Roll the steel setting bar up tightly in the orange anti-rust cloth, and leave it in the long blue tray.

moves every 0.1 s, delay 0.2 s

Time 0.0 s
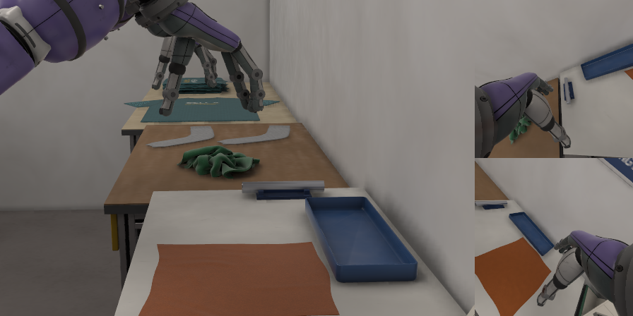C512 R490531473500600500593500537096t515488623i521606624m504606625r487607622e422522420 L473536588500600500407500463096t515512623i521394624m504394625r487393622e405512635

hold
B501499495
B504496482
B507493465
B510490450
B513487439
B514485434
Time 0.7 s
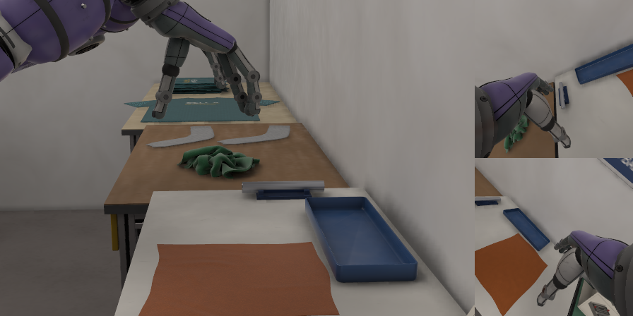C512 R488530463500600500595500530096t515488623i521606624m504606625r487607622e418522416 L480536579500600500405500469096t515512623i521394624m504394625r487393622e412512631

B514485432
B512487438
B510489447
B508492461
B504496479
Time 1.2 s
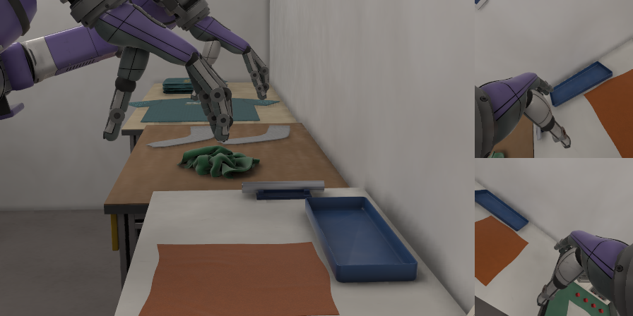C512 R478531428500600500600500507096t515488623i521606624m504606625r487607622e399522399 L497536542500600500400500492096t515512623i521394624m504394625r487393622e443512610

hold
hold
hold
hold
hold
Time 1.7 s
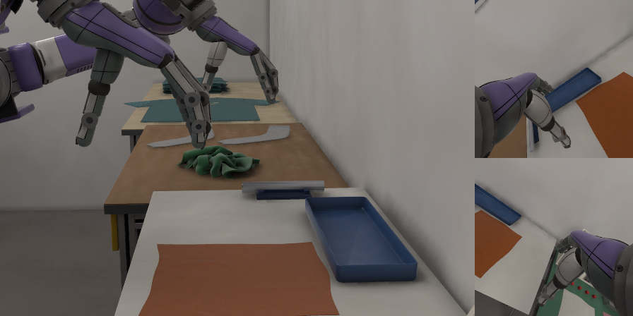C512 R474530421500600500600500502096t515488623i521606624m504606625r487607622e392522395 L499536534500600500400500498096t515512623i521394624m504394625r487393622e452512602

hold
Ri501500500r500492501
Ri502500500m501500500r500462496
Rm502500500r502437471
Ri502500500m502500500r502446450
Rr503472454
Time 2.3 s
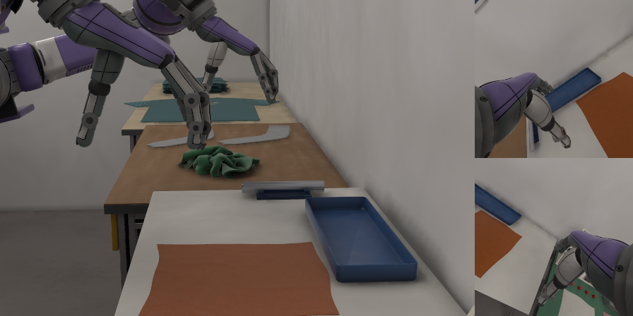C512 R474531421500600500600500502096t515488623i522605624m504606625r487594623e392522395 L499536534500600500400500498096t515512623i521394624m504394625r487393622e452512602

Rr501495472
Rr500500491
Rr500501495
hold
Li501500500r500508501
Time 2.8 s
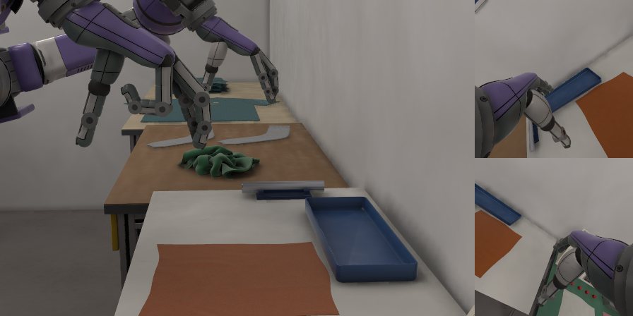C512 R474531421500600500600500502096t515488623i524605624m506606625r490540568e392522395 L499536534500600500400500498096t515512623i521394624m504394625r487393622e452512602

Li502500500m501500500r500538496
Li502500500m502500500r502563471
Lr502554450
Lr503528454
Li501500500r501505472
Lr500500491
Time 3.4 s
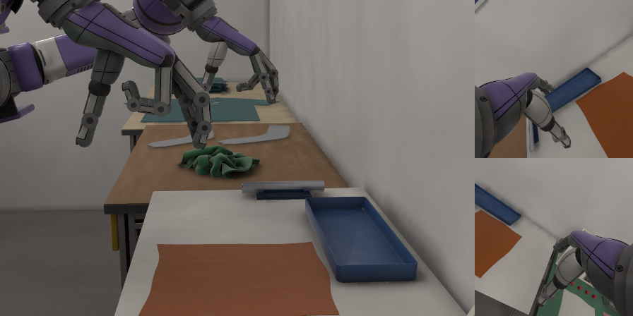C512 R474531421500600500600500502096t515488623i524605624m506606625r490540566e392522395 L499536534500600500400500498096t515512623i523394624m506394625r489455595e452512602

Lr500499495
hold
R500503499500501500500
R501509498501502501500
R503516498502504502500
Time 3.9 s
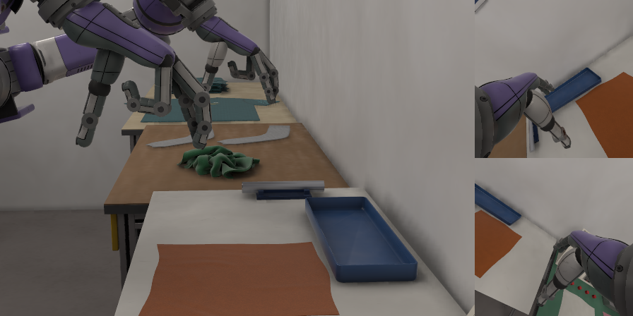C512 R474531421500600500600500502096t515488623i524605624m506606625r490540566e392522395 L499536534500600500400500498096t515512623i524395624m506394625r490459566e452512602

R504523498503505502500
R506529500503505503500
R508534504503506503500
R510536509503505503500e513528502 Le500500500
R512538516504504503500e519537504
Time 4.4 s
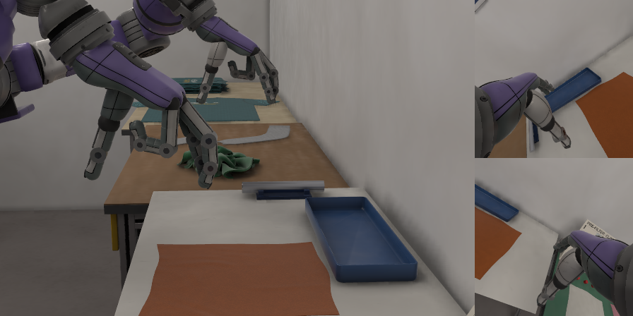C512 R476542420496600504600504494096t515488623i524605624m506606625r490540566e393528395 L499536534500600500400500498096t515512623i524395624m506394625r490459566e452512602

R516539526503503503500e526536507
R518539533502502503500e527530509
R517535538e527525511
R517529544500498500500e528521512
R516524548499497499500e531515514
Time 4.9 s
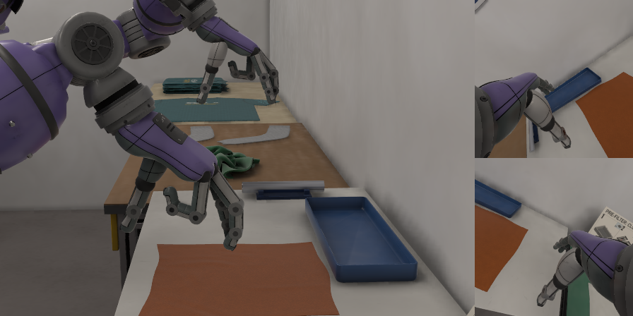C512 R484561432491599510599510488096t515488623i524605624m506606625r490540566e403543397 L500536534500600500400500498096t515512623i524395624m506394625r490459566e452512602

R515519549498496498500e531512515
R512515548497495497500e530508516
R509511545497495496500e528505516
R507507542497495496500e525502515
R505504536497495496500e522499514
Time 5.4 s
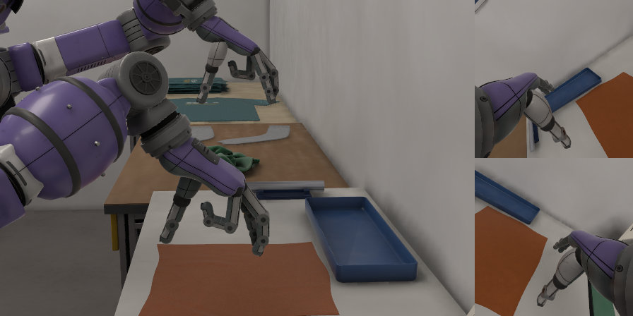C512 R491572457493600506600507494096t515488623i524605624m506606625r490540566e419551405 L500536534500600500400500498096t515512623i524395624m506394625r490459566e452512602

R504502529497496496500e517497510
R502502522498497497500e513498508
R501501514499498498500e509500507
R501500506e503499502
hold
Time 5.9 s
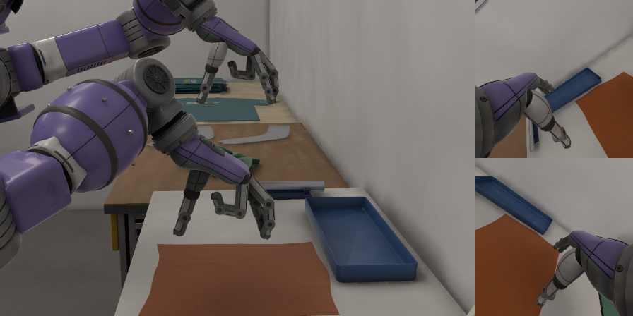C512 R494574473500600500600500501096t515488623i524605624m506606625r490540566e430551412 L500536534500600500400500498096t515512623i524395624m506394625r490459566e452512602

hold
hold
Rt500505501i500491501m500494500 L503504509500492500500t500495501i500509501m500506500
Rt500511501i500486501m500489500 L506508518500485500500t500489501i500514501m500511500
Rt500511501i500486500m500488500 L509512527500481500500t500489501i500514500m500512500
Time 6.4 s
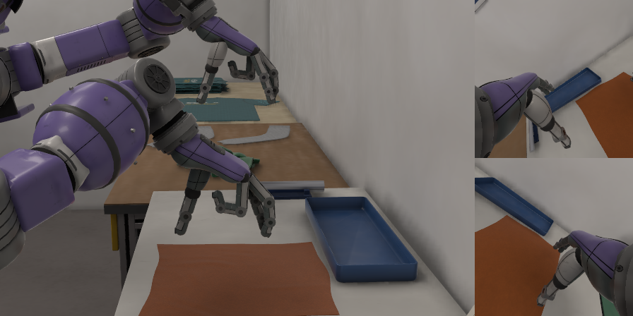C512 R494574473500600500600500502096t515488623i524605624m506606625r490540566e431550412 L500536534500600500400500497096t515512623i524395624m506394625r490459566e452512602

Rt500513500i500489500m500488500 L511514532500481500500t500487500i500511500m500512500
Rt500512500i500488500m500488500 L512516535500481500500t500488500i500512500m500512500
Rt500512500i500487500m500488500 L512516534501481500500t500487500i500506500m500512500
R499500500t500513500i500489500m500488500 L512518534501481500500t500494500i500505500m500505500
Rt500511500i500495500m500490500 L511517533500482500500t500496500i500502500m500505500e494501510
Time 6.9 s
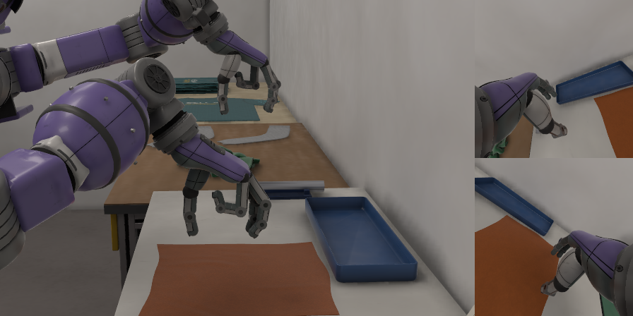C512 R494574473500600500600500502064t515506624i524583625m506587625r490540566e431550412 L505544550500600500407500464064t515494624i524417625m506413625r490459566e450515606

Rt500503500i500498500m500495500 L511517534500481500500m500501500e493494509
Rt500502500i500499500m500497500 L511516534500481500500t500492500i499505500m500505500r500500498
Ri500498500 L511517533500481500500t500499500i500501500m500501500r500501500
Rt500507499i499495499m500496499r500500498 L512519534501481500500t500494500i500503500m500504500r500500499
Rt500501500i500499500m500499500r500499500 L512520533501481500500t500502500i500498500m500499500r500500501
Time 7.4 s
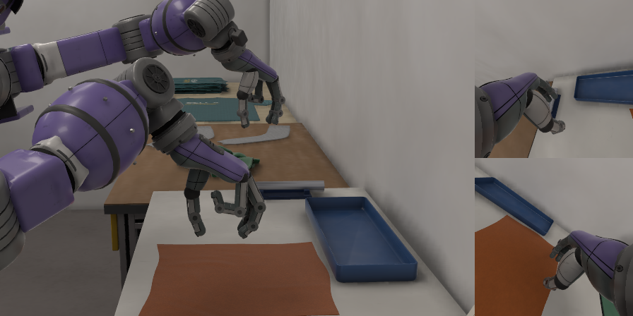C512 R494574473500600500600500502044t515517624i524575625m506576625r490540566e431551412 L511552567500600500425499434049t515485624i523421625m506420625r490459565e448516611

Rt500501500i500501500 L511520532500481499500t500502500
R500501500r500500501 L511521532500482499500i500498500
Rt500499500 L511521533501481500500e501506499
Ri500501500 L510522530501481500500
R500500500 L510522529500482500500
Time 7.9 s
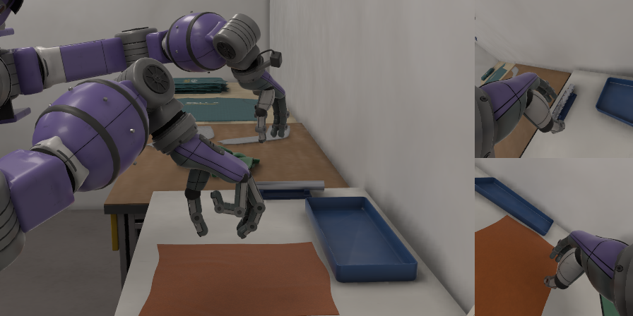C512 R494574473500600500600500502040t515519624i524574625m506575625r490540566e431551412 L517563585500600500452500412051t515486624i523420625m506420625r490460566e448522612

L510527529500481500500
L510526527500481499500
L508526522501481499500
L506524517501482500500
L503522511500486500500
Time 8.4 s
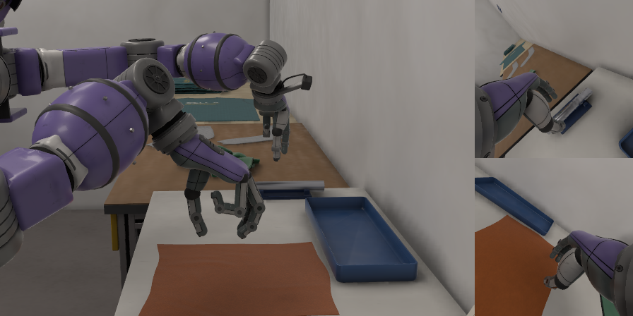C512 R494574474500600500600500502041t515519624i524575625m506575625r490540566e431550412 L522576600500600499485499401052t515486624i524420625m506419625r490460566e450527609

L502519506500491500500
L501511503
hold
hold
hold
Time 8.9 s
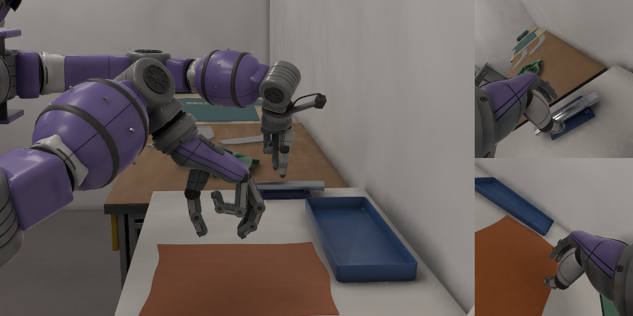C512 R494574474500600500600500502041t515519624i524575625m506575625r490540566e431550412 L524585604500600500503500400052t515486624i524420625m506419625r490460566e453533603

L501508499t500494500i500505500m500505500
L501515499
L501517499i500505500m500505500
L500515500t500496500i500505500m500505500
L500515500t500496500i500505500m500505500
L500513500t500496500i500505500m501505500
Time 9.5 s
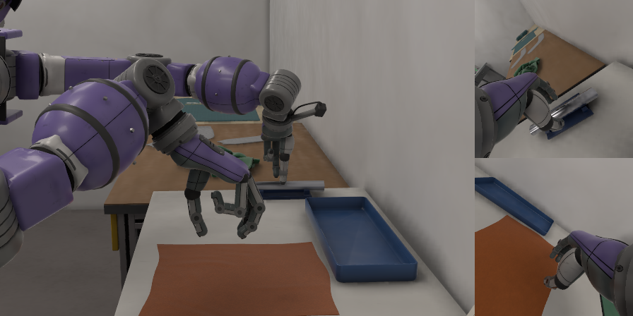C512 R494574474500600500600500502041t515519624i524575625m506575625r490540566e431550412 L524590604499600500503500400042t515481624i524425625m506424625r490460566e453535603

L500508500t500496500i500505500m501505500
Lt500496500i500505500m500505500
Lt500496500i500505500m500505500
Lt500496500i500505500m500505500
Lt500495500i500505500m500505500
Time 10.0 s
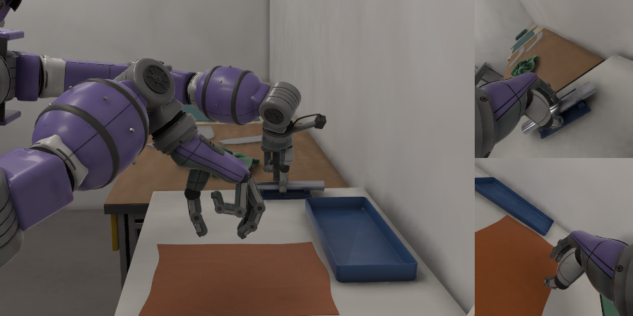C512 R494574474500600500600500502041t515519624i524575625m506575625r490540566e431550412 L524595604500600500503500400029t515476624i524432625m507432625r490460566e453538602

Lt499500500i500505500m500505500
Lt500498499i500501499m500501499
Lt501487496i499506498m500505497r500500499
Lt502475492i498510496m499509495r500500497
Lt503469489i498514495m499513494
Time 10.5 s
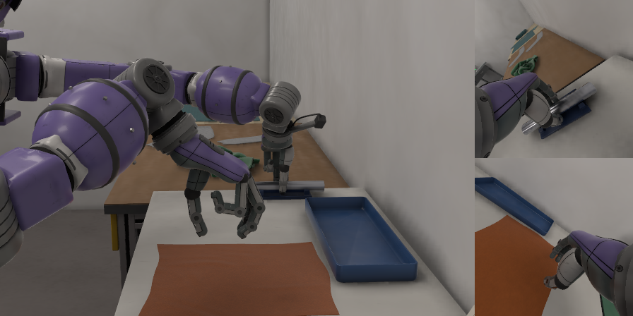C512 R494574474500600500600500502041t515519624i524575625m506575625r490540566e431550412 L524595604500600500503500400022t515475625i524437626m507437626r490460566e453538602

Lt503471489i498514495m499513494r500500497
Li498515495m499514494r500500497
hold
Lr500500497
L500499501
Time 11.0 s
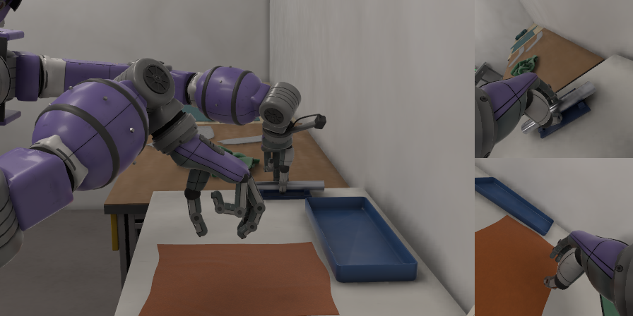C512 R494574474500600500600500502041t515519624i524575625m506575625r490540566e431550412 L524595604500600500503500400018t515471624i524438625m506437625r490459562e453538602

Lr500499497
hold
hold
L500494501r500499498
L500488501e500491503
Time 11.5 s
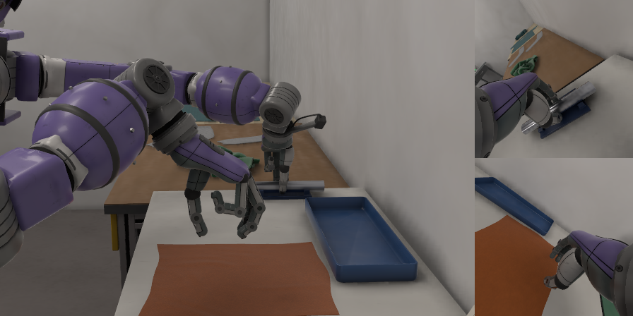C512 R494574474500600500600500502041t515519624i524575625m506575625r490540566e431550412 L524595604500600500502500400018t515471624i524438625m506438625r490459558e453538602

L500479499e501487503
L499473497e500486503
L498466491e500485501
L497468488e502486498
L498479490e501490498
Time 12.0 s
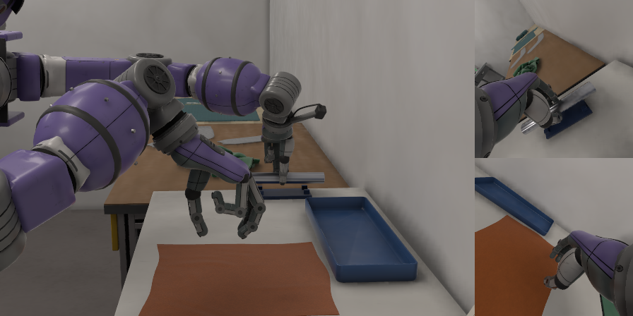C512 R494574474500600500600500502041t515519624i524575625m506575625r490540566e431551412 L524589604500600500503500400018t515471624i524437625m506438625r490458556e453534603

Le500496499
hold
hold
hold
hold
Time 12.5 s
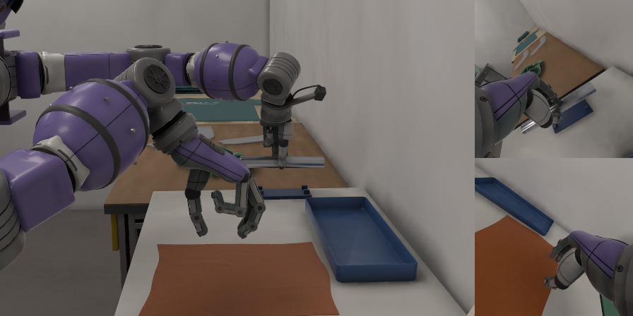C512 R494574474500600500600500502041t515519624i524575625m506575625r490540566e431550412 L523581601500600500503500400018t515471624i524437625m506437625r490458556e454531603

hold
L499498499
hold
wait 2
B498498500
B492492501
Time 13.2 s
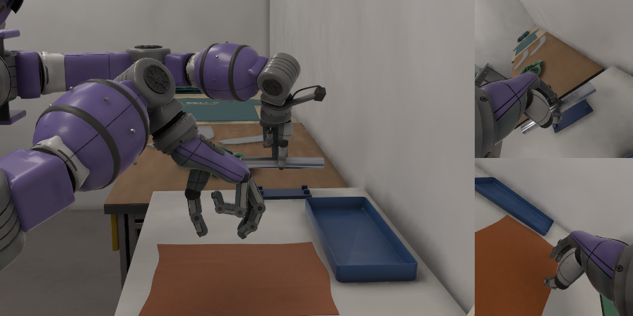C512 R494574474500600500600500502041t515519624i524575625m506575625r490540566e431550412 L523581600500600500503500400018t515471624i524437625m506437625r490458556e454531603

B483484501
B475476501
B469471502
B468470502
B470471502
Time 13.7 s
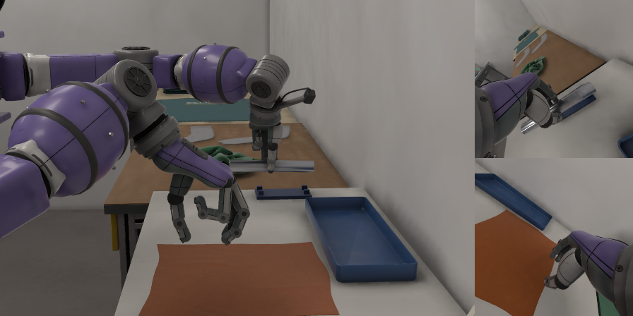C512 R487574466500600500600500502041t515519624i524575625m506575625r490540566e425550406 L515581593499600500503500400018t515471624i524437625m506437625r490458556e447531597

B474474501
B480481501
B489489501
hold
hold
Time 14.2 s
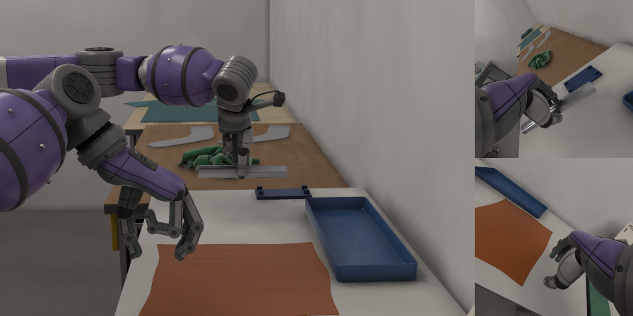C512 R473574453500600500600500503041t515519624i524575625m506575625r490540566e411550392 L501580580500600500503500400018t515471624i524437625m506438625r490458556e433531583

hold
hold
hold
hold
Lt502472489i497516494m500513494r500499500
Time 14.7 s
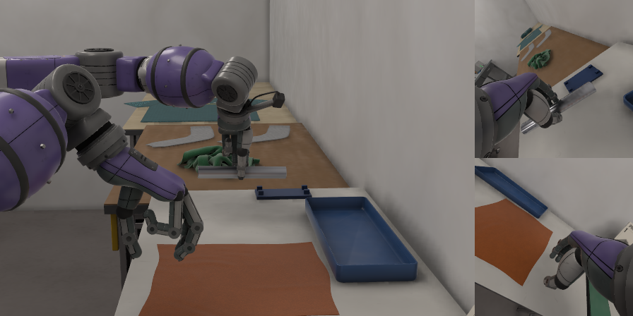C512 R473574454500600500600500503041t515519624i524575625m506575625r490540566e411550392 L501581581500600500504500400018t515471624i524437625m506437625r490458556e432531582

hold
hold
L498494490500508500500
L497492479500516500500
L495491467500520499500
L494494459500520499500
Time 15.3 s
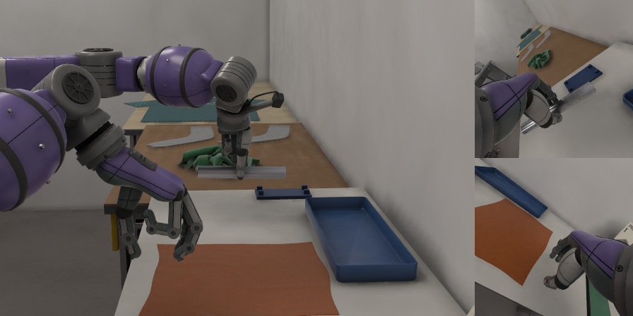C512 R473574454500600500600500503041t515519624i524575625m506575625r490540566e411550392 L501580579499600500500500400018t515471624i522437625m506437625r490457556e431530583

L494496456499520500500
L493498456499519500500e503497495
L493499457500519500500e503496494
L493499456500520500500e504498492
L494500455499520500500e505500490
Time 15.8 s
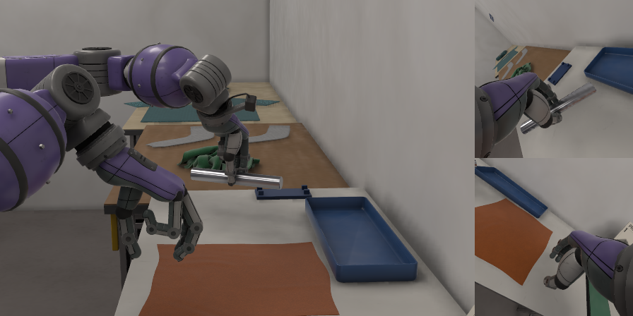C512 R473574453500600500600500503041t515519624i524575625m506575625r490540566e411550392 L498579559500600500464500407018t515471624i522437625m506437625r490457556e431530584

L494501456499519500500e505500489
L493502455499520500500e506501487
L493503456500520500500e505501488
L494503457500520500500e506501486
L494504457499519500500e506501485
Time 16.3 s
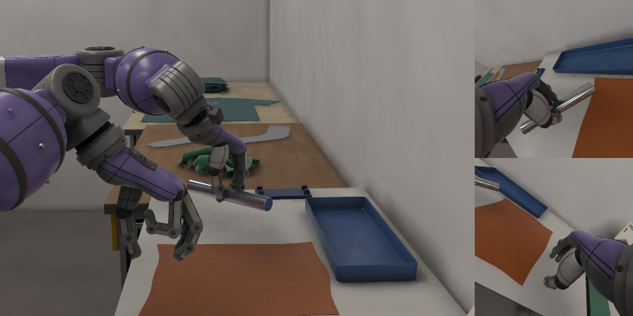C512 R473574453500600500600500503041t515519624i524575625m506575625r490540566e411550392 L495580535500600499433500425018t515471624i522437625m507437625r490457556e434530578

L493505457499519500500e505502485
L493507457499520499500e505504484
L494509458499520499500e505505483
L494512459500520500500e505507482
L495512465500519500500e503507487
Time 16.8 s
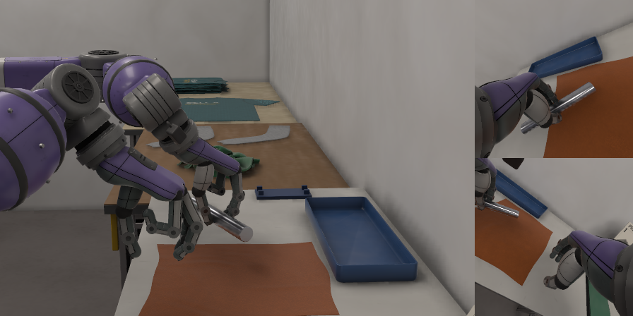C512 R473574453500600500600500503041t515519624i524575625m506575625r490540566e411550392 L491584512500600499411500454018t515471624i522437625m507437625r490457556e437531570

L496514472499519500500e501507494
L497515481499520499500e499507502
L498515489499518499500e498508506
L499512496499511500500e498507506
L499509499e499505502
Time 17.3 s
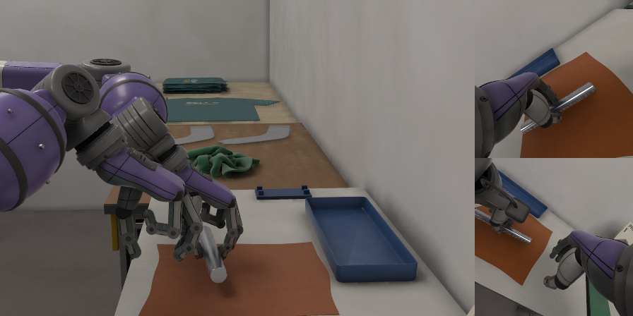C512 R473574453500600500600500503041t515519624i524575625m506575625r490540566e411550392 L489592495500600499401500489018t515471624i522437625m507437625r490457556e438535564

L500505500e499503502
L500502500e500502500
hold
L500499501500500500500
hold
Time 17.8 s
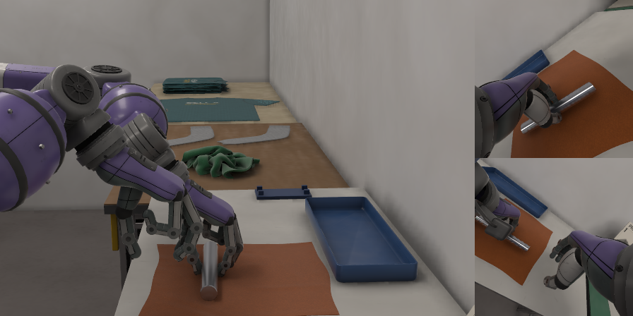C512 R473574453500600500600500503041t515519624i524575625m506575625r490540566e411550392 L489597494500600498400500499018t515471624i522438625m507437625r490457556e437538565

hold
R500502503 L500501500t502479493i499512496m499510496
R500505506 Lt500493498i500504499m500503499
R500509509 L499500500t500501500i500499500m500499500
R500511510 L499499500t500501500i500498500
R499511510 L500496500t500501500i499498500m500498500
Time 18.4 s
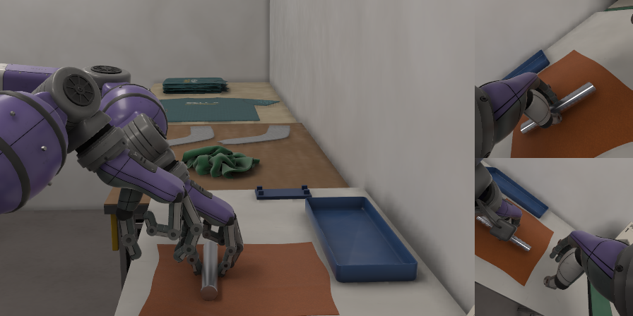C512 R473575455500600500600500503041t515519624i524575625m506575625r490540566e412551392 L489597494500600498400500499020t515472624i523437625m506437625r490457556e437539565

R499510510 L499491501t500502500i499498500m500498500
R499511510 L497484504t500505500i500495500m500494500r500501502
R500512510 L494479510501500500500t500508500i501491500m500490500r500501505
R500512509 L488479521m500492500r500503507e494485523
R500512508 L481483531r500502507e489486534
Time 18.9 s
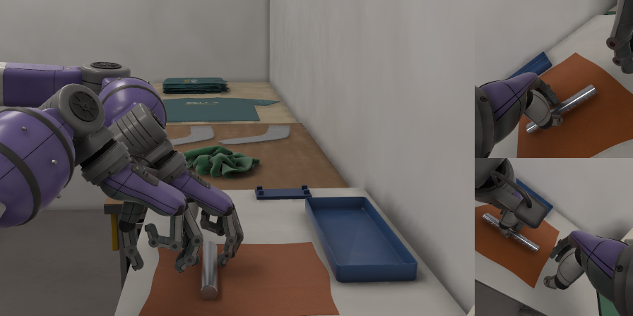C512 R473581460500600500600500503041t515519624i524575625m506575625r490540566e414555395 L488592495500600498400500499029t515476624i522432626m507432625r490457557e437537567

R499513508 L477491539t500501500e485492539
R500514507 L476499540r500500503e482498539
R500513505 L478505537501499501500e482501534
R500511503 L481508531
R500509501 L486513522
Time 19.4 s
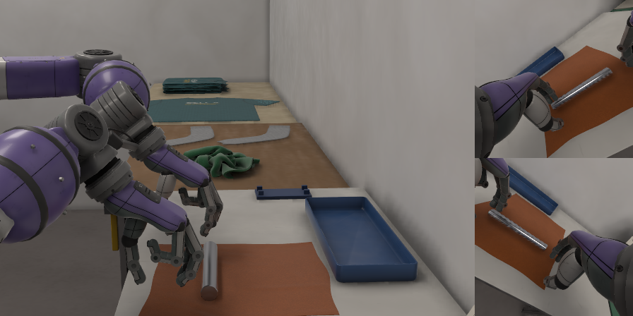C512 R473588464500600500600500503041t515519624i524575625m506575625r490540566e415559398 L478587513501600499400501498041t515481624i523426626m507425625r490460565e431532584

R500508501 L490514516
L495509509
R500502500
hold
hold
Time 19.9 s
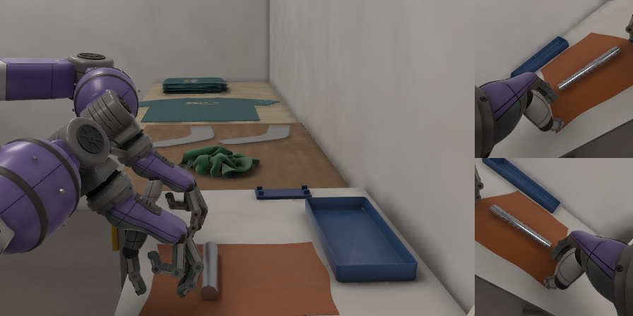C512 R473592465500600500600500503041t515519624i524575625m506575625r490540566e414561399 L472592522500600499400500498041t515481624i523426626m507425625r490460566e425534594

hold
hold
L501500500
hold
L501500500
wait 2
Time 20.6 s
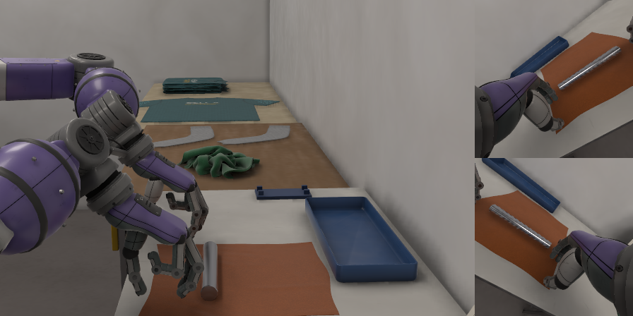C512 R473592465500600500600500503041t515519624i524575625m506575625r490540566e414561399 L472592522500600500400500498041t515481624i523426626m507425625r490460566e425534594

hold
R500506500 L500507500
R501512500 L500513500
R501513500 L500513500
R500510500 L500510500
R499508500 L500508500
R499507500 L500507500
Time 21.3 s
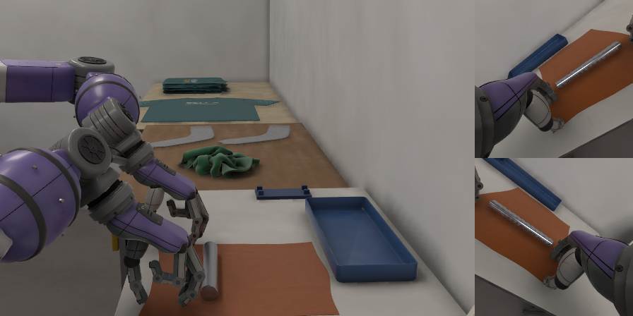C512 R473596465500600500600500503041t515519624i524575625m506575625r490540566e413562399 L472596522500600500400500498041t515481624i523426626m507425625r490460566e425537594

R500505500
Li501499500
hold
Lt501500500
Rt500502500i500498500m501498500 L500505500t501498500i501502500m500502500
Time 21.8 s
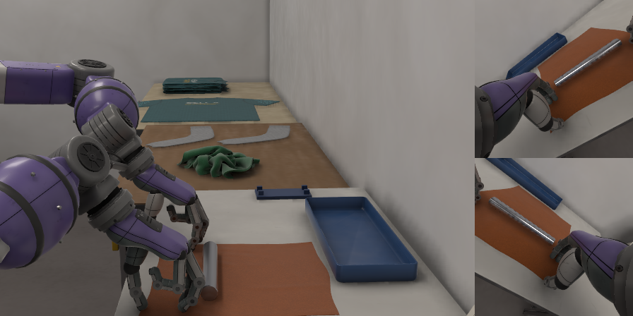C512 R473598465500600500600500503041t515518624i524575625m506574625r490540566e412563399 L472598522501600499400501497040t515481624i523426625m507426625r490460566e425538594

R500505500t500505500i500496500m500495500 Lt500495500i500505500m500505500
R501505500 L501506500
R502506500i500496500m500496500 L502506501i500505500m500504500
R504506500i500496500m500496500 L503506501t501495500i500505500m500504500
R504506500t501505500i500496500m500496500 L504506501i500505500m500504500
R504506499i500496500m500496500 L504506501t501494500i500505500m500504500
R504506499t501506500i500496500m500496500 L504506501i500505500m500504500
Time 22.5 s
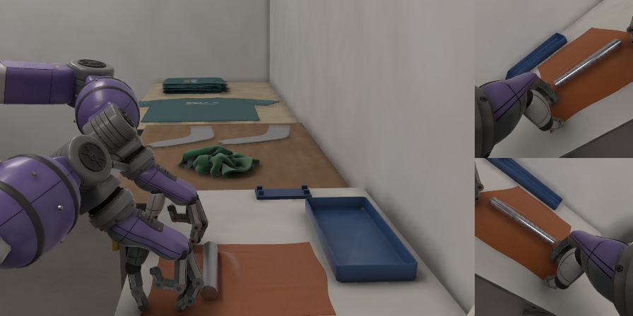C512 R474598465500600500600500503035t514519624i524570625m506569625r490540566e413563399 L473598522500600499400500498034t514480624i524431625m507431625r490460566e425538593

R504506500i500496500m500496500 L504506501t501493500i500505500m500504500
R504506500t501507500i500496500m500496500 L504507501t501493500i500505500m500504500
R504506499i500496500m500496500 L504507501t501492499i500505500m500505500
R505506499t501508499i500496500m500496500 L504506501t501491499i500505500m500505500
R505507499t501509499i500496500m500496500 L505506501t501490499i500506500m500505500
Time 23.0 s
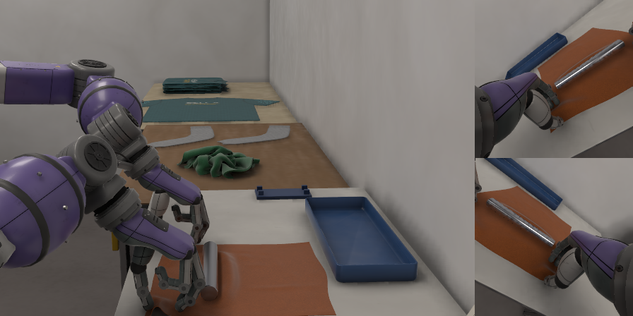C512 R475598465500600500600500503029t514520625i524564625m506562625r490540566e413563400 L475597522500600499400500498026t514479625i524438625m507438625r490460566e425538593

R505506500i500496500m500496500 L504506501i500505500m500505500
R504506500i500496500m500496500 L503507501t500495500i500505500m500505500
R504506500t500507500i500496500m500496500 L504507501t500494500i500505500m500505500
R505506499i500496500m500496500 L504507501i500505500m500505500
R505506499t500507500i500496500m500496500 L504507502t500491499i500506499m500505500
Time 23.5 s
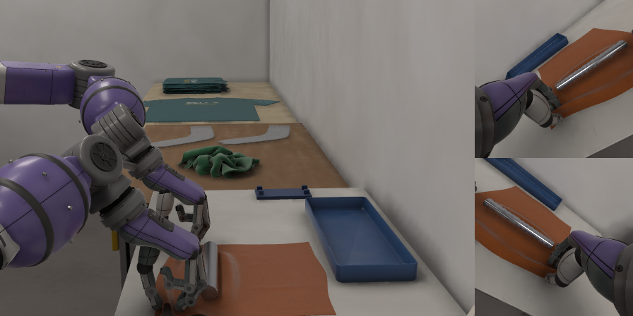C512 R477598465500600500600500503017t515525624i524557625m506556625r490540566e414563400 L476597522500600499400500498011t515472625i524446626m507445625r490460566e425538592

R505507499t500509499i500496500m500496500 L504507502t500489499m500505500
Rt500510499i500496500m500496500 L504506501
Rt501511499i500496500m500496500 L502506501t500490499
R499506499t501510499i500495499m500496500 L500507501t501489499
R496506499t501510499 L496507501t501489499
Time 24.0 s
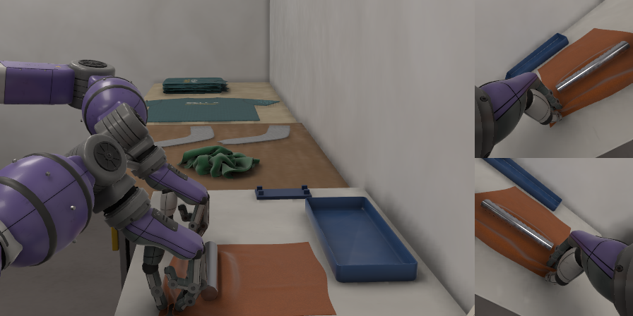C512 R478597465500600500600500503009t514527625i524552625m506550625r490540566e415563401 L477597522500600499400500498001t514468626i524452625m507453625r490460566e426538592

R492506499t501509499 L491507501t501491498
R487506499t500508500 L486507501t501486496i497506498m499506497r500500499
R480507499t501506498m500497498 L480507501t502480492i496510496m498510495r500500497
R476507499t501514495i497494497m499492496r500500498 L475507500t503475490i495512495m498513494
R475507499t502521492i496489496m498488494r500500497 L475507500r500500497
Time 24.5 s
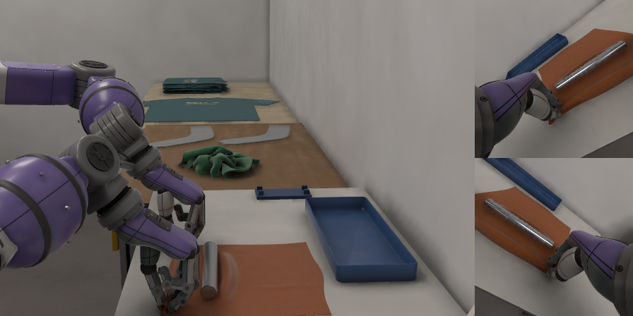C512 R475597465501600500600499503000t515535625i525549625m507549626r490540566e413563400 L475597522501600499400501498000t515463626i525450626m507451626r490460565e425538593

R476506499t502523491i496489495m498488494 L476506500501500501500r500500497
R478506498r500500497 L478507501
R481507499r500500497 L481507501i497512495r500500497
R485506499 L485507501r500499497
R490506499r500500497 L490507501
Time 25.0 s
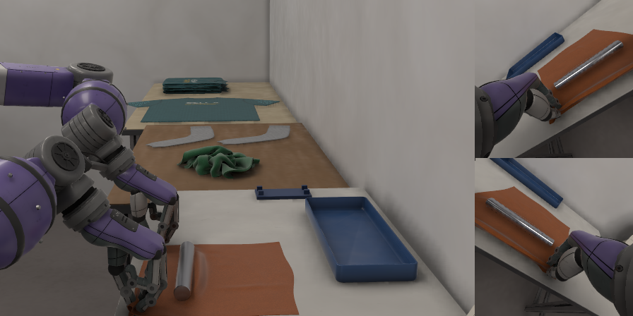C512 R464598465501600500600499503000t515537625i525549625m506548626r490540563e408564396 L464597522501600500400501498000t514462625i523451625m504452626r490460561e423540595

L493507501m501511494r500499498
Rr500501497 Li494510496r500499498
R498506499
Rr500501498 Lr500499499
Rr500501499 Li495511495
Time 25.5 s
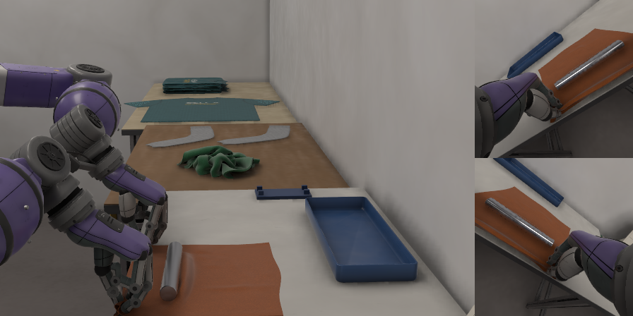C512 R460598465501600500600499503000t516538624i525549625m505548625r490541558e407564395 L460597522501600500400501497000t516462625i526452625m505452626r490458557e422541596

Rr500501499 L498506500
R498502499r500501499 L498502500
R498497499499500502500r500501499 L499498500500500502500
R501492499t502521492 L501493500
R503489500 L502489501
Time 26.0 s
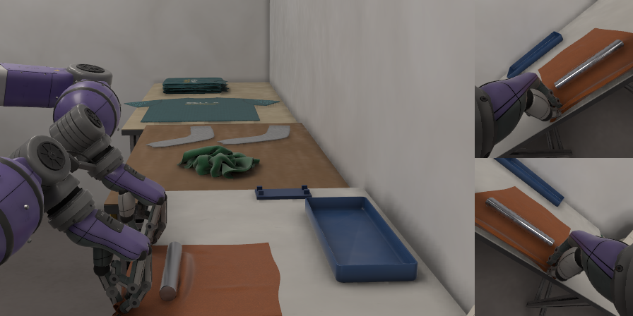C512 R460598465500600500600500503000t516538624i525549625m505547625r490542556e407564395 L459597522500600500400500498000t516462625i526451625m506452626r490457556e422541596

R502492500 L501492501
hold
hold
hold
R503496500 L503496500
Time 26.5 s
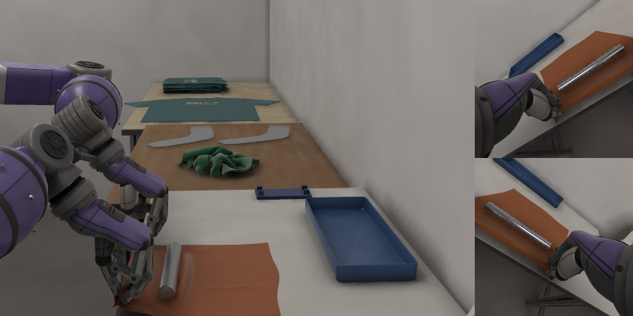C512 R461594465499600500600501503000t516538624i525549625m505547625r490543556e409563396 L460594522499600500400499497000t516462625i526451625m506452626r490457556e423539596

R507492500 L506492500
R512490501 L511490500
R517490501500500501500 L516491501500500501500
R523491501500500507500 L522492501500499508500e506487494
R528492501500500514500 L526492500500499514500e510486488
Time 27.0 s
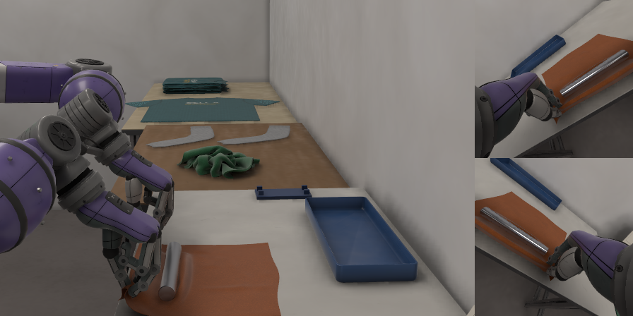C512 R464591465499600499600501503000t516538624i525549625m505547625r490543556e411562397 L463591522499600500400499497000t516462625i526451625m506452626r490457556e423537596

R530494502500500517500 L529494501500500518500
R531497502500500519500 L531498501499500519500
R530503501500500519500 L531502501499500519500
R529507501499500518500 L529507501499500518500
R524513500499500517500 L523513501499500517500
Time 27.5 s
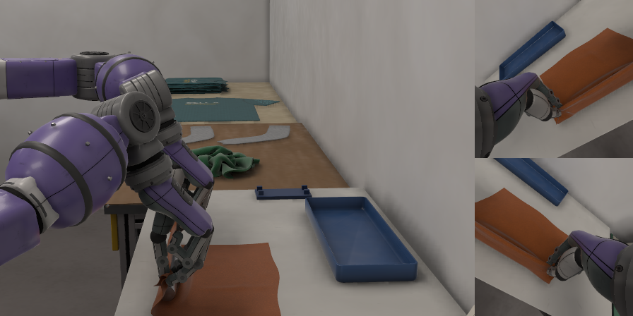C512 R478588466471596500596529503000t516538624i525549625m505547625r490543556e423558407 L477588522471596500404471497000t516462625i526451625m506452626r490457556e428533589

R517516501499500516500 L517516501499500516500
R507517500500500514500 L508517501500500514500
R500515499500500511500 L500515500500500511500
R494510499500500506500 L493510500500500506500
R491505500499500502500 L491505500
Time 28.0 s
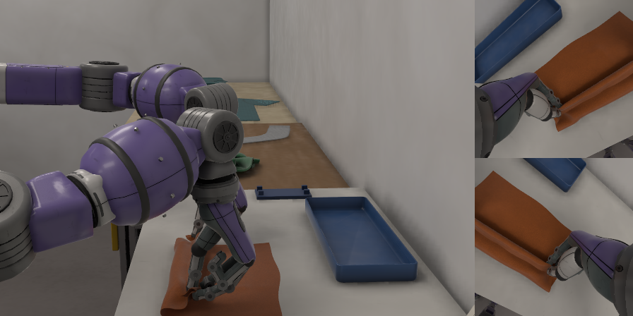C512 R486595466444583499583556503000t516538624i525549625m505547625r490543556e433555422 L484595522444583499417444497000t516462625i526451625m506452626r490457556e435536574

R493502500
L498501501
hold
hold
R500499500500500497500t502520492i496489496 L500499500500500498500t501477491
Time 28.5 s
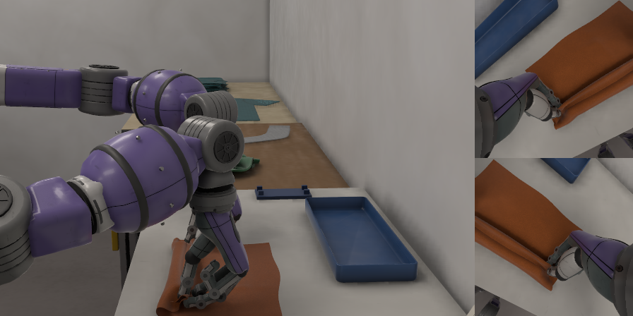C512 R483596466441581498581559502000t516538624i525549625m505547625r490543556e432557422 L482597522441581498419441498000t516462625i526451625m506452626r490457556e435538574

R499498500501500494500t501512495i497496498m500497497r500499502e496499490 L499498500501500495500t500486494i497504498m500503496r500501502e498495507
R499497500501500493500t500498499i499509501m501512500r500499505 L499498500501499493500t499502498i499492501m501489499r500502506
R500497500500500493500t499488500i499518500m501517500r500498509 L500497500500500493500t499513499i499485500m501484500r500503507
R500497500500500493500t499484501i500517501m501521501r500498508 L501497500500500493500t499516500i499481500m500481500r500502507
R501496500500500492500t499487501i500514499m500514500r500499505 L501496500500500492500i499485500r500500505
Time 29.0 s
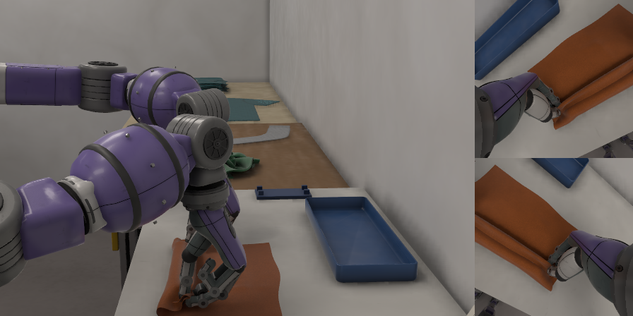C512 R483596466448585499585552503000t516539623i524553626m506553625r490542559e431556419 L481596522448585499415448496000t516461623i525447626m506447625r490459560e434537576

R503492499501500489500t500495500i500506499m500506500 L502492500500500489500i499492500
R504487500501500486500r500500501 L504487500500500485500t500501500i499498500
R503480500501500483500 L503479501501500482500
R503474500501500482500 L499475498501500482500e492486516
R511472495502501485500 L488476484499499481500
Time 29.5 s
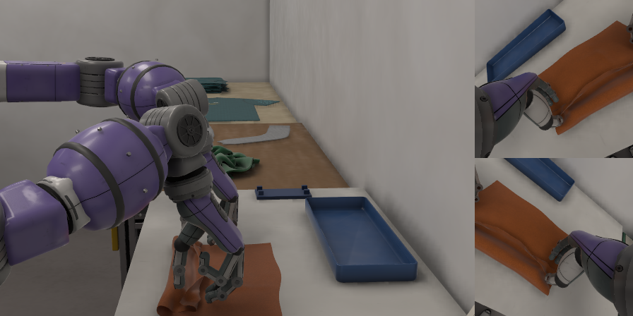C512 R485592466466594499594534503030t515524624i524570625m506569625r490540566e428557414 L484592522466594499406466497031t515476624i523430626m506430625r490460566e432535582

R521474489504501488500 L477482470497499481500
R529481486505501490500 L470490461496499481500
R534488484505501491500 L467497459496498482500
R536493483505501491500 L466503458496498482500e512510476
R535495484505501491500 L468506460496499482500e514510468
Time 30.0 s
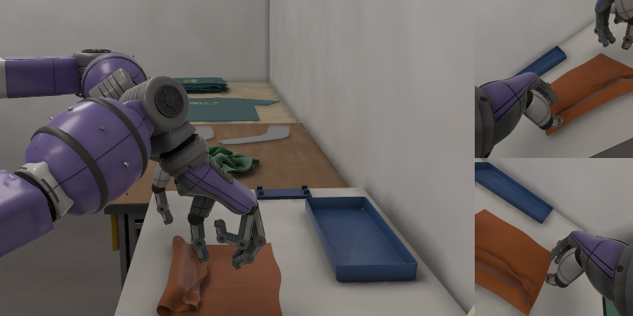C512 R496579462490599505599510503030t515524624i524570625m506569625r490540566e425554408 L475582510501600496400501495030t515476624i523430626m506430625r490460566e430531585

R532496485505501490500 L470508463496499481500
R528497487506501490500e497501497 L474510468496498481500
R524498488505501490500 L479512475496498481500
R518500490504501491500 L485514482497499482500
R510501495503501494500 L492510491498499489500
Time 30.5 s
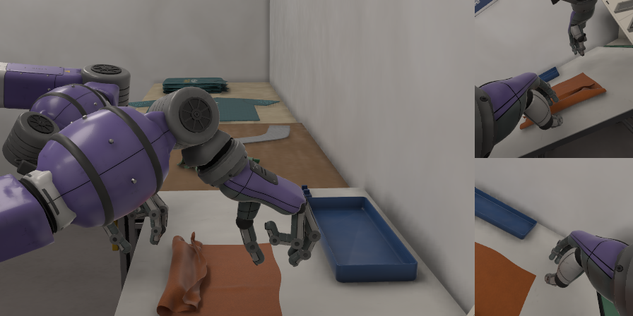C512 R513577454506599515600493501030t515524624i524570625m506569625r490540566e425554408 L461586491535593489406534491030t515476624i523430626m506430625r490460566e437538569

L497504497
L500500500
L500500500500500500500
hold
hold
Ri500500501
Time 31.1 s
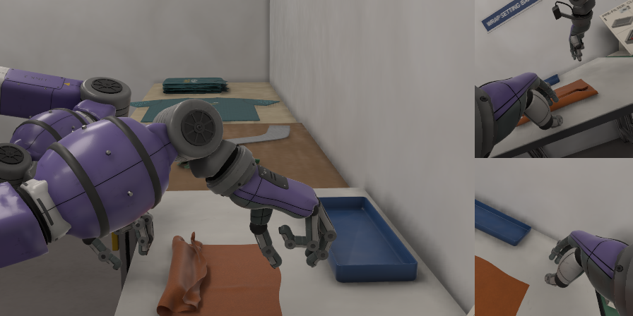C512 R517577452513598518599486500030t515524624i524570625m506569625r490540566e424555407 L458589487547587487412546489030t515476624i523430626m506430625r490460566e437545560

Rt500496501i500505502m500502500r500500501
Rt500485502i499517503m500512502r500498513
Rt500475501i498524501m499520502r498511539
Rt500472499i497529497m498531500r497547553
Rt500477497m498524499r497564540
Rm499517498r499548517
Rr501525501
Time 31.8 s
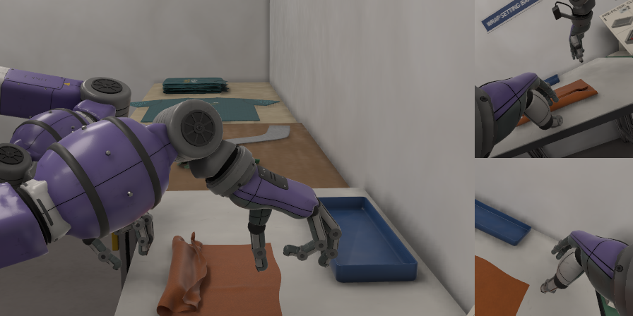C512 R517577452513598518599486500076t515501626i522595627m505590628r488551606e424555407 L458589487547587487412546489030t515476624i523430626m506430625r490460566e437545560

Rr501511498
Ri500501500
Rr500504499 Lt515496501i501490501m500495502r500501501
Lt539475493i503465497m501477504r500500518
Lt550455477i503439482m500446497r497477546
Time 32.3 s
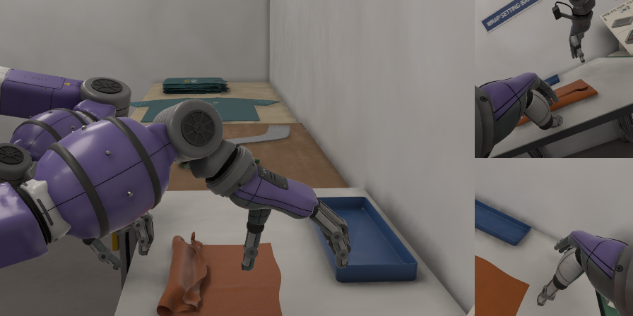C512 R517577452513598518599486500096t515488623i521606624m504606626r488605622e424555407 L458589487547587487412546489030t515476624i523430626m506430625r490460566e437545560

Lt536441461i502442474m499431482r493426548
Lt503440455i501462476m498444476r493399514
Lt487460469m498474484r496419486
Lt487482487i500494493m499491491
Lt493496499m500495494r500489490
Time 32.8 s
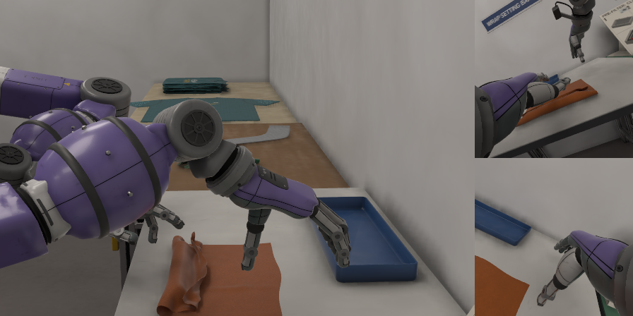C512 R517577452513598518599486500096t515488623i521605624m504606626r488607622e424555407 L458589487547587487412546489039t571415588i527363604m505359614r484394621e437545560

Rt500502501i500497501m500497500r500497500 L500503500t498499500m500495494
Rt500508501i500492501m500492500r500492500 L499519500500501500500
Rt500512501i500488501m500488500r500488500 L497537501e497517499
Rt500513501m500489500r500488500 L496546502500501500500e495522497
Rm500488500r500488500 L496544501500502500500e492528500
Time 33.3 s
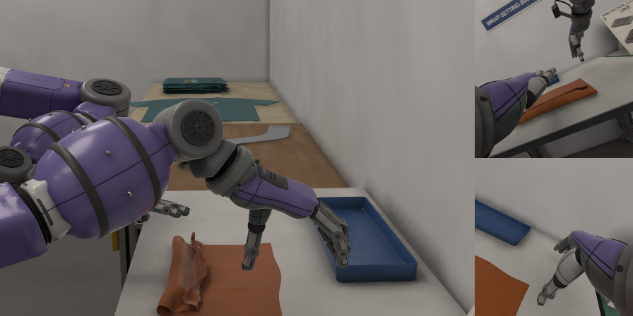C512 R517577452513598518599486500096t515490624i521601626m504603626r488603622e424555407 L458592487547587487412546489029t556396574i527357597m505347602r483355598e437547561

Ri500494499m500488500r500488500 L498531500e491526503
Rt500503498i500491499m500489500r500495500 L500518501e493518504
Rt500508500i500490500m500495500r500495500 L508508500r499504504
Rt500502500i500501500r500497500 L516507501r498506507
Rt500509500i500497500m500496499 L526506501m499503504r497507509
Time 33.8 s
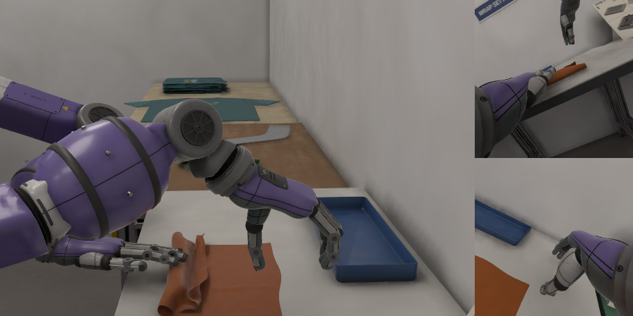C512 R517577452514598518599486500067t515504625i521587626m504584626r488585622e424555407 L457609487548587486412547491031t556396574i527357596m505344599r484350591e434558561

Rt500502500i500498500m500499500 L531504501r498505505e501493505
Rt500503500 L533504501r498508510e502491504
Rt500502500i500498500m499500500 L534504501r499508509e502492502
Rt500509499i500495500m500498500 L534503501r499507509e502494501
Rt500501500i500500499m500501500 L533502500r499507508e502495500
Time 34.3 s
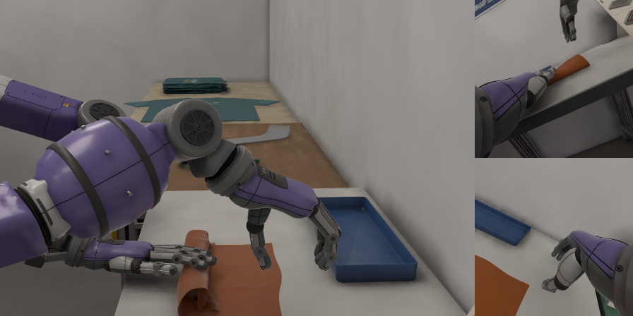C512 R517577452514598518599486500055t515511625i521582626m505581625r488582622e424555407 L470611487548587487412547492030t556396574i527357596m504346602r482352593e434556562

Rt500498500i500501500m500501500 L534503501e502495499
L535503501r499505505e502495497
L534502501r500504504e502497496
L534502501t499501503r500501501e502497495
L535501502r501497497e502497493
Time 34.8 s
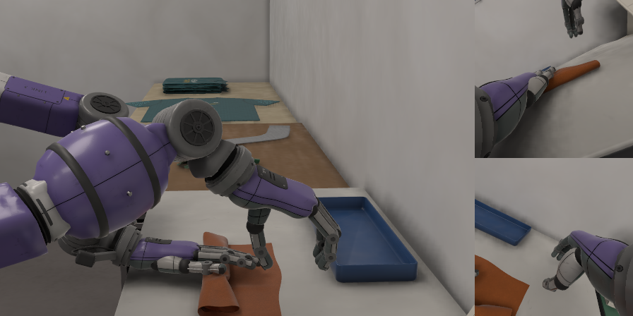C512 R517577452514598518599486500053t515513625i521581625m504581625r488582622e424555407 L488611488548587486412547492028t556395572i527357596m504347602r482359601e435552562

L533501501t499502503r501495496e502497491
L528502501t498501503r501496496e502499490
L522502501r500498498
L513496500
L503490500t499500500
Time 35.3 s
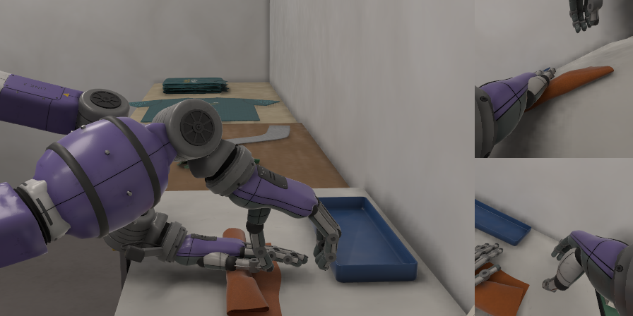C512 R517577452514598518599486500054t515512625i521581625m504581625r488582622e424555407 L504610488547587485412546491030t555397575i527357596m504347602r482356598e437550558

L490486500
L478486500t500499499e501492508
L467491499e500494509
L461495499e499498508
L462498499t500500499
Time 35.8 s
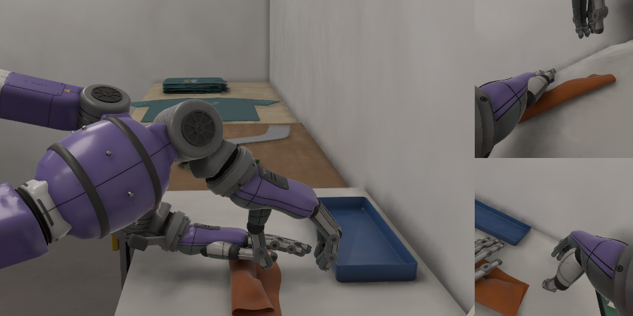C512 R517577452513598518599486500054t515512625i521581625m504581625r488582622e424555407 L503605488547587486412546491030t555397576i527357596m504347602r482355598e437548560

L466501499
L472504499
L478507499e499505500
L488505500
hold
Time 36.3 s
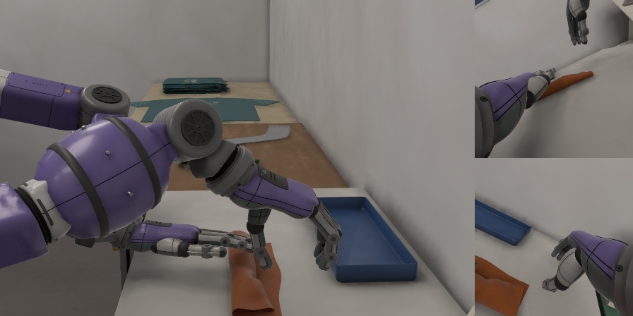C512 R517577452513598518599486500054t515512625i521581625m504581625r488582622e424555407 L485604488547587486412546491030t555396574i527357596m504347602r482355598e436549564

hold
hold
L499505499500499500500
L498510499
L498512499500499500500
L501511500
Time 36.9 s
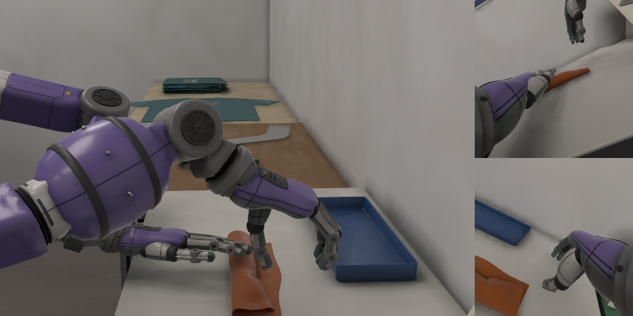C512 R517577452513598518599486500054t515512625i521581625m504581625r488582622e424555407 L482606488547587486412546491030t555396574i527357596m504347602r482355598e436550563

L509508500
L517506501e501498498
L526505501r499506507e502495497
L531504501r499507508e502496496
L533504501m500502502r499508509e501498495
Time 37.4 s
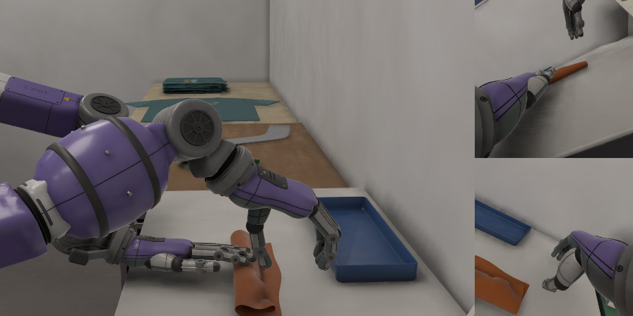C512 R517577452513598518599486500054t515512625i521581625m504581625r488582622e424555407 L485610488548587487413547490030t555396574i527356596m504346601r483351592e435553562

L534504501m500501501r499508509e501499493
L534504501e501500493
L533504501m500499499r499506507e502500491
L529504500e501500490
L523504500e501499491
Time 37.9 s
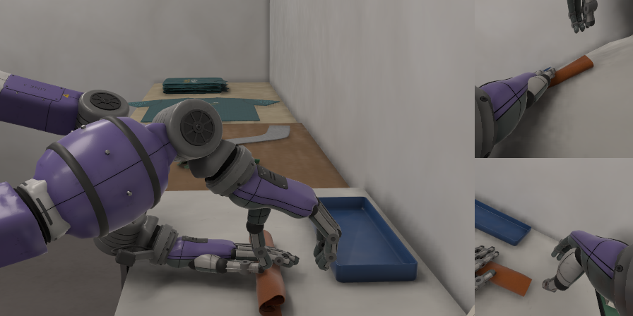C512 R517577452513598518599486500054t515512625i521581625m504581625r488582622e424555407 L502611488548587487412547490029t555396574i527357596m504348603r482355597e436551558

L512501500t500500501r500502503e500500497
L504498500r500501501e500499501
L501491500e501495503
L500483501r500500499e502489506
L499469506499500501500r500497497e503480514
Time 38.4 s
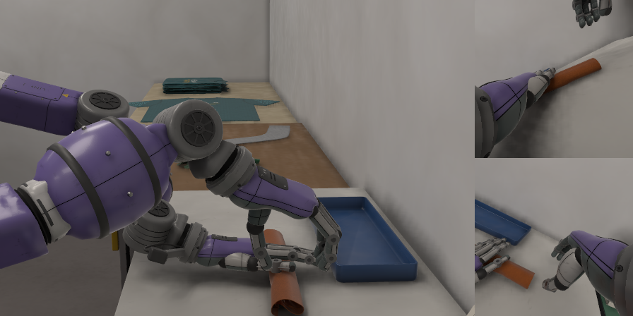C512 R517577452513598518599486500054t515512625i521581625m504581625r488582622e424555407 L511610488547587487412546490029t556396574i527357596m504347602r482358601e437550555

L498459513500501503500r501496496e502471522
R500500500 L498455523500501508500e499464530
L497457530500502513500e496461533
L497462533499502515500e493464533
L496470531499503515500e491468528
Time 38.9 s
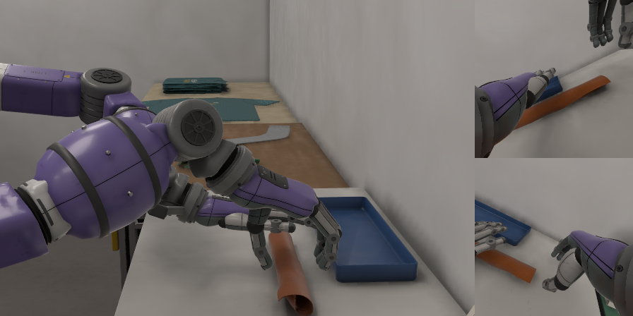C512 R517577452514597518599486500054t515512625i521581625m504581625r488582622e424555407 L511594493543589486410542491029t555396575i527357596m504347602r482356598e438538564

L497476527500503515500
L499481521500503514500
L499489512500501509500
hold
L500500501500500501500
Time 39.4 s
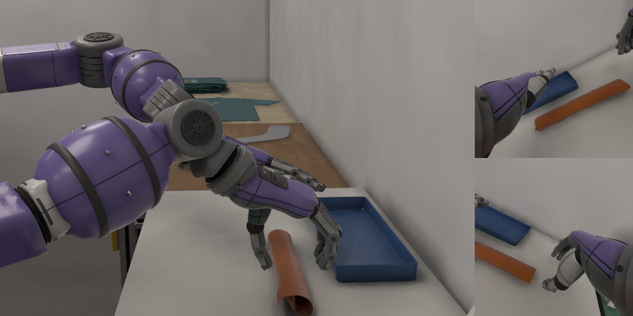C512 R517577452513598518599486500054t515512625i521581625m504581625r488582622e424555407 L508579508517597484402517495029t555396575i527357596m504347602r483355598e434523577

hold
hold
hold
hold
Lt501500500i500500501
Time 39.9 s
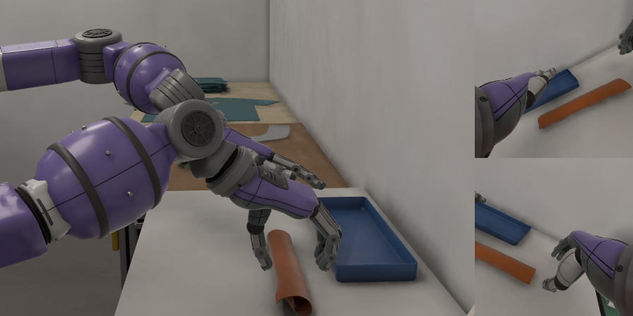C512 R517577452513598518599486500054t515512625i521581625m504581625r488582622e424555407 L508578509514598484401513495029t555396575i527357596m504347602r483355598e433522578

Lt512510505i499505507m500503503r500501500
Lt523535522i497513514m500512511r501507507
Lt511565539i495529522m500526518r502515513
Lt476587545i496529520m500534517r504527519
Lt445582530i497520512m500531512r504529517
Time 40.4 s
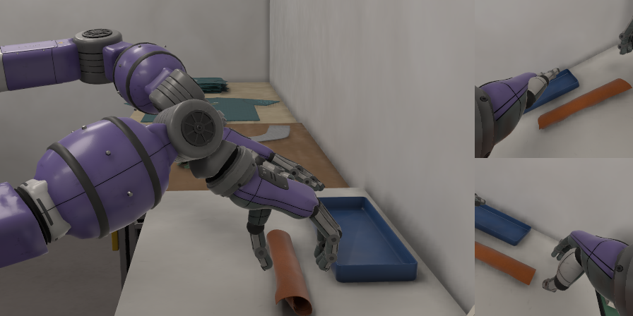C512 R517577452513598518599486500054t515512625i521581625m504581625r488582622e424555407 L508578509514598484401513495035t568406580i526361603m504351606r483357599e433522578

Lt451554511i499512506m500521506
Lt468528499m500511503r501512504
Lt487512497
R500500502 L501500500t492498500i500505502m500505500r500505501
R501501510 L505501500t496489501i500509502m500510500r500509500
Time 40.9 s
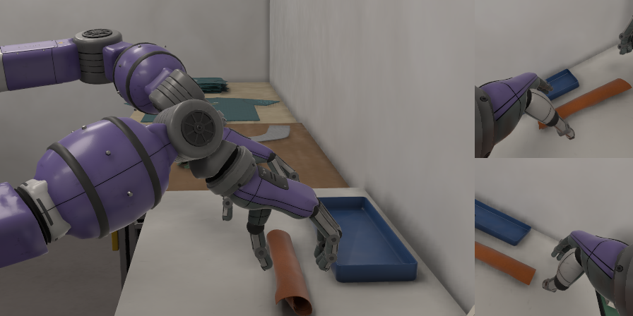C512 R517577452513598518599486500054t515512625i521581625m504581625r488582622e424555407 L508578509514598484401513495096t523507625i521393624m504392625r487391621e433522578

R501502520500499501500 L510502500500500501500t498485501i500511501m500512500r500513500
R502504529500499502500 L514504500t499489500i500512500m500512500r500512500
R502505534 L516507500500500501500t500491500i500510500m500511500r500512500
R502507536500500501500 L516511500500500501500t500491500i500511500m500512500r500512500
R502510535500500501500 L513513500500500501500t500496500i500509500m500506500r500505500
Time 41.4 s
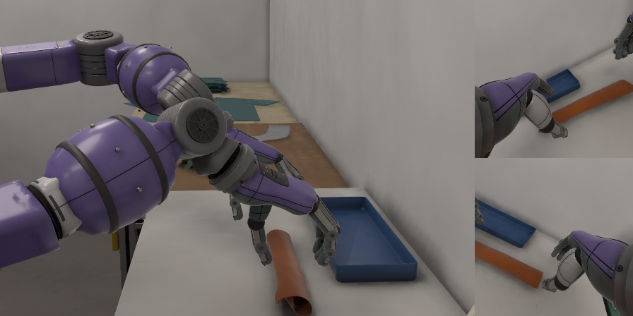C512 R517578460512598518599488501054t515512625i521581625m504581625r488582622e427556411 L512579509513598484401512495076t515497625i521406626m504405626r488406621e434523575

R502513531500500501500 L509514501500500501500t500497500i500503500m500505500r500505500
R502514523500500501500 L505513501500500501500t500501500m499500500
R501516516500499502500 L503512500500500501500t500495500i500502500m500502500
R501515508 L502509500500500501500t500499500m500502500
R500510504 L500506500t500498500i500501500
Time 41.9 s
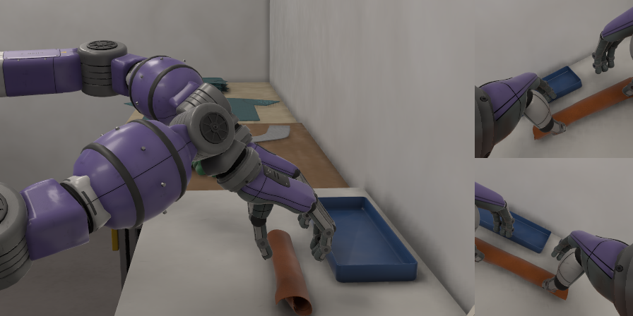C512 R518583476510598518599490501054t515512625i521581625m504581625r488582622e431558423 L517585510510598484401510495058t515490625i521416626m504416626r488417621e436528571

L500501500t500490498i500506499m500505499
Lt500500499i500500499m500501500
Lt500502500
L500500500i500497500
R499500499e501497496 L499500500e500496500 B501500500
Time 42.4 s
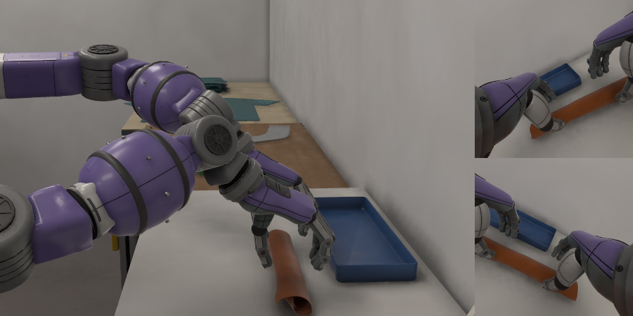C512 R518587479508598518600491502054t515512625i521581625m504581625r488582622e432560425 L518588510509598484400509495046t515482624i521422625m504420625r488418621e437529570

R497500499 L497500500 B503500500
R495500500 L495500499 B505500500
R494500501 L494501500 B507500500
R492500500 L492501500 B508500500
R491500499 L491500500 B510500500
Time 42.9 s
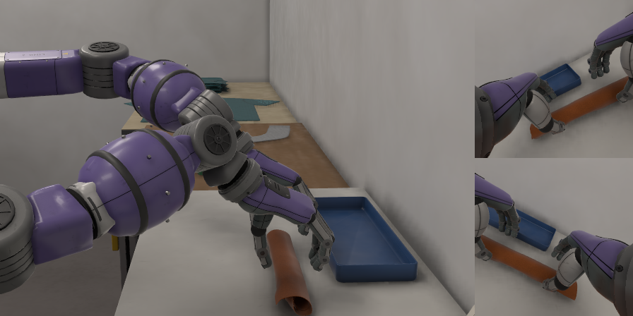C512 R518587478509598518600491502054t515512625i521581625m504581625r488582622e432560423 L518588509510598484400509495054t515488625i521419625m504419626r488418621e438528571

R489501499 L489500500 B511500500
R488501500 L488500499 B513500500
R487500500 L487500500 B514500500
R485499499 L485500499 B515500500
R485501499 L485500499 B515500500
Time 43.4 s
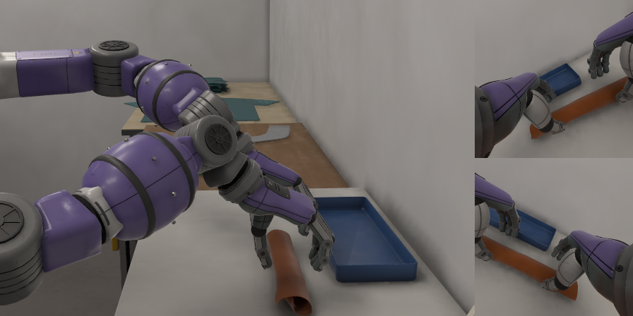C512 R518588479509598518600491502054t515512625i521581625m504581625r488582622e436561420 L518588510510598484401509495054t515488625i521419625m504419626r488418621e442528574

R484500499 L484500499e497496507 B516500500
R484500499 L484500500e497496507 B517501500
R483500500 L483501499e497497507 B517501500
R484501500 L484501500 B517500500
R484500500 L484500499 B516500501
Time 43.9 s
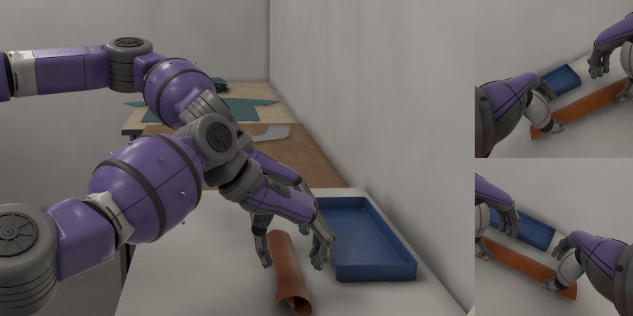C512 R519587478509598518600491502054t515512625i521581625m504581625r488582622e440563416 L518587509510598484401509495054t515488625i521419625m504419626r488418621e448526579

R485500498 L485500499 B516500501
R485500499 L485500500 B515500500
R487500500 L486500500 B514500500
R487500500 L487500498 B513500500
R488500499 L489500499 B512500500
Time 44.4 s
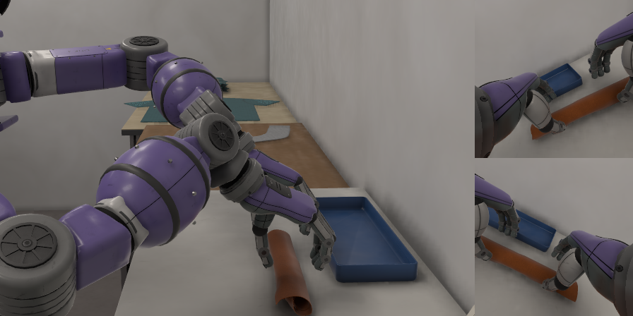C512 R519587479509598518600491502054t515512625i521581625m504581625r488582622e446565412 L518588510510598484401509495054t515488625i521419625m504419626r488418621e455526583

R490500499 L490500500 B510500500
R492500500 L491500500e499496501 B509500500
R493500500 L493500500 B507500500
R495500500 L495500499 B505500500
R496500500 B504500500
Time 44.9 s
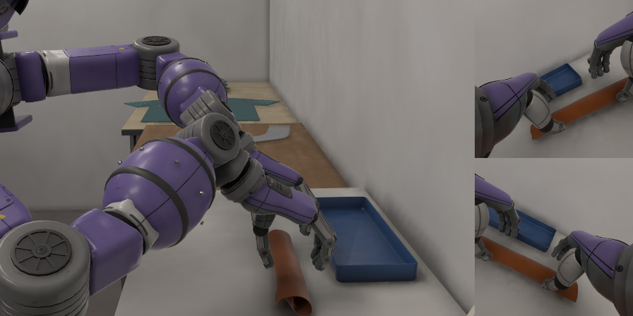C512 R519587479509598518600491502054t515512625i521581625m504581625r488582622e449566410 L518588510510598484401509495054t515488625i521419625m504419626r488418621e460526585

L498499500
hold
hold
hold
hold
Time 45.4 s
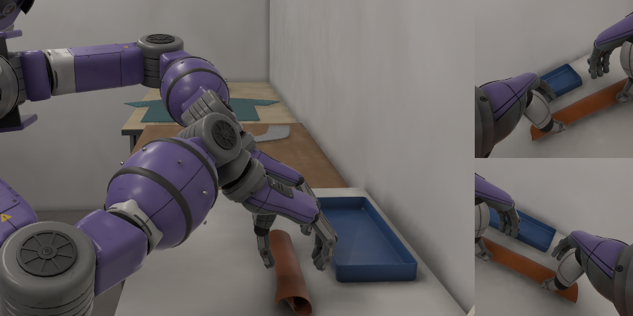C512 R519588479508598518600491502054t515512625i521581625m504581625r488582622e451566409 L519588510509598484400509495054t515488625i521419625m504419626r488418621e462525585

R500513500500499500500t500502500i500498500m500498500r500498500 L498513499500499500500t500498500i500502501m500502500r500502500
R500525499499498500500t500505500i500495500m500495500r500495500 L497524498499498500500t500494500i500505501m500505500r500505500
R500526499 L497525498499498500500i500505500m500505500
R500517500500499500500t500505500i500495500m500495500r500495500 L499517499t500495500i500505500m500505500r500505500
R500511500t500505500i500495500m500495500r500495500 L500511500t500496500i500506500m500505500r500505500
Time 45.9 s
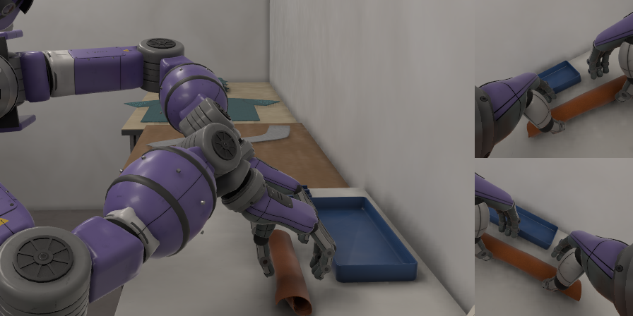C512 R519593479508598517600491503050t515514625i521579626m504579625r488580622e449568409 L518593509509598484401509494050t515486625i521420626m504421626r488420621e462529585

R500507500i500495500m500495500r500495500 L500507500t500496500i500505500m500505500r500505500
Rt500504500i500494500m500495500r500495500 Lt500496500i500506500m500506500r500505500
Rt500505500i500494500m500495500r500495500 Lt500496500i500506500m500506500r500505500
Rt500505500i500494500m500495500r500495500 Lt500496500i500506500m500506500r500505500
Rt500506500i500494500m500495500r500495500 Lt500495500i500506500m500506500r500505500
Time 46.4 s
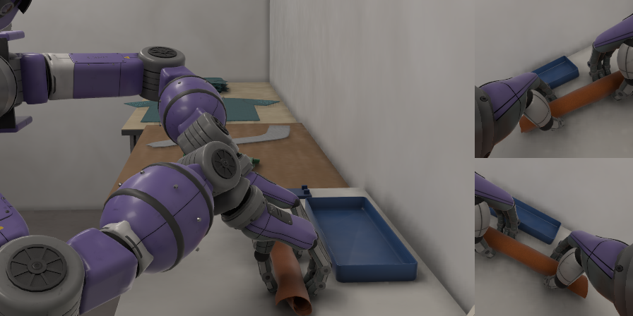C512 R519597479508598518600491504037t515519625i521571626m504571625r488573622e447570409 L517597509510598483401509493037t515480625i521429626m504429626r488428621e462532584

Rt500507500i500494500m500495500r500495500 Lt500494500i500506500m500506500r500505500
Ri500494500m500495500r500495500 Li500506500m500506500r500505500
R502505499t500508499i500494500m500495500r500495500 L502505501t500493499i500507499m500506499r500505500
R502504499t500509499i500493500m500495500r500495500 L502504501t500492499i500507499m500506499r500505500
Rt500510499i500494499m500495500r500495500 Lm500506499r500505500
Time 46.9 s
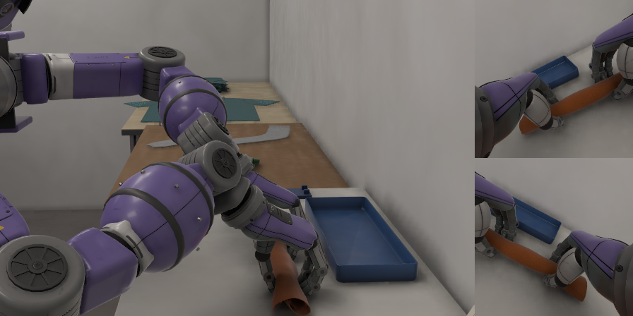C512 R519597479507598518600492504027t515521625i521562626m504564625r488565622e448570409 L517597509509598483401508493026t515479625i521437626m504437626r488435622e462532584

R502503500t500506499m500499499r500494500 Lt500491499m500503499r500508500
Rt501518496i499489496m500495498r500492500 Lt501478495i499511496m500506497r500508500
Rt502530491i499483493m500492496 Lt503467490i499517493m500510495
Rt503538487i499478491m500489495 Lt503464488i499519492r501508497
Rm501489495 Lt503464488r501509496
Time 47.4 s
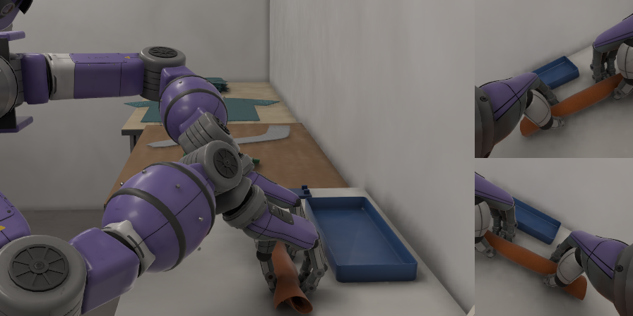C512 R519597479507598518600492504025t515521625i521560626m504561626r488556622e448570409 L518597509510598483401509493024t515480625i521441626m504440626r487441623e462532584

R500503500
Rr500499500 L500503500t503463488m501510496r501508497
Ri492479492r500498500 Li497519493m501511496
Rm500488495
Ri493477491 Lt503462487i498520492
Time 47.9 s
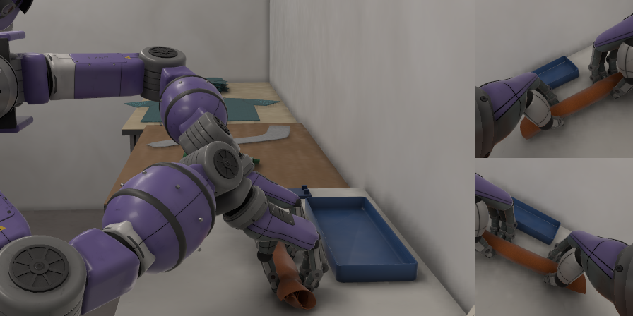C512 R519597478508598518600491504023t515522625i528560626m505561626r488553622e448570409 L517597509509598483401508493023t515479625i523441626m504441626r487442623e462532584

Li500521492m500512495
hold
hold
Rt504535488 Lt502462488i494519492
Lt502463489
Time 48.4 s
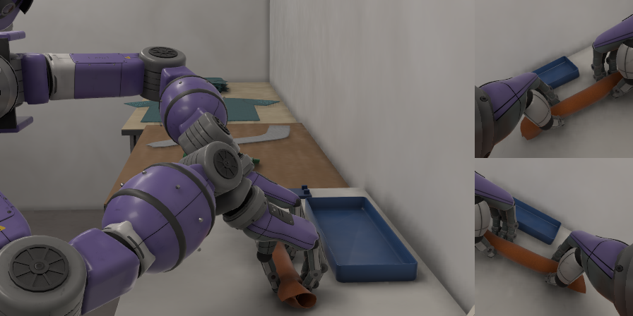C512 R519597479508598518600492504022t514524625i518561627m504562626r488551622e448570409 L518597509510598483401509493023t516480625i526442626m504442626r487442623e462532584

Lt502464489i495518493m501511495r501507497
L500504501
hold
Rt504534488 Lt502465489
Rt504533489 Lt502465490r501506497
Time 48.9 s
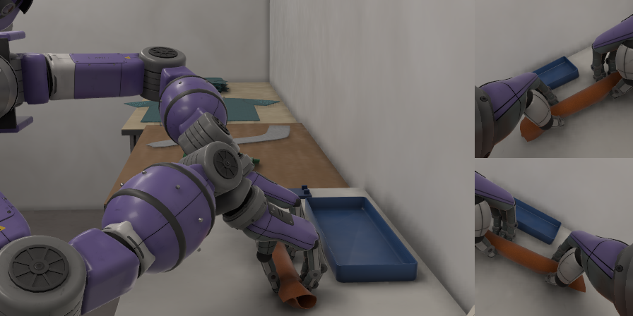C512 R519597479507598518600492504021t514525625i518561627m504561626r488551622e448570409 L518597509510598483401509493023t516480625i522442627m504442626r487442623e462532584

Rm501488495
Lt502466490
Lr500505498
Rm500488495 Li497518493
hold
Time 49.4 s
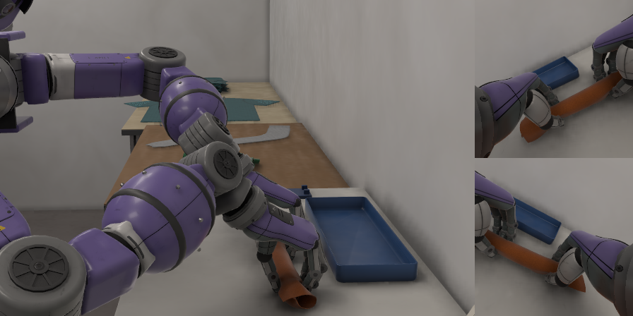C512 R519597479507598518600492504022t514525625i518561627m504561626r488551622e448570409 L518597509510598483401509493023t516480625i523442627m504442626r487442622e462532584

hold
hold
hold
Rt504532490i502477492
hold
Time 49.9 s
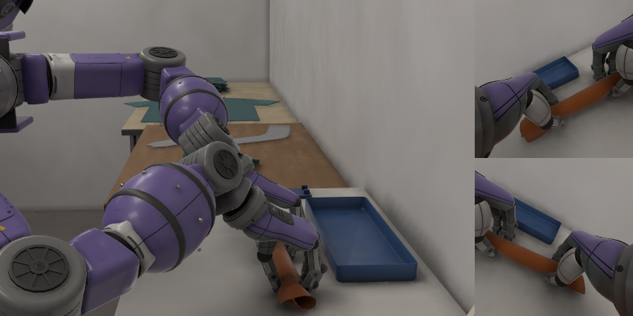C512 R519597479508598518600492504021t514525625i518561627m503561626r488551622e448570409 L518597509510598483401509493023t516480625i522442627m504442626r487442622e462532584

Rr500499499 Lr501505498
Rt503531490
Rt502530490i497478491m501488495r500498500
Rt502526492i497480493m501489496
Rt502527492i496480493m501489496
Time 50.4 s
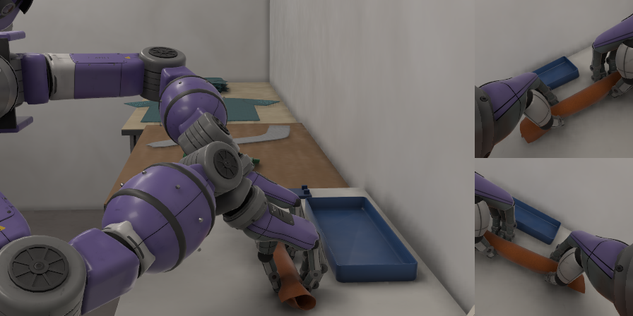C512 R519597478508598518600492504022t515525625i523561628m503562627r488550621e448570409 L518597509510598483401509493023t516480625i522442627m504442626r487442622e462532584

Rt502528491i496479492
Rt503527492i497479493
Rt503527492
hold
hold
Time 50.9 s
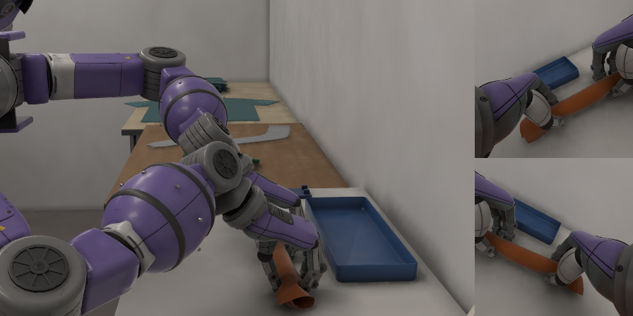C512 R519597479508598518600491504022t514525625i520561628m504561627r488549622e448570409 L518597509510598483401509493023t516480625i522442627m504442626r487442622e462532584

Rt503526493i500480493
hold
hold
Ri497481493
hold
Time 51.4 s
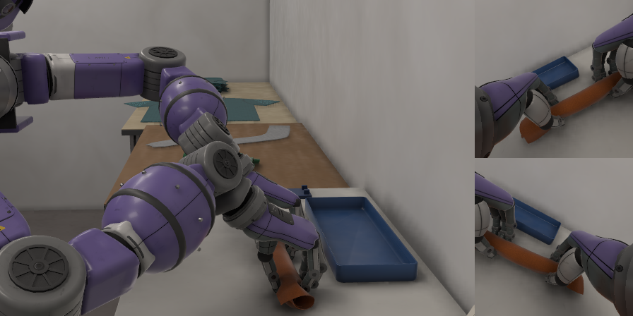C512 R519597478508598518600491504022t514524625i523561628m504561627r488549622e448570409 L518597509510598483401509493023t516480625i522442627m504442626r487442622e462532584

hold
Ri498480493 Lm501510495
hold
hold
Ri498481493
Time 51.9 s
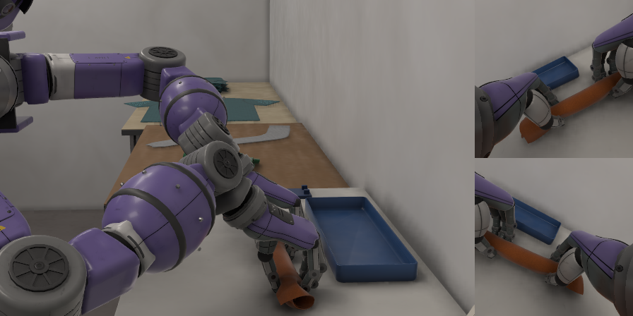C512 R519597479508598518600491504022t514524625i522561628m504561627r488549622e448570409 L518597509510598483401509493023t516480625i522442627m504442626r487442622e462532584

Lm500511496
Lt502465489i498519492
hold
Rt503528492i498480493 Lm500511495
Lt501466490i499518493
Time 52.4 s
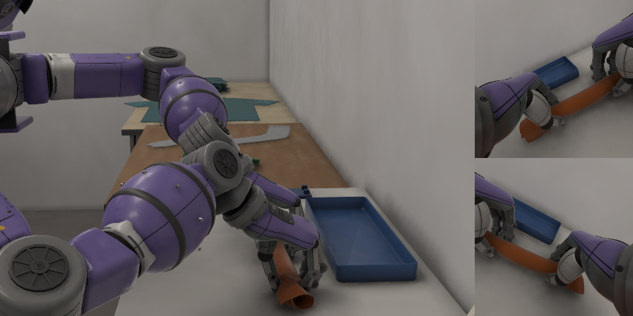C512 R519597479508598518600492504023t514523625i522561628m504562627r488549622e448570409 L517597509510598483401509493023t516480625i522442627m504442627r487442622e462532584

hold
hold
hold
Rt503528492 Lt501467490
Lm501510495
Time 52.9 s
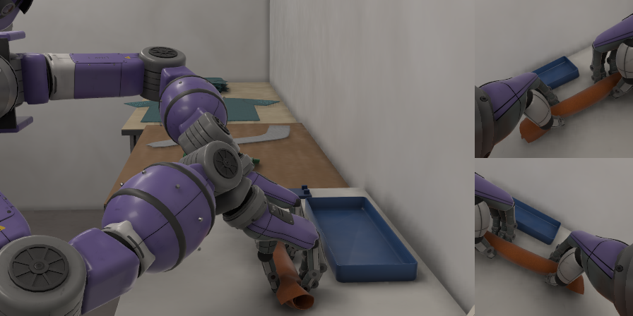C512 R519597479508598518600491504023t514523625i523561628m504561627r488549622e448570409 L518597509510598483401509493023t516480625i523442627m503442627r487442622e462532584

Li497517493
hold
Lt501466490i497518493
Lm501511496
Lt502465490
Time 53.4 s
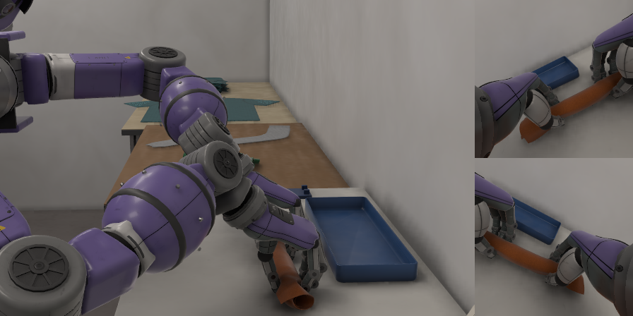C512 R519597479508598518600491504023t514523625i524561628m504561627r488549622e448570409 L518597509510598483401509493023t516480625i523442627m504442626r487442622e462532584

Lm501511495
Lt501466490
hold
hold
hold
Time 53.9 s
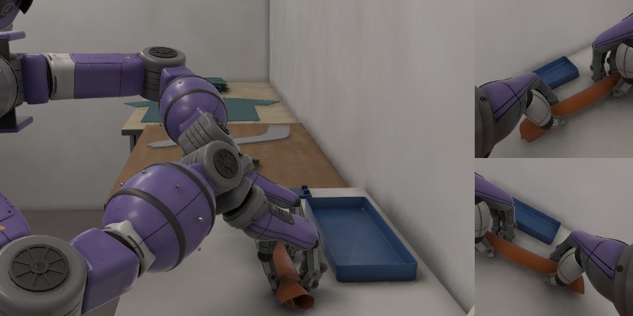C512 R519597479508598518600492504023t514523625i524561628m504561627r488549622e448570409 L517597509510598483401509493023t516479625i523441627m504442627r487442622e462532584

hold
hold
hold
hold
hold
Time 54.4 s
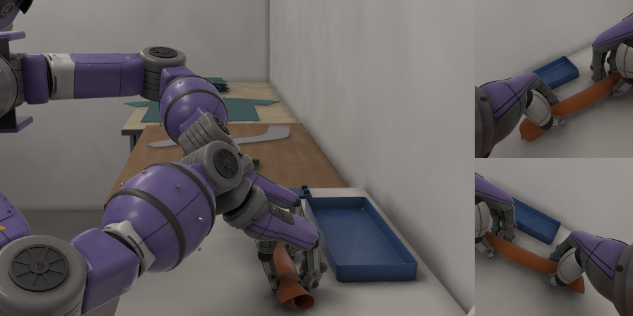C512 R519597479508598518600491504023t514523625i524561628m504561627r488549622e448570409 L518597509510598483401509493023t516479625i523441627m504441626r487442622e462532584

hold
hold
hold
hold
hold
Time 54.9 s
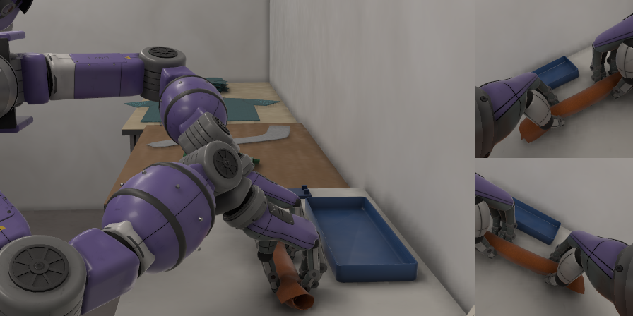C512 R519597479508598518600491504023t514523625i524561628m504561627r488549622e448570409 L518597509510598483401509493023t516479625i523441627m504441626r487442622e462532584

hold
R500500500 L500501501e501496498
R500496500 L500497501
R500489500 L501490501
R500481500i497481493 L501482501
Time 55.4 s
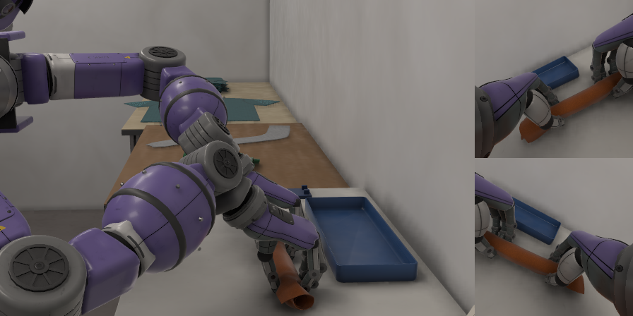C512 R519597479507598518600492504023t514523625i524561628m504561627r488549622e448570409 L517597509510598483401509493023t516480625i523442627m504442626r487442622e462531584

R499474500 L500473500
R499471500 L500470500
R500472500e508486499 L500472500
R500477500 L500476500
R499487499 L500486500
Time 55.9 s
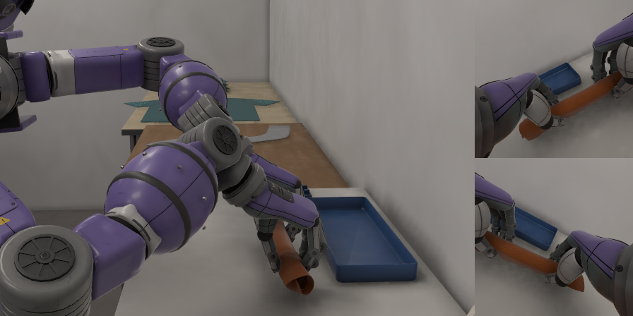C512 R519588479508598518600491504023t514523625i524560628m504561627r488549622e450566409 L518588509510598483401509493023t516480625i523442627m504442626r487442622e462526585

hold
Lt502466490
hold
hold
Li497517493
hold
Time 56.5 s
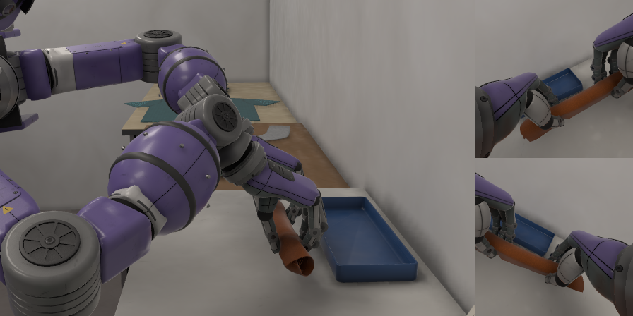C512 R519582478508598518600491504023t514523625i524560628m504561627r488549622e452563409 L518582509510598483401509493023t516480625i523442627m504442626r487442622e461523586

hold
R509499510 L509498511e497497505
R519498521500501499500 L519497522e494497510
R528497532500501498500 L529497533500500499500i499518493e491499515
R534497538 L535497539500500498500e491502515
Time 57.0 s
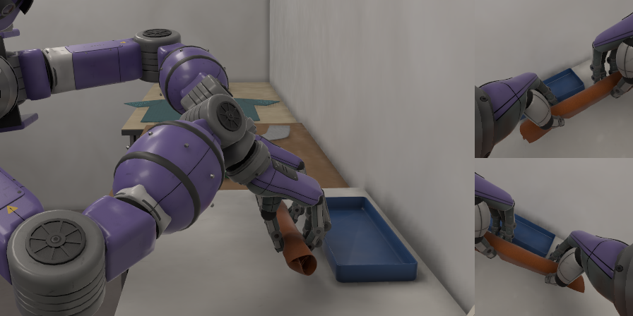C512 R522581481508598518600491504023t514523625i524560628m504561627r488549622e453563411 L520581512510598483401509493023t516480625i521442627m504442626r487442622e461523586

R536497540500501498500 L537497541e493500511
R537498541500501498500 L538498542500500499500
R536498539500501498500 L537497540500500498500
R533500538500501498500 L534500538500500498500
R531502536500501497500 L532501536
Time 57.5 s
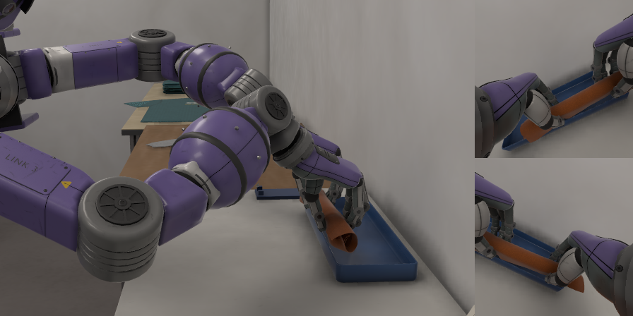C512 R540581501510598518599489502021t514524625i524560628m504560627r488549622e465560432 L539581532511598483401511494023t516480625i520442627m504442626r487442622e457523592

R527506530 L528506530500500498500
R517517519 L517517519e505509495
R506526506 L505525506e504511496
R498526500 L498525499e502511498
R495519499500500501500t503526493 L495518499500499501500
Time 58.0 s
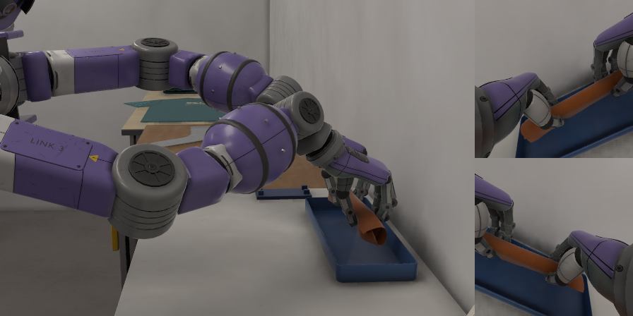C512 R553586515512598517599488501021t514524625i524560627m504560627r488549622e470555454 L552586546513598483401513495023t516480626i520442627m504442626r487442622e458527592

R492513500500499503500 L493512500500500503500
R492510500500499504500 L493508500500500504500
R494507499500499503500t502525493 L495506499500500504500
R496506499500499503500t502525493 L496505499
Lt502466490
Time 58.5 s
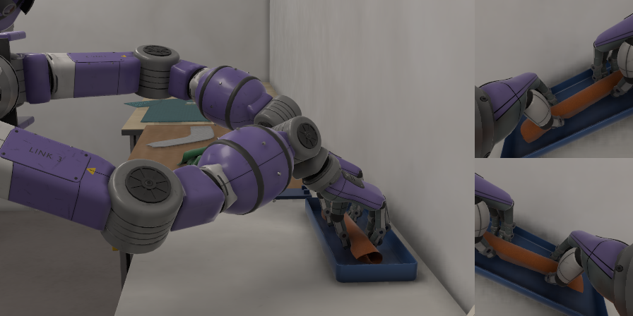C512 R550595515508598517600491502021t515524625i524560627m504559627r488549622e468560454 L549595546510598483401509495023t516480626i520442627m504442626r487442622e458531592

hold
L499503500
R500501500
hold
R500499500t502526492 L500499500
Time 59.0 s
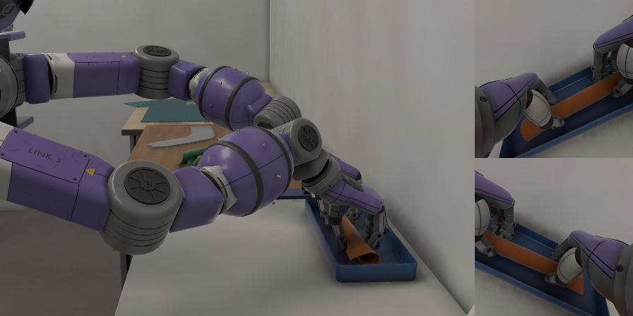C512 R550596515506598518600493502021t514524625i524560627m504559627r488549622e468560454 L549595546508598483400508495023t516480625i520442627m504442626r487442622e458531592

hold
hold
Rt502526493
hold
R500500500t502525494i497483494m500492497r500501500 L500501500500500500500t501468491i500516494m500509496r501504498
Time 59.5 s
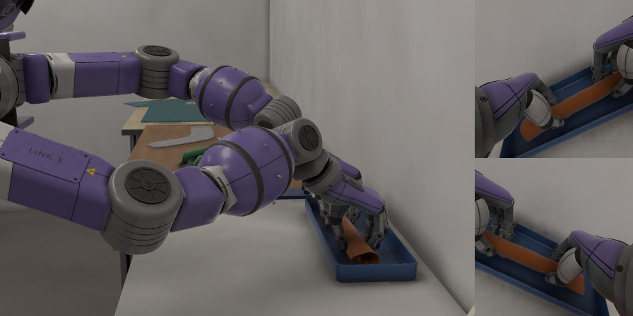C512 R550596515506598517600493502021t515524625i524560627m504559626r488549622e468560454 L549595546508598483400507495023t516480626i520442627m504442626r487442622e458531592

R500501501t501516496i498494497m500500498r499508501 L500503500t500478495i500506497m500501498r500497500
R499502501500500500500t501501499i498510500m500510500r499519501 L500504500500500501500t499494498i500490499m500489499r500486500
Rt501492499i500517499m500515500r500530501 L500504500t499504499i500485500m500482499r500482500
Rt501490500i498516498m500514499r500521499 Li500483498m500483499r500485499
Rt500489500i498510498m501511499r501510498 Lt499509500i500487499r500492499
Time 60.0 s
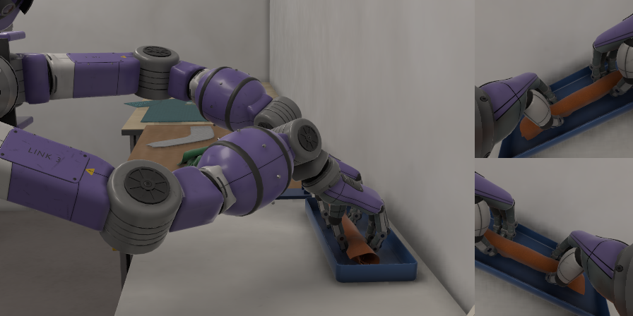C512 R550596515506598517600493502025t514526625i522567627m504565626r487561623e468560454 L549596546508598483400507495026t516477624i521436626m504436626r487434622e458532591

Rt500491500i499502499m500506499r500502499 Lt499508500i500495499m500497500
Rm500502500
Rt500494500r500501500 Lt500505500
Rt500496500m500499500 Lt500504500
hold
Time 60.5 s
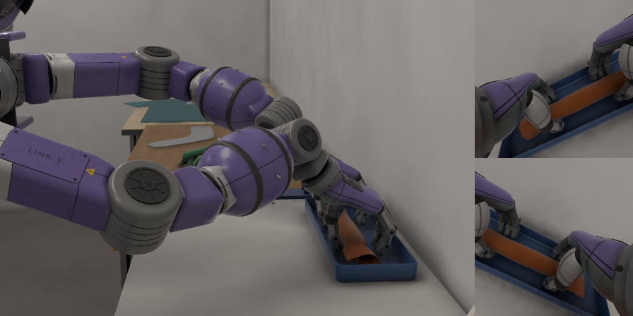C512 R550596515506598518600493502048t515515624i521578626m504578625r487578622e468560454 L549596546507598483400507495047t515484624i521422625m504422625r487423621e458532591

Rt500498500
R500501500t500499500 Lt500502500
hold
Rt499500500 Lt500501501
Rt499501500 L500501500t500500501
R501500500
L500501500
R500498500t499502501 L500499500t499500500
R500494500 L500495500t499499500
R499486499t500502500 L499486500
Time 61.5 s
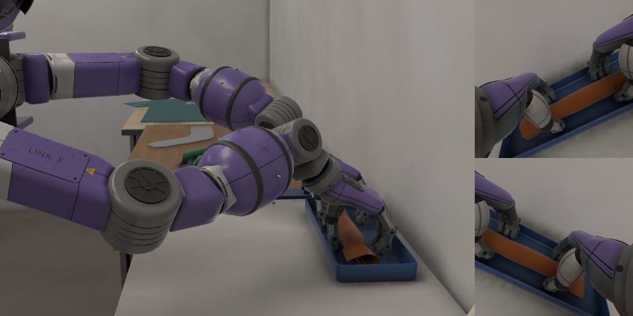C512 R550596515506598517600493502048t515514624i521578626m504577625r488578622e468560454 L549596546507598483400506495048t515485625i521423625m504423625r487423621e458532591

R496473497499500499500 L495473502501500499500t500499500
R489463494498501498500 L489463505502500498500
R479459489498501498500 L478459509503500498500e483477521
R470462485497500498500 L469461513503500498500e476476527
R463467480497500498500 L461467517502500499500
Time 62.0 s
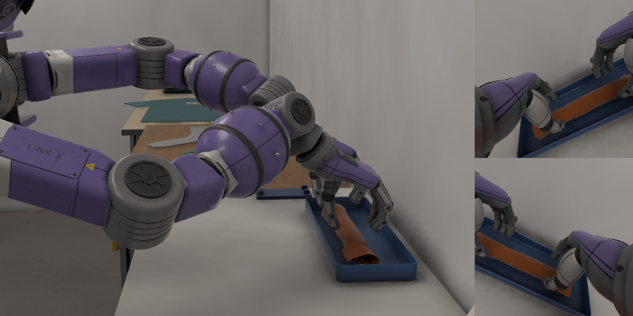C512 R547584513508598516600491501046t515517624i521578626m504577625r488578622e469558451 L546584547509598485400509495047t514484625i521423625m504423625r487423621e456527595

R460473478497500499500e496497469 L458473519502500499500
R461481479497500499500e495498472 L460481518502500499500
R466486482 L466486515503500499500
R471490485498500500500 L470490513503500500500
R478493488497500500500 L477493510502500500500
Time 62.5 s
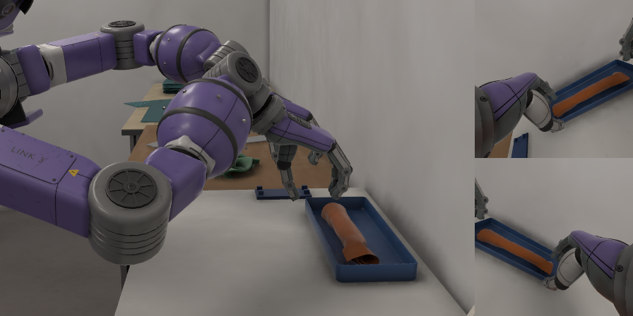C512 R528569503513598511599487502046t515516624i521578626m504577625r488578622e468557436 L526569556513599489401513496047t514484625i521423625m504423625r487423621e440519610

R488497494498500500500 L488497505501500500500
hold
hold
L500500500
hold
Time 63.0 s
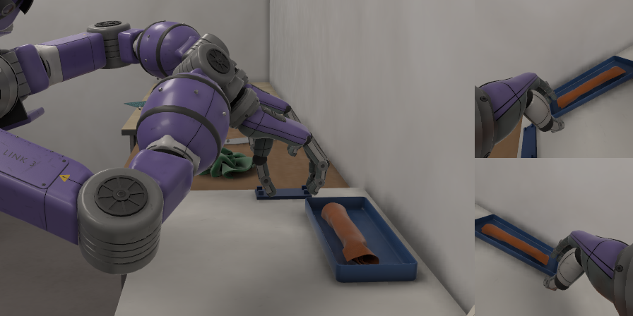C512 R520566499514599509599486502046t515516624i521578626m504577625r488578622e466557431 L518566560514599492401514496047t514484625i521423625m504423625r487423621e432519615

hold
hold
hold
hold
hold
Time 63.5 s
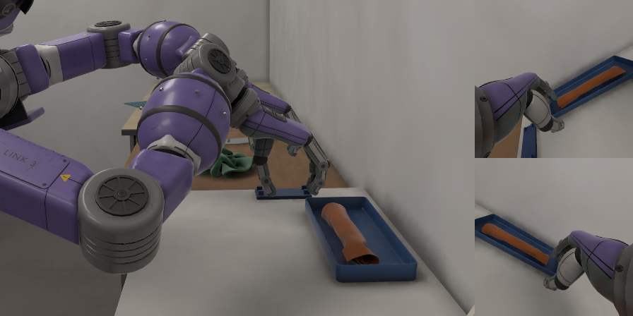C512 R520566499513599509599486502046t515516624i521578626m504577625r488578622e466557431 L518566560514599492401514496047t514484625i521423625m504423625r487423621e432519615

hold
hold
hold
hold
hold
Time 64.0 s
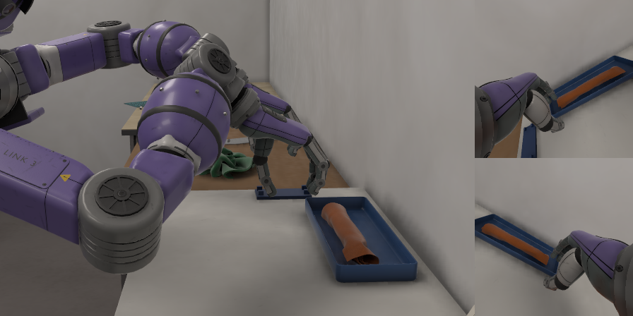C512 R520566499513599509599486502046t515516624i521578626m504577625r488578622e466557431 L518566560514599492401514496047t514484625i521423625m504423625r487423621e432519615

done
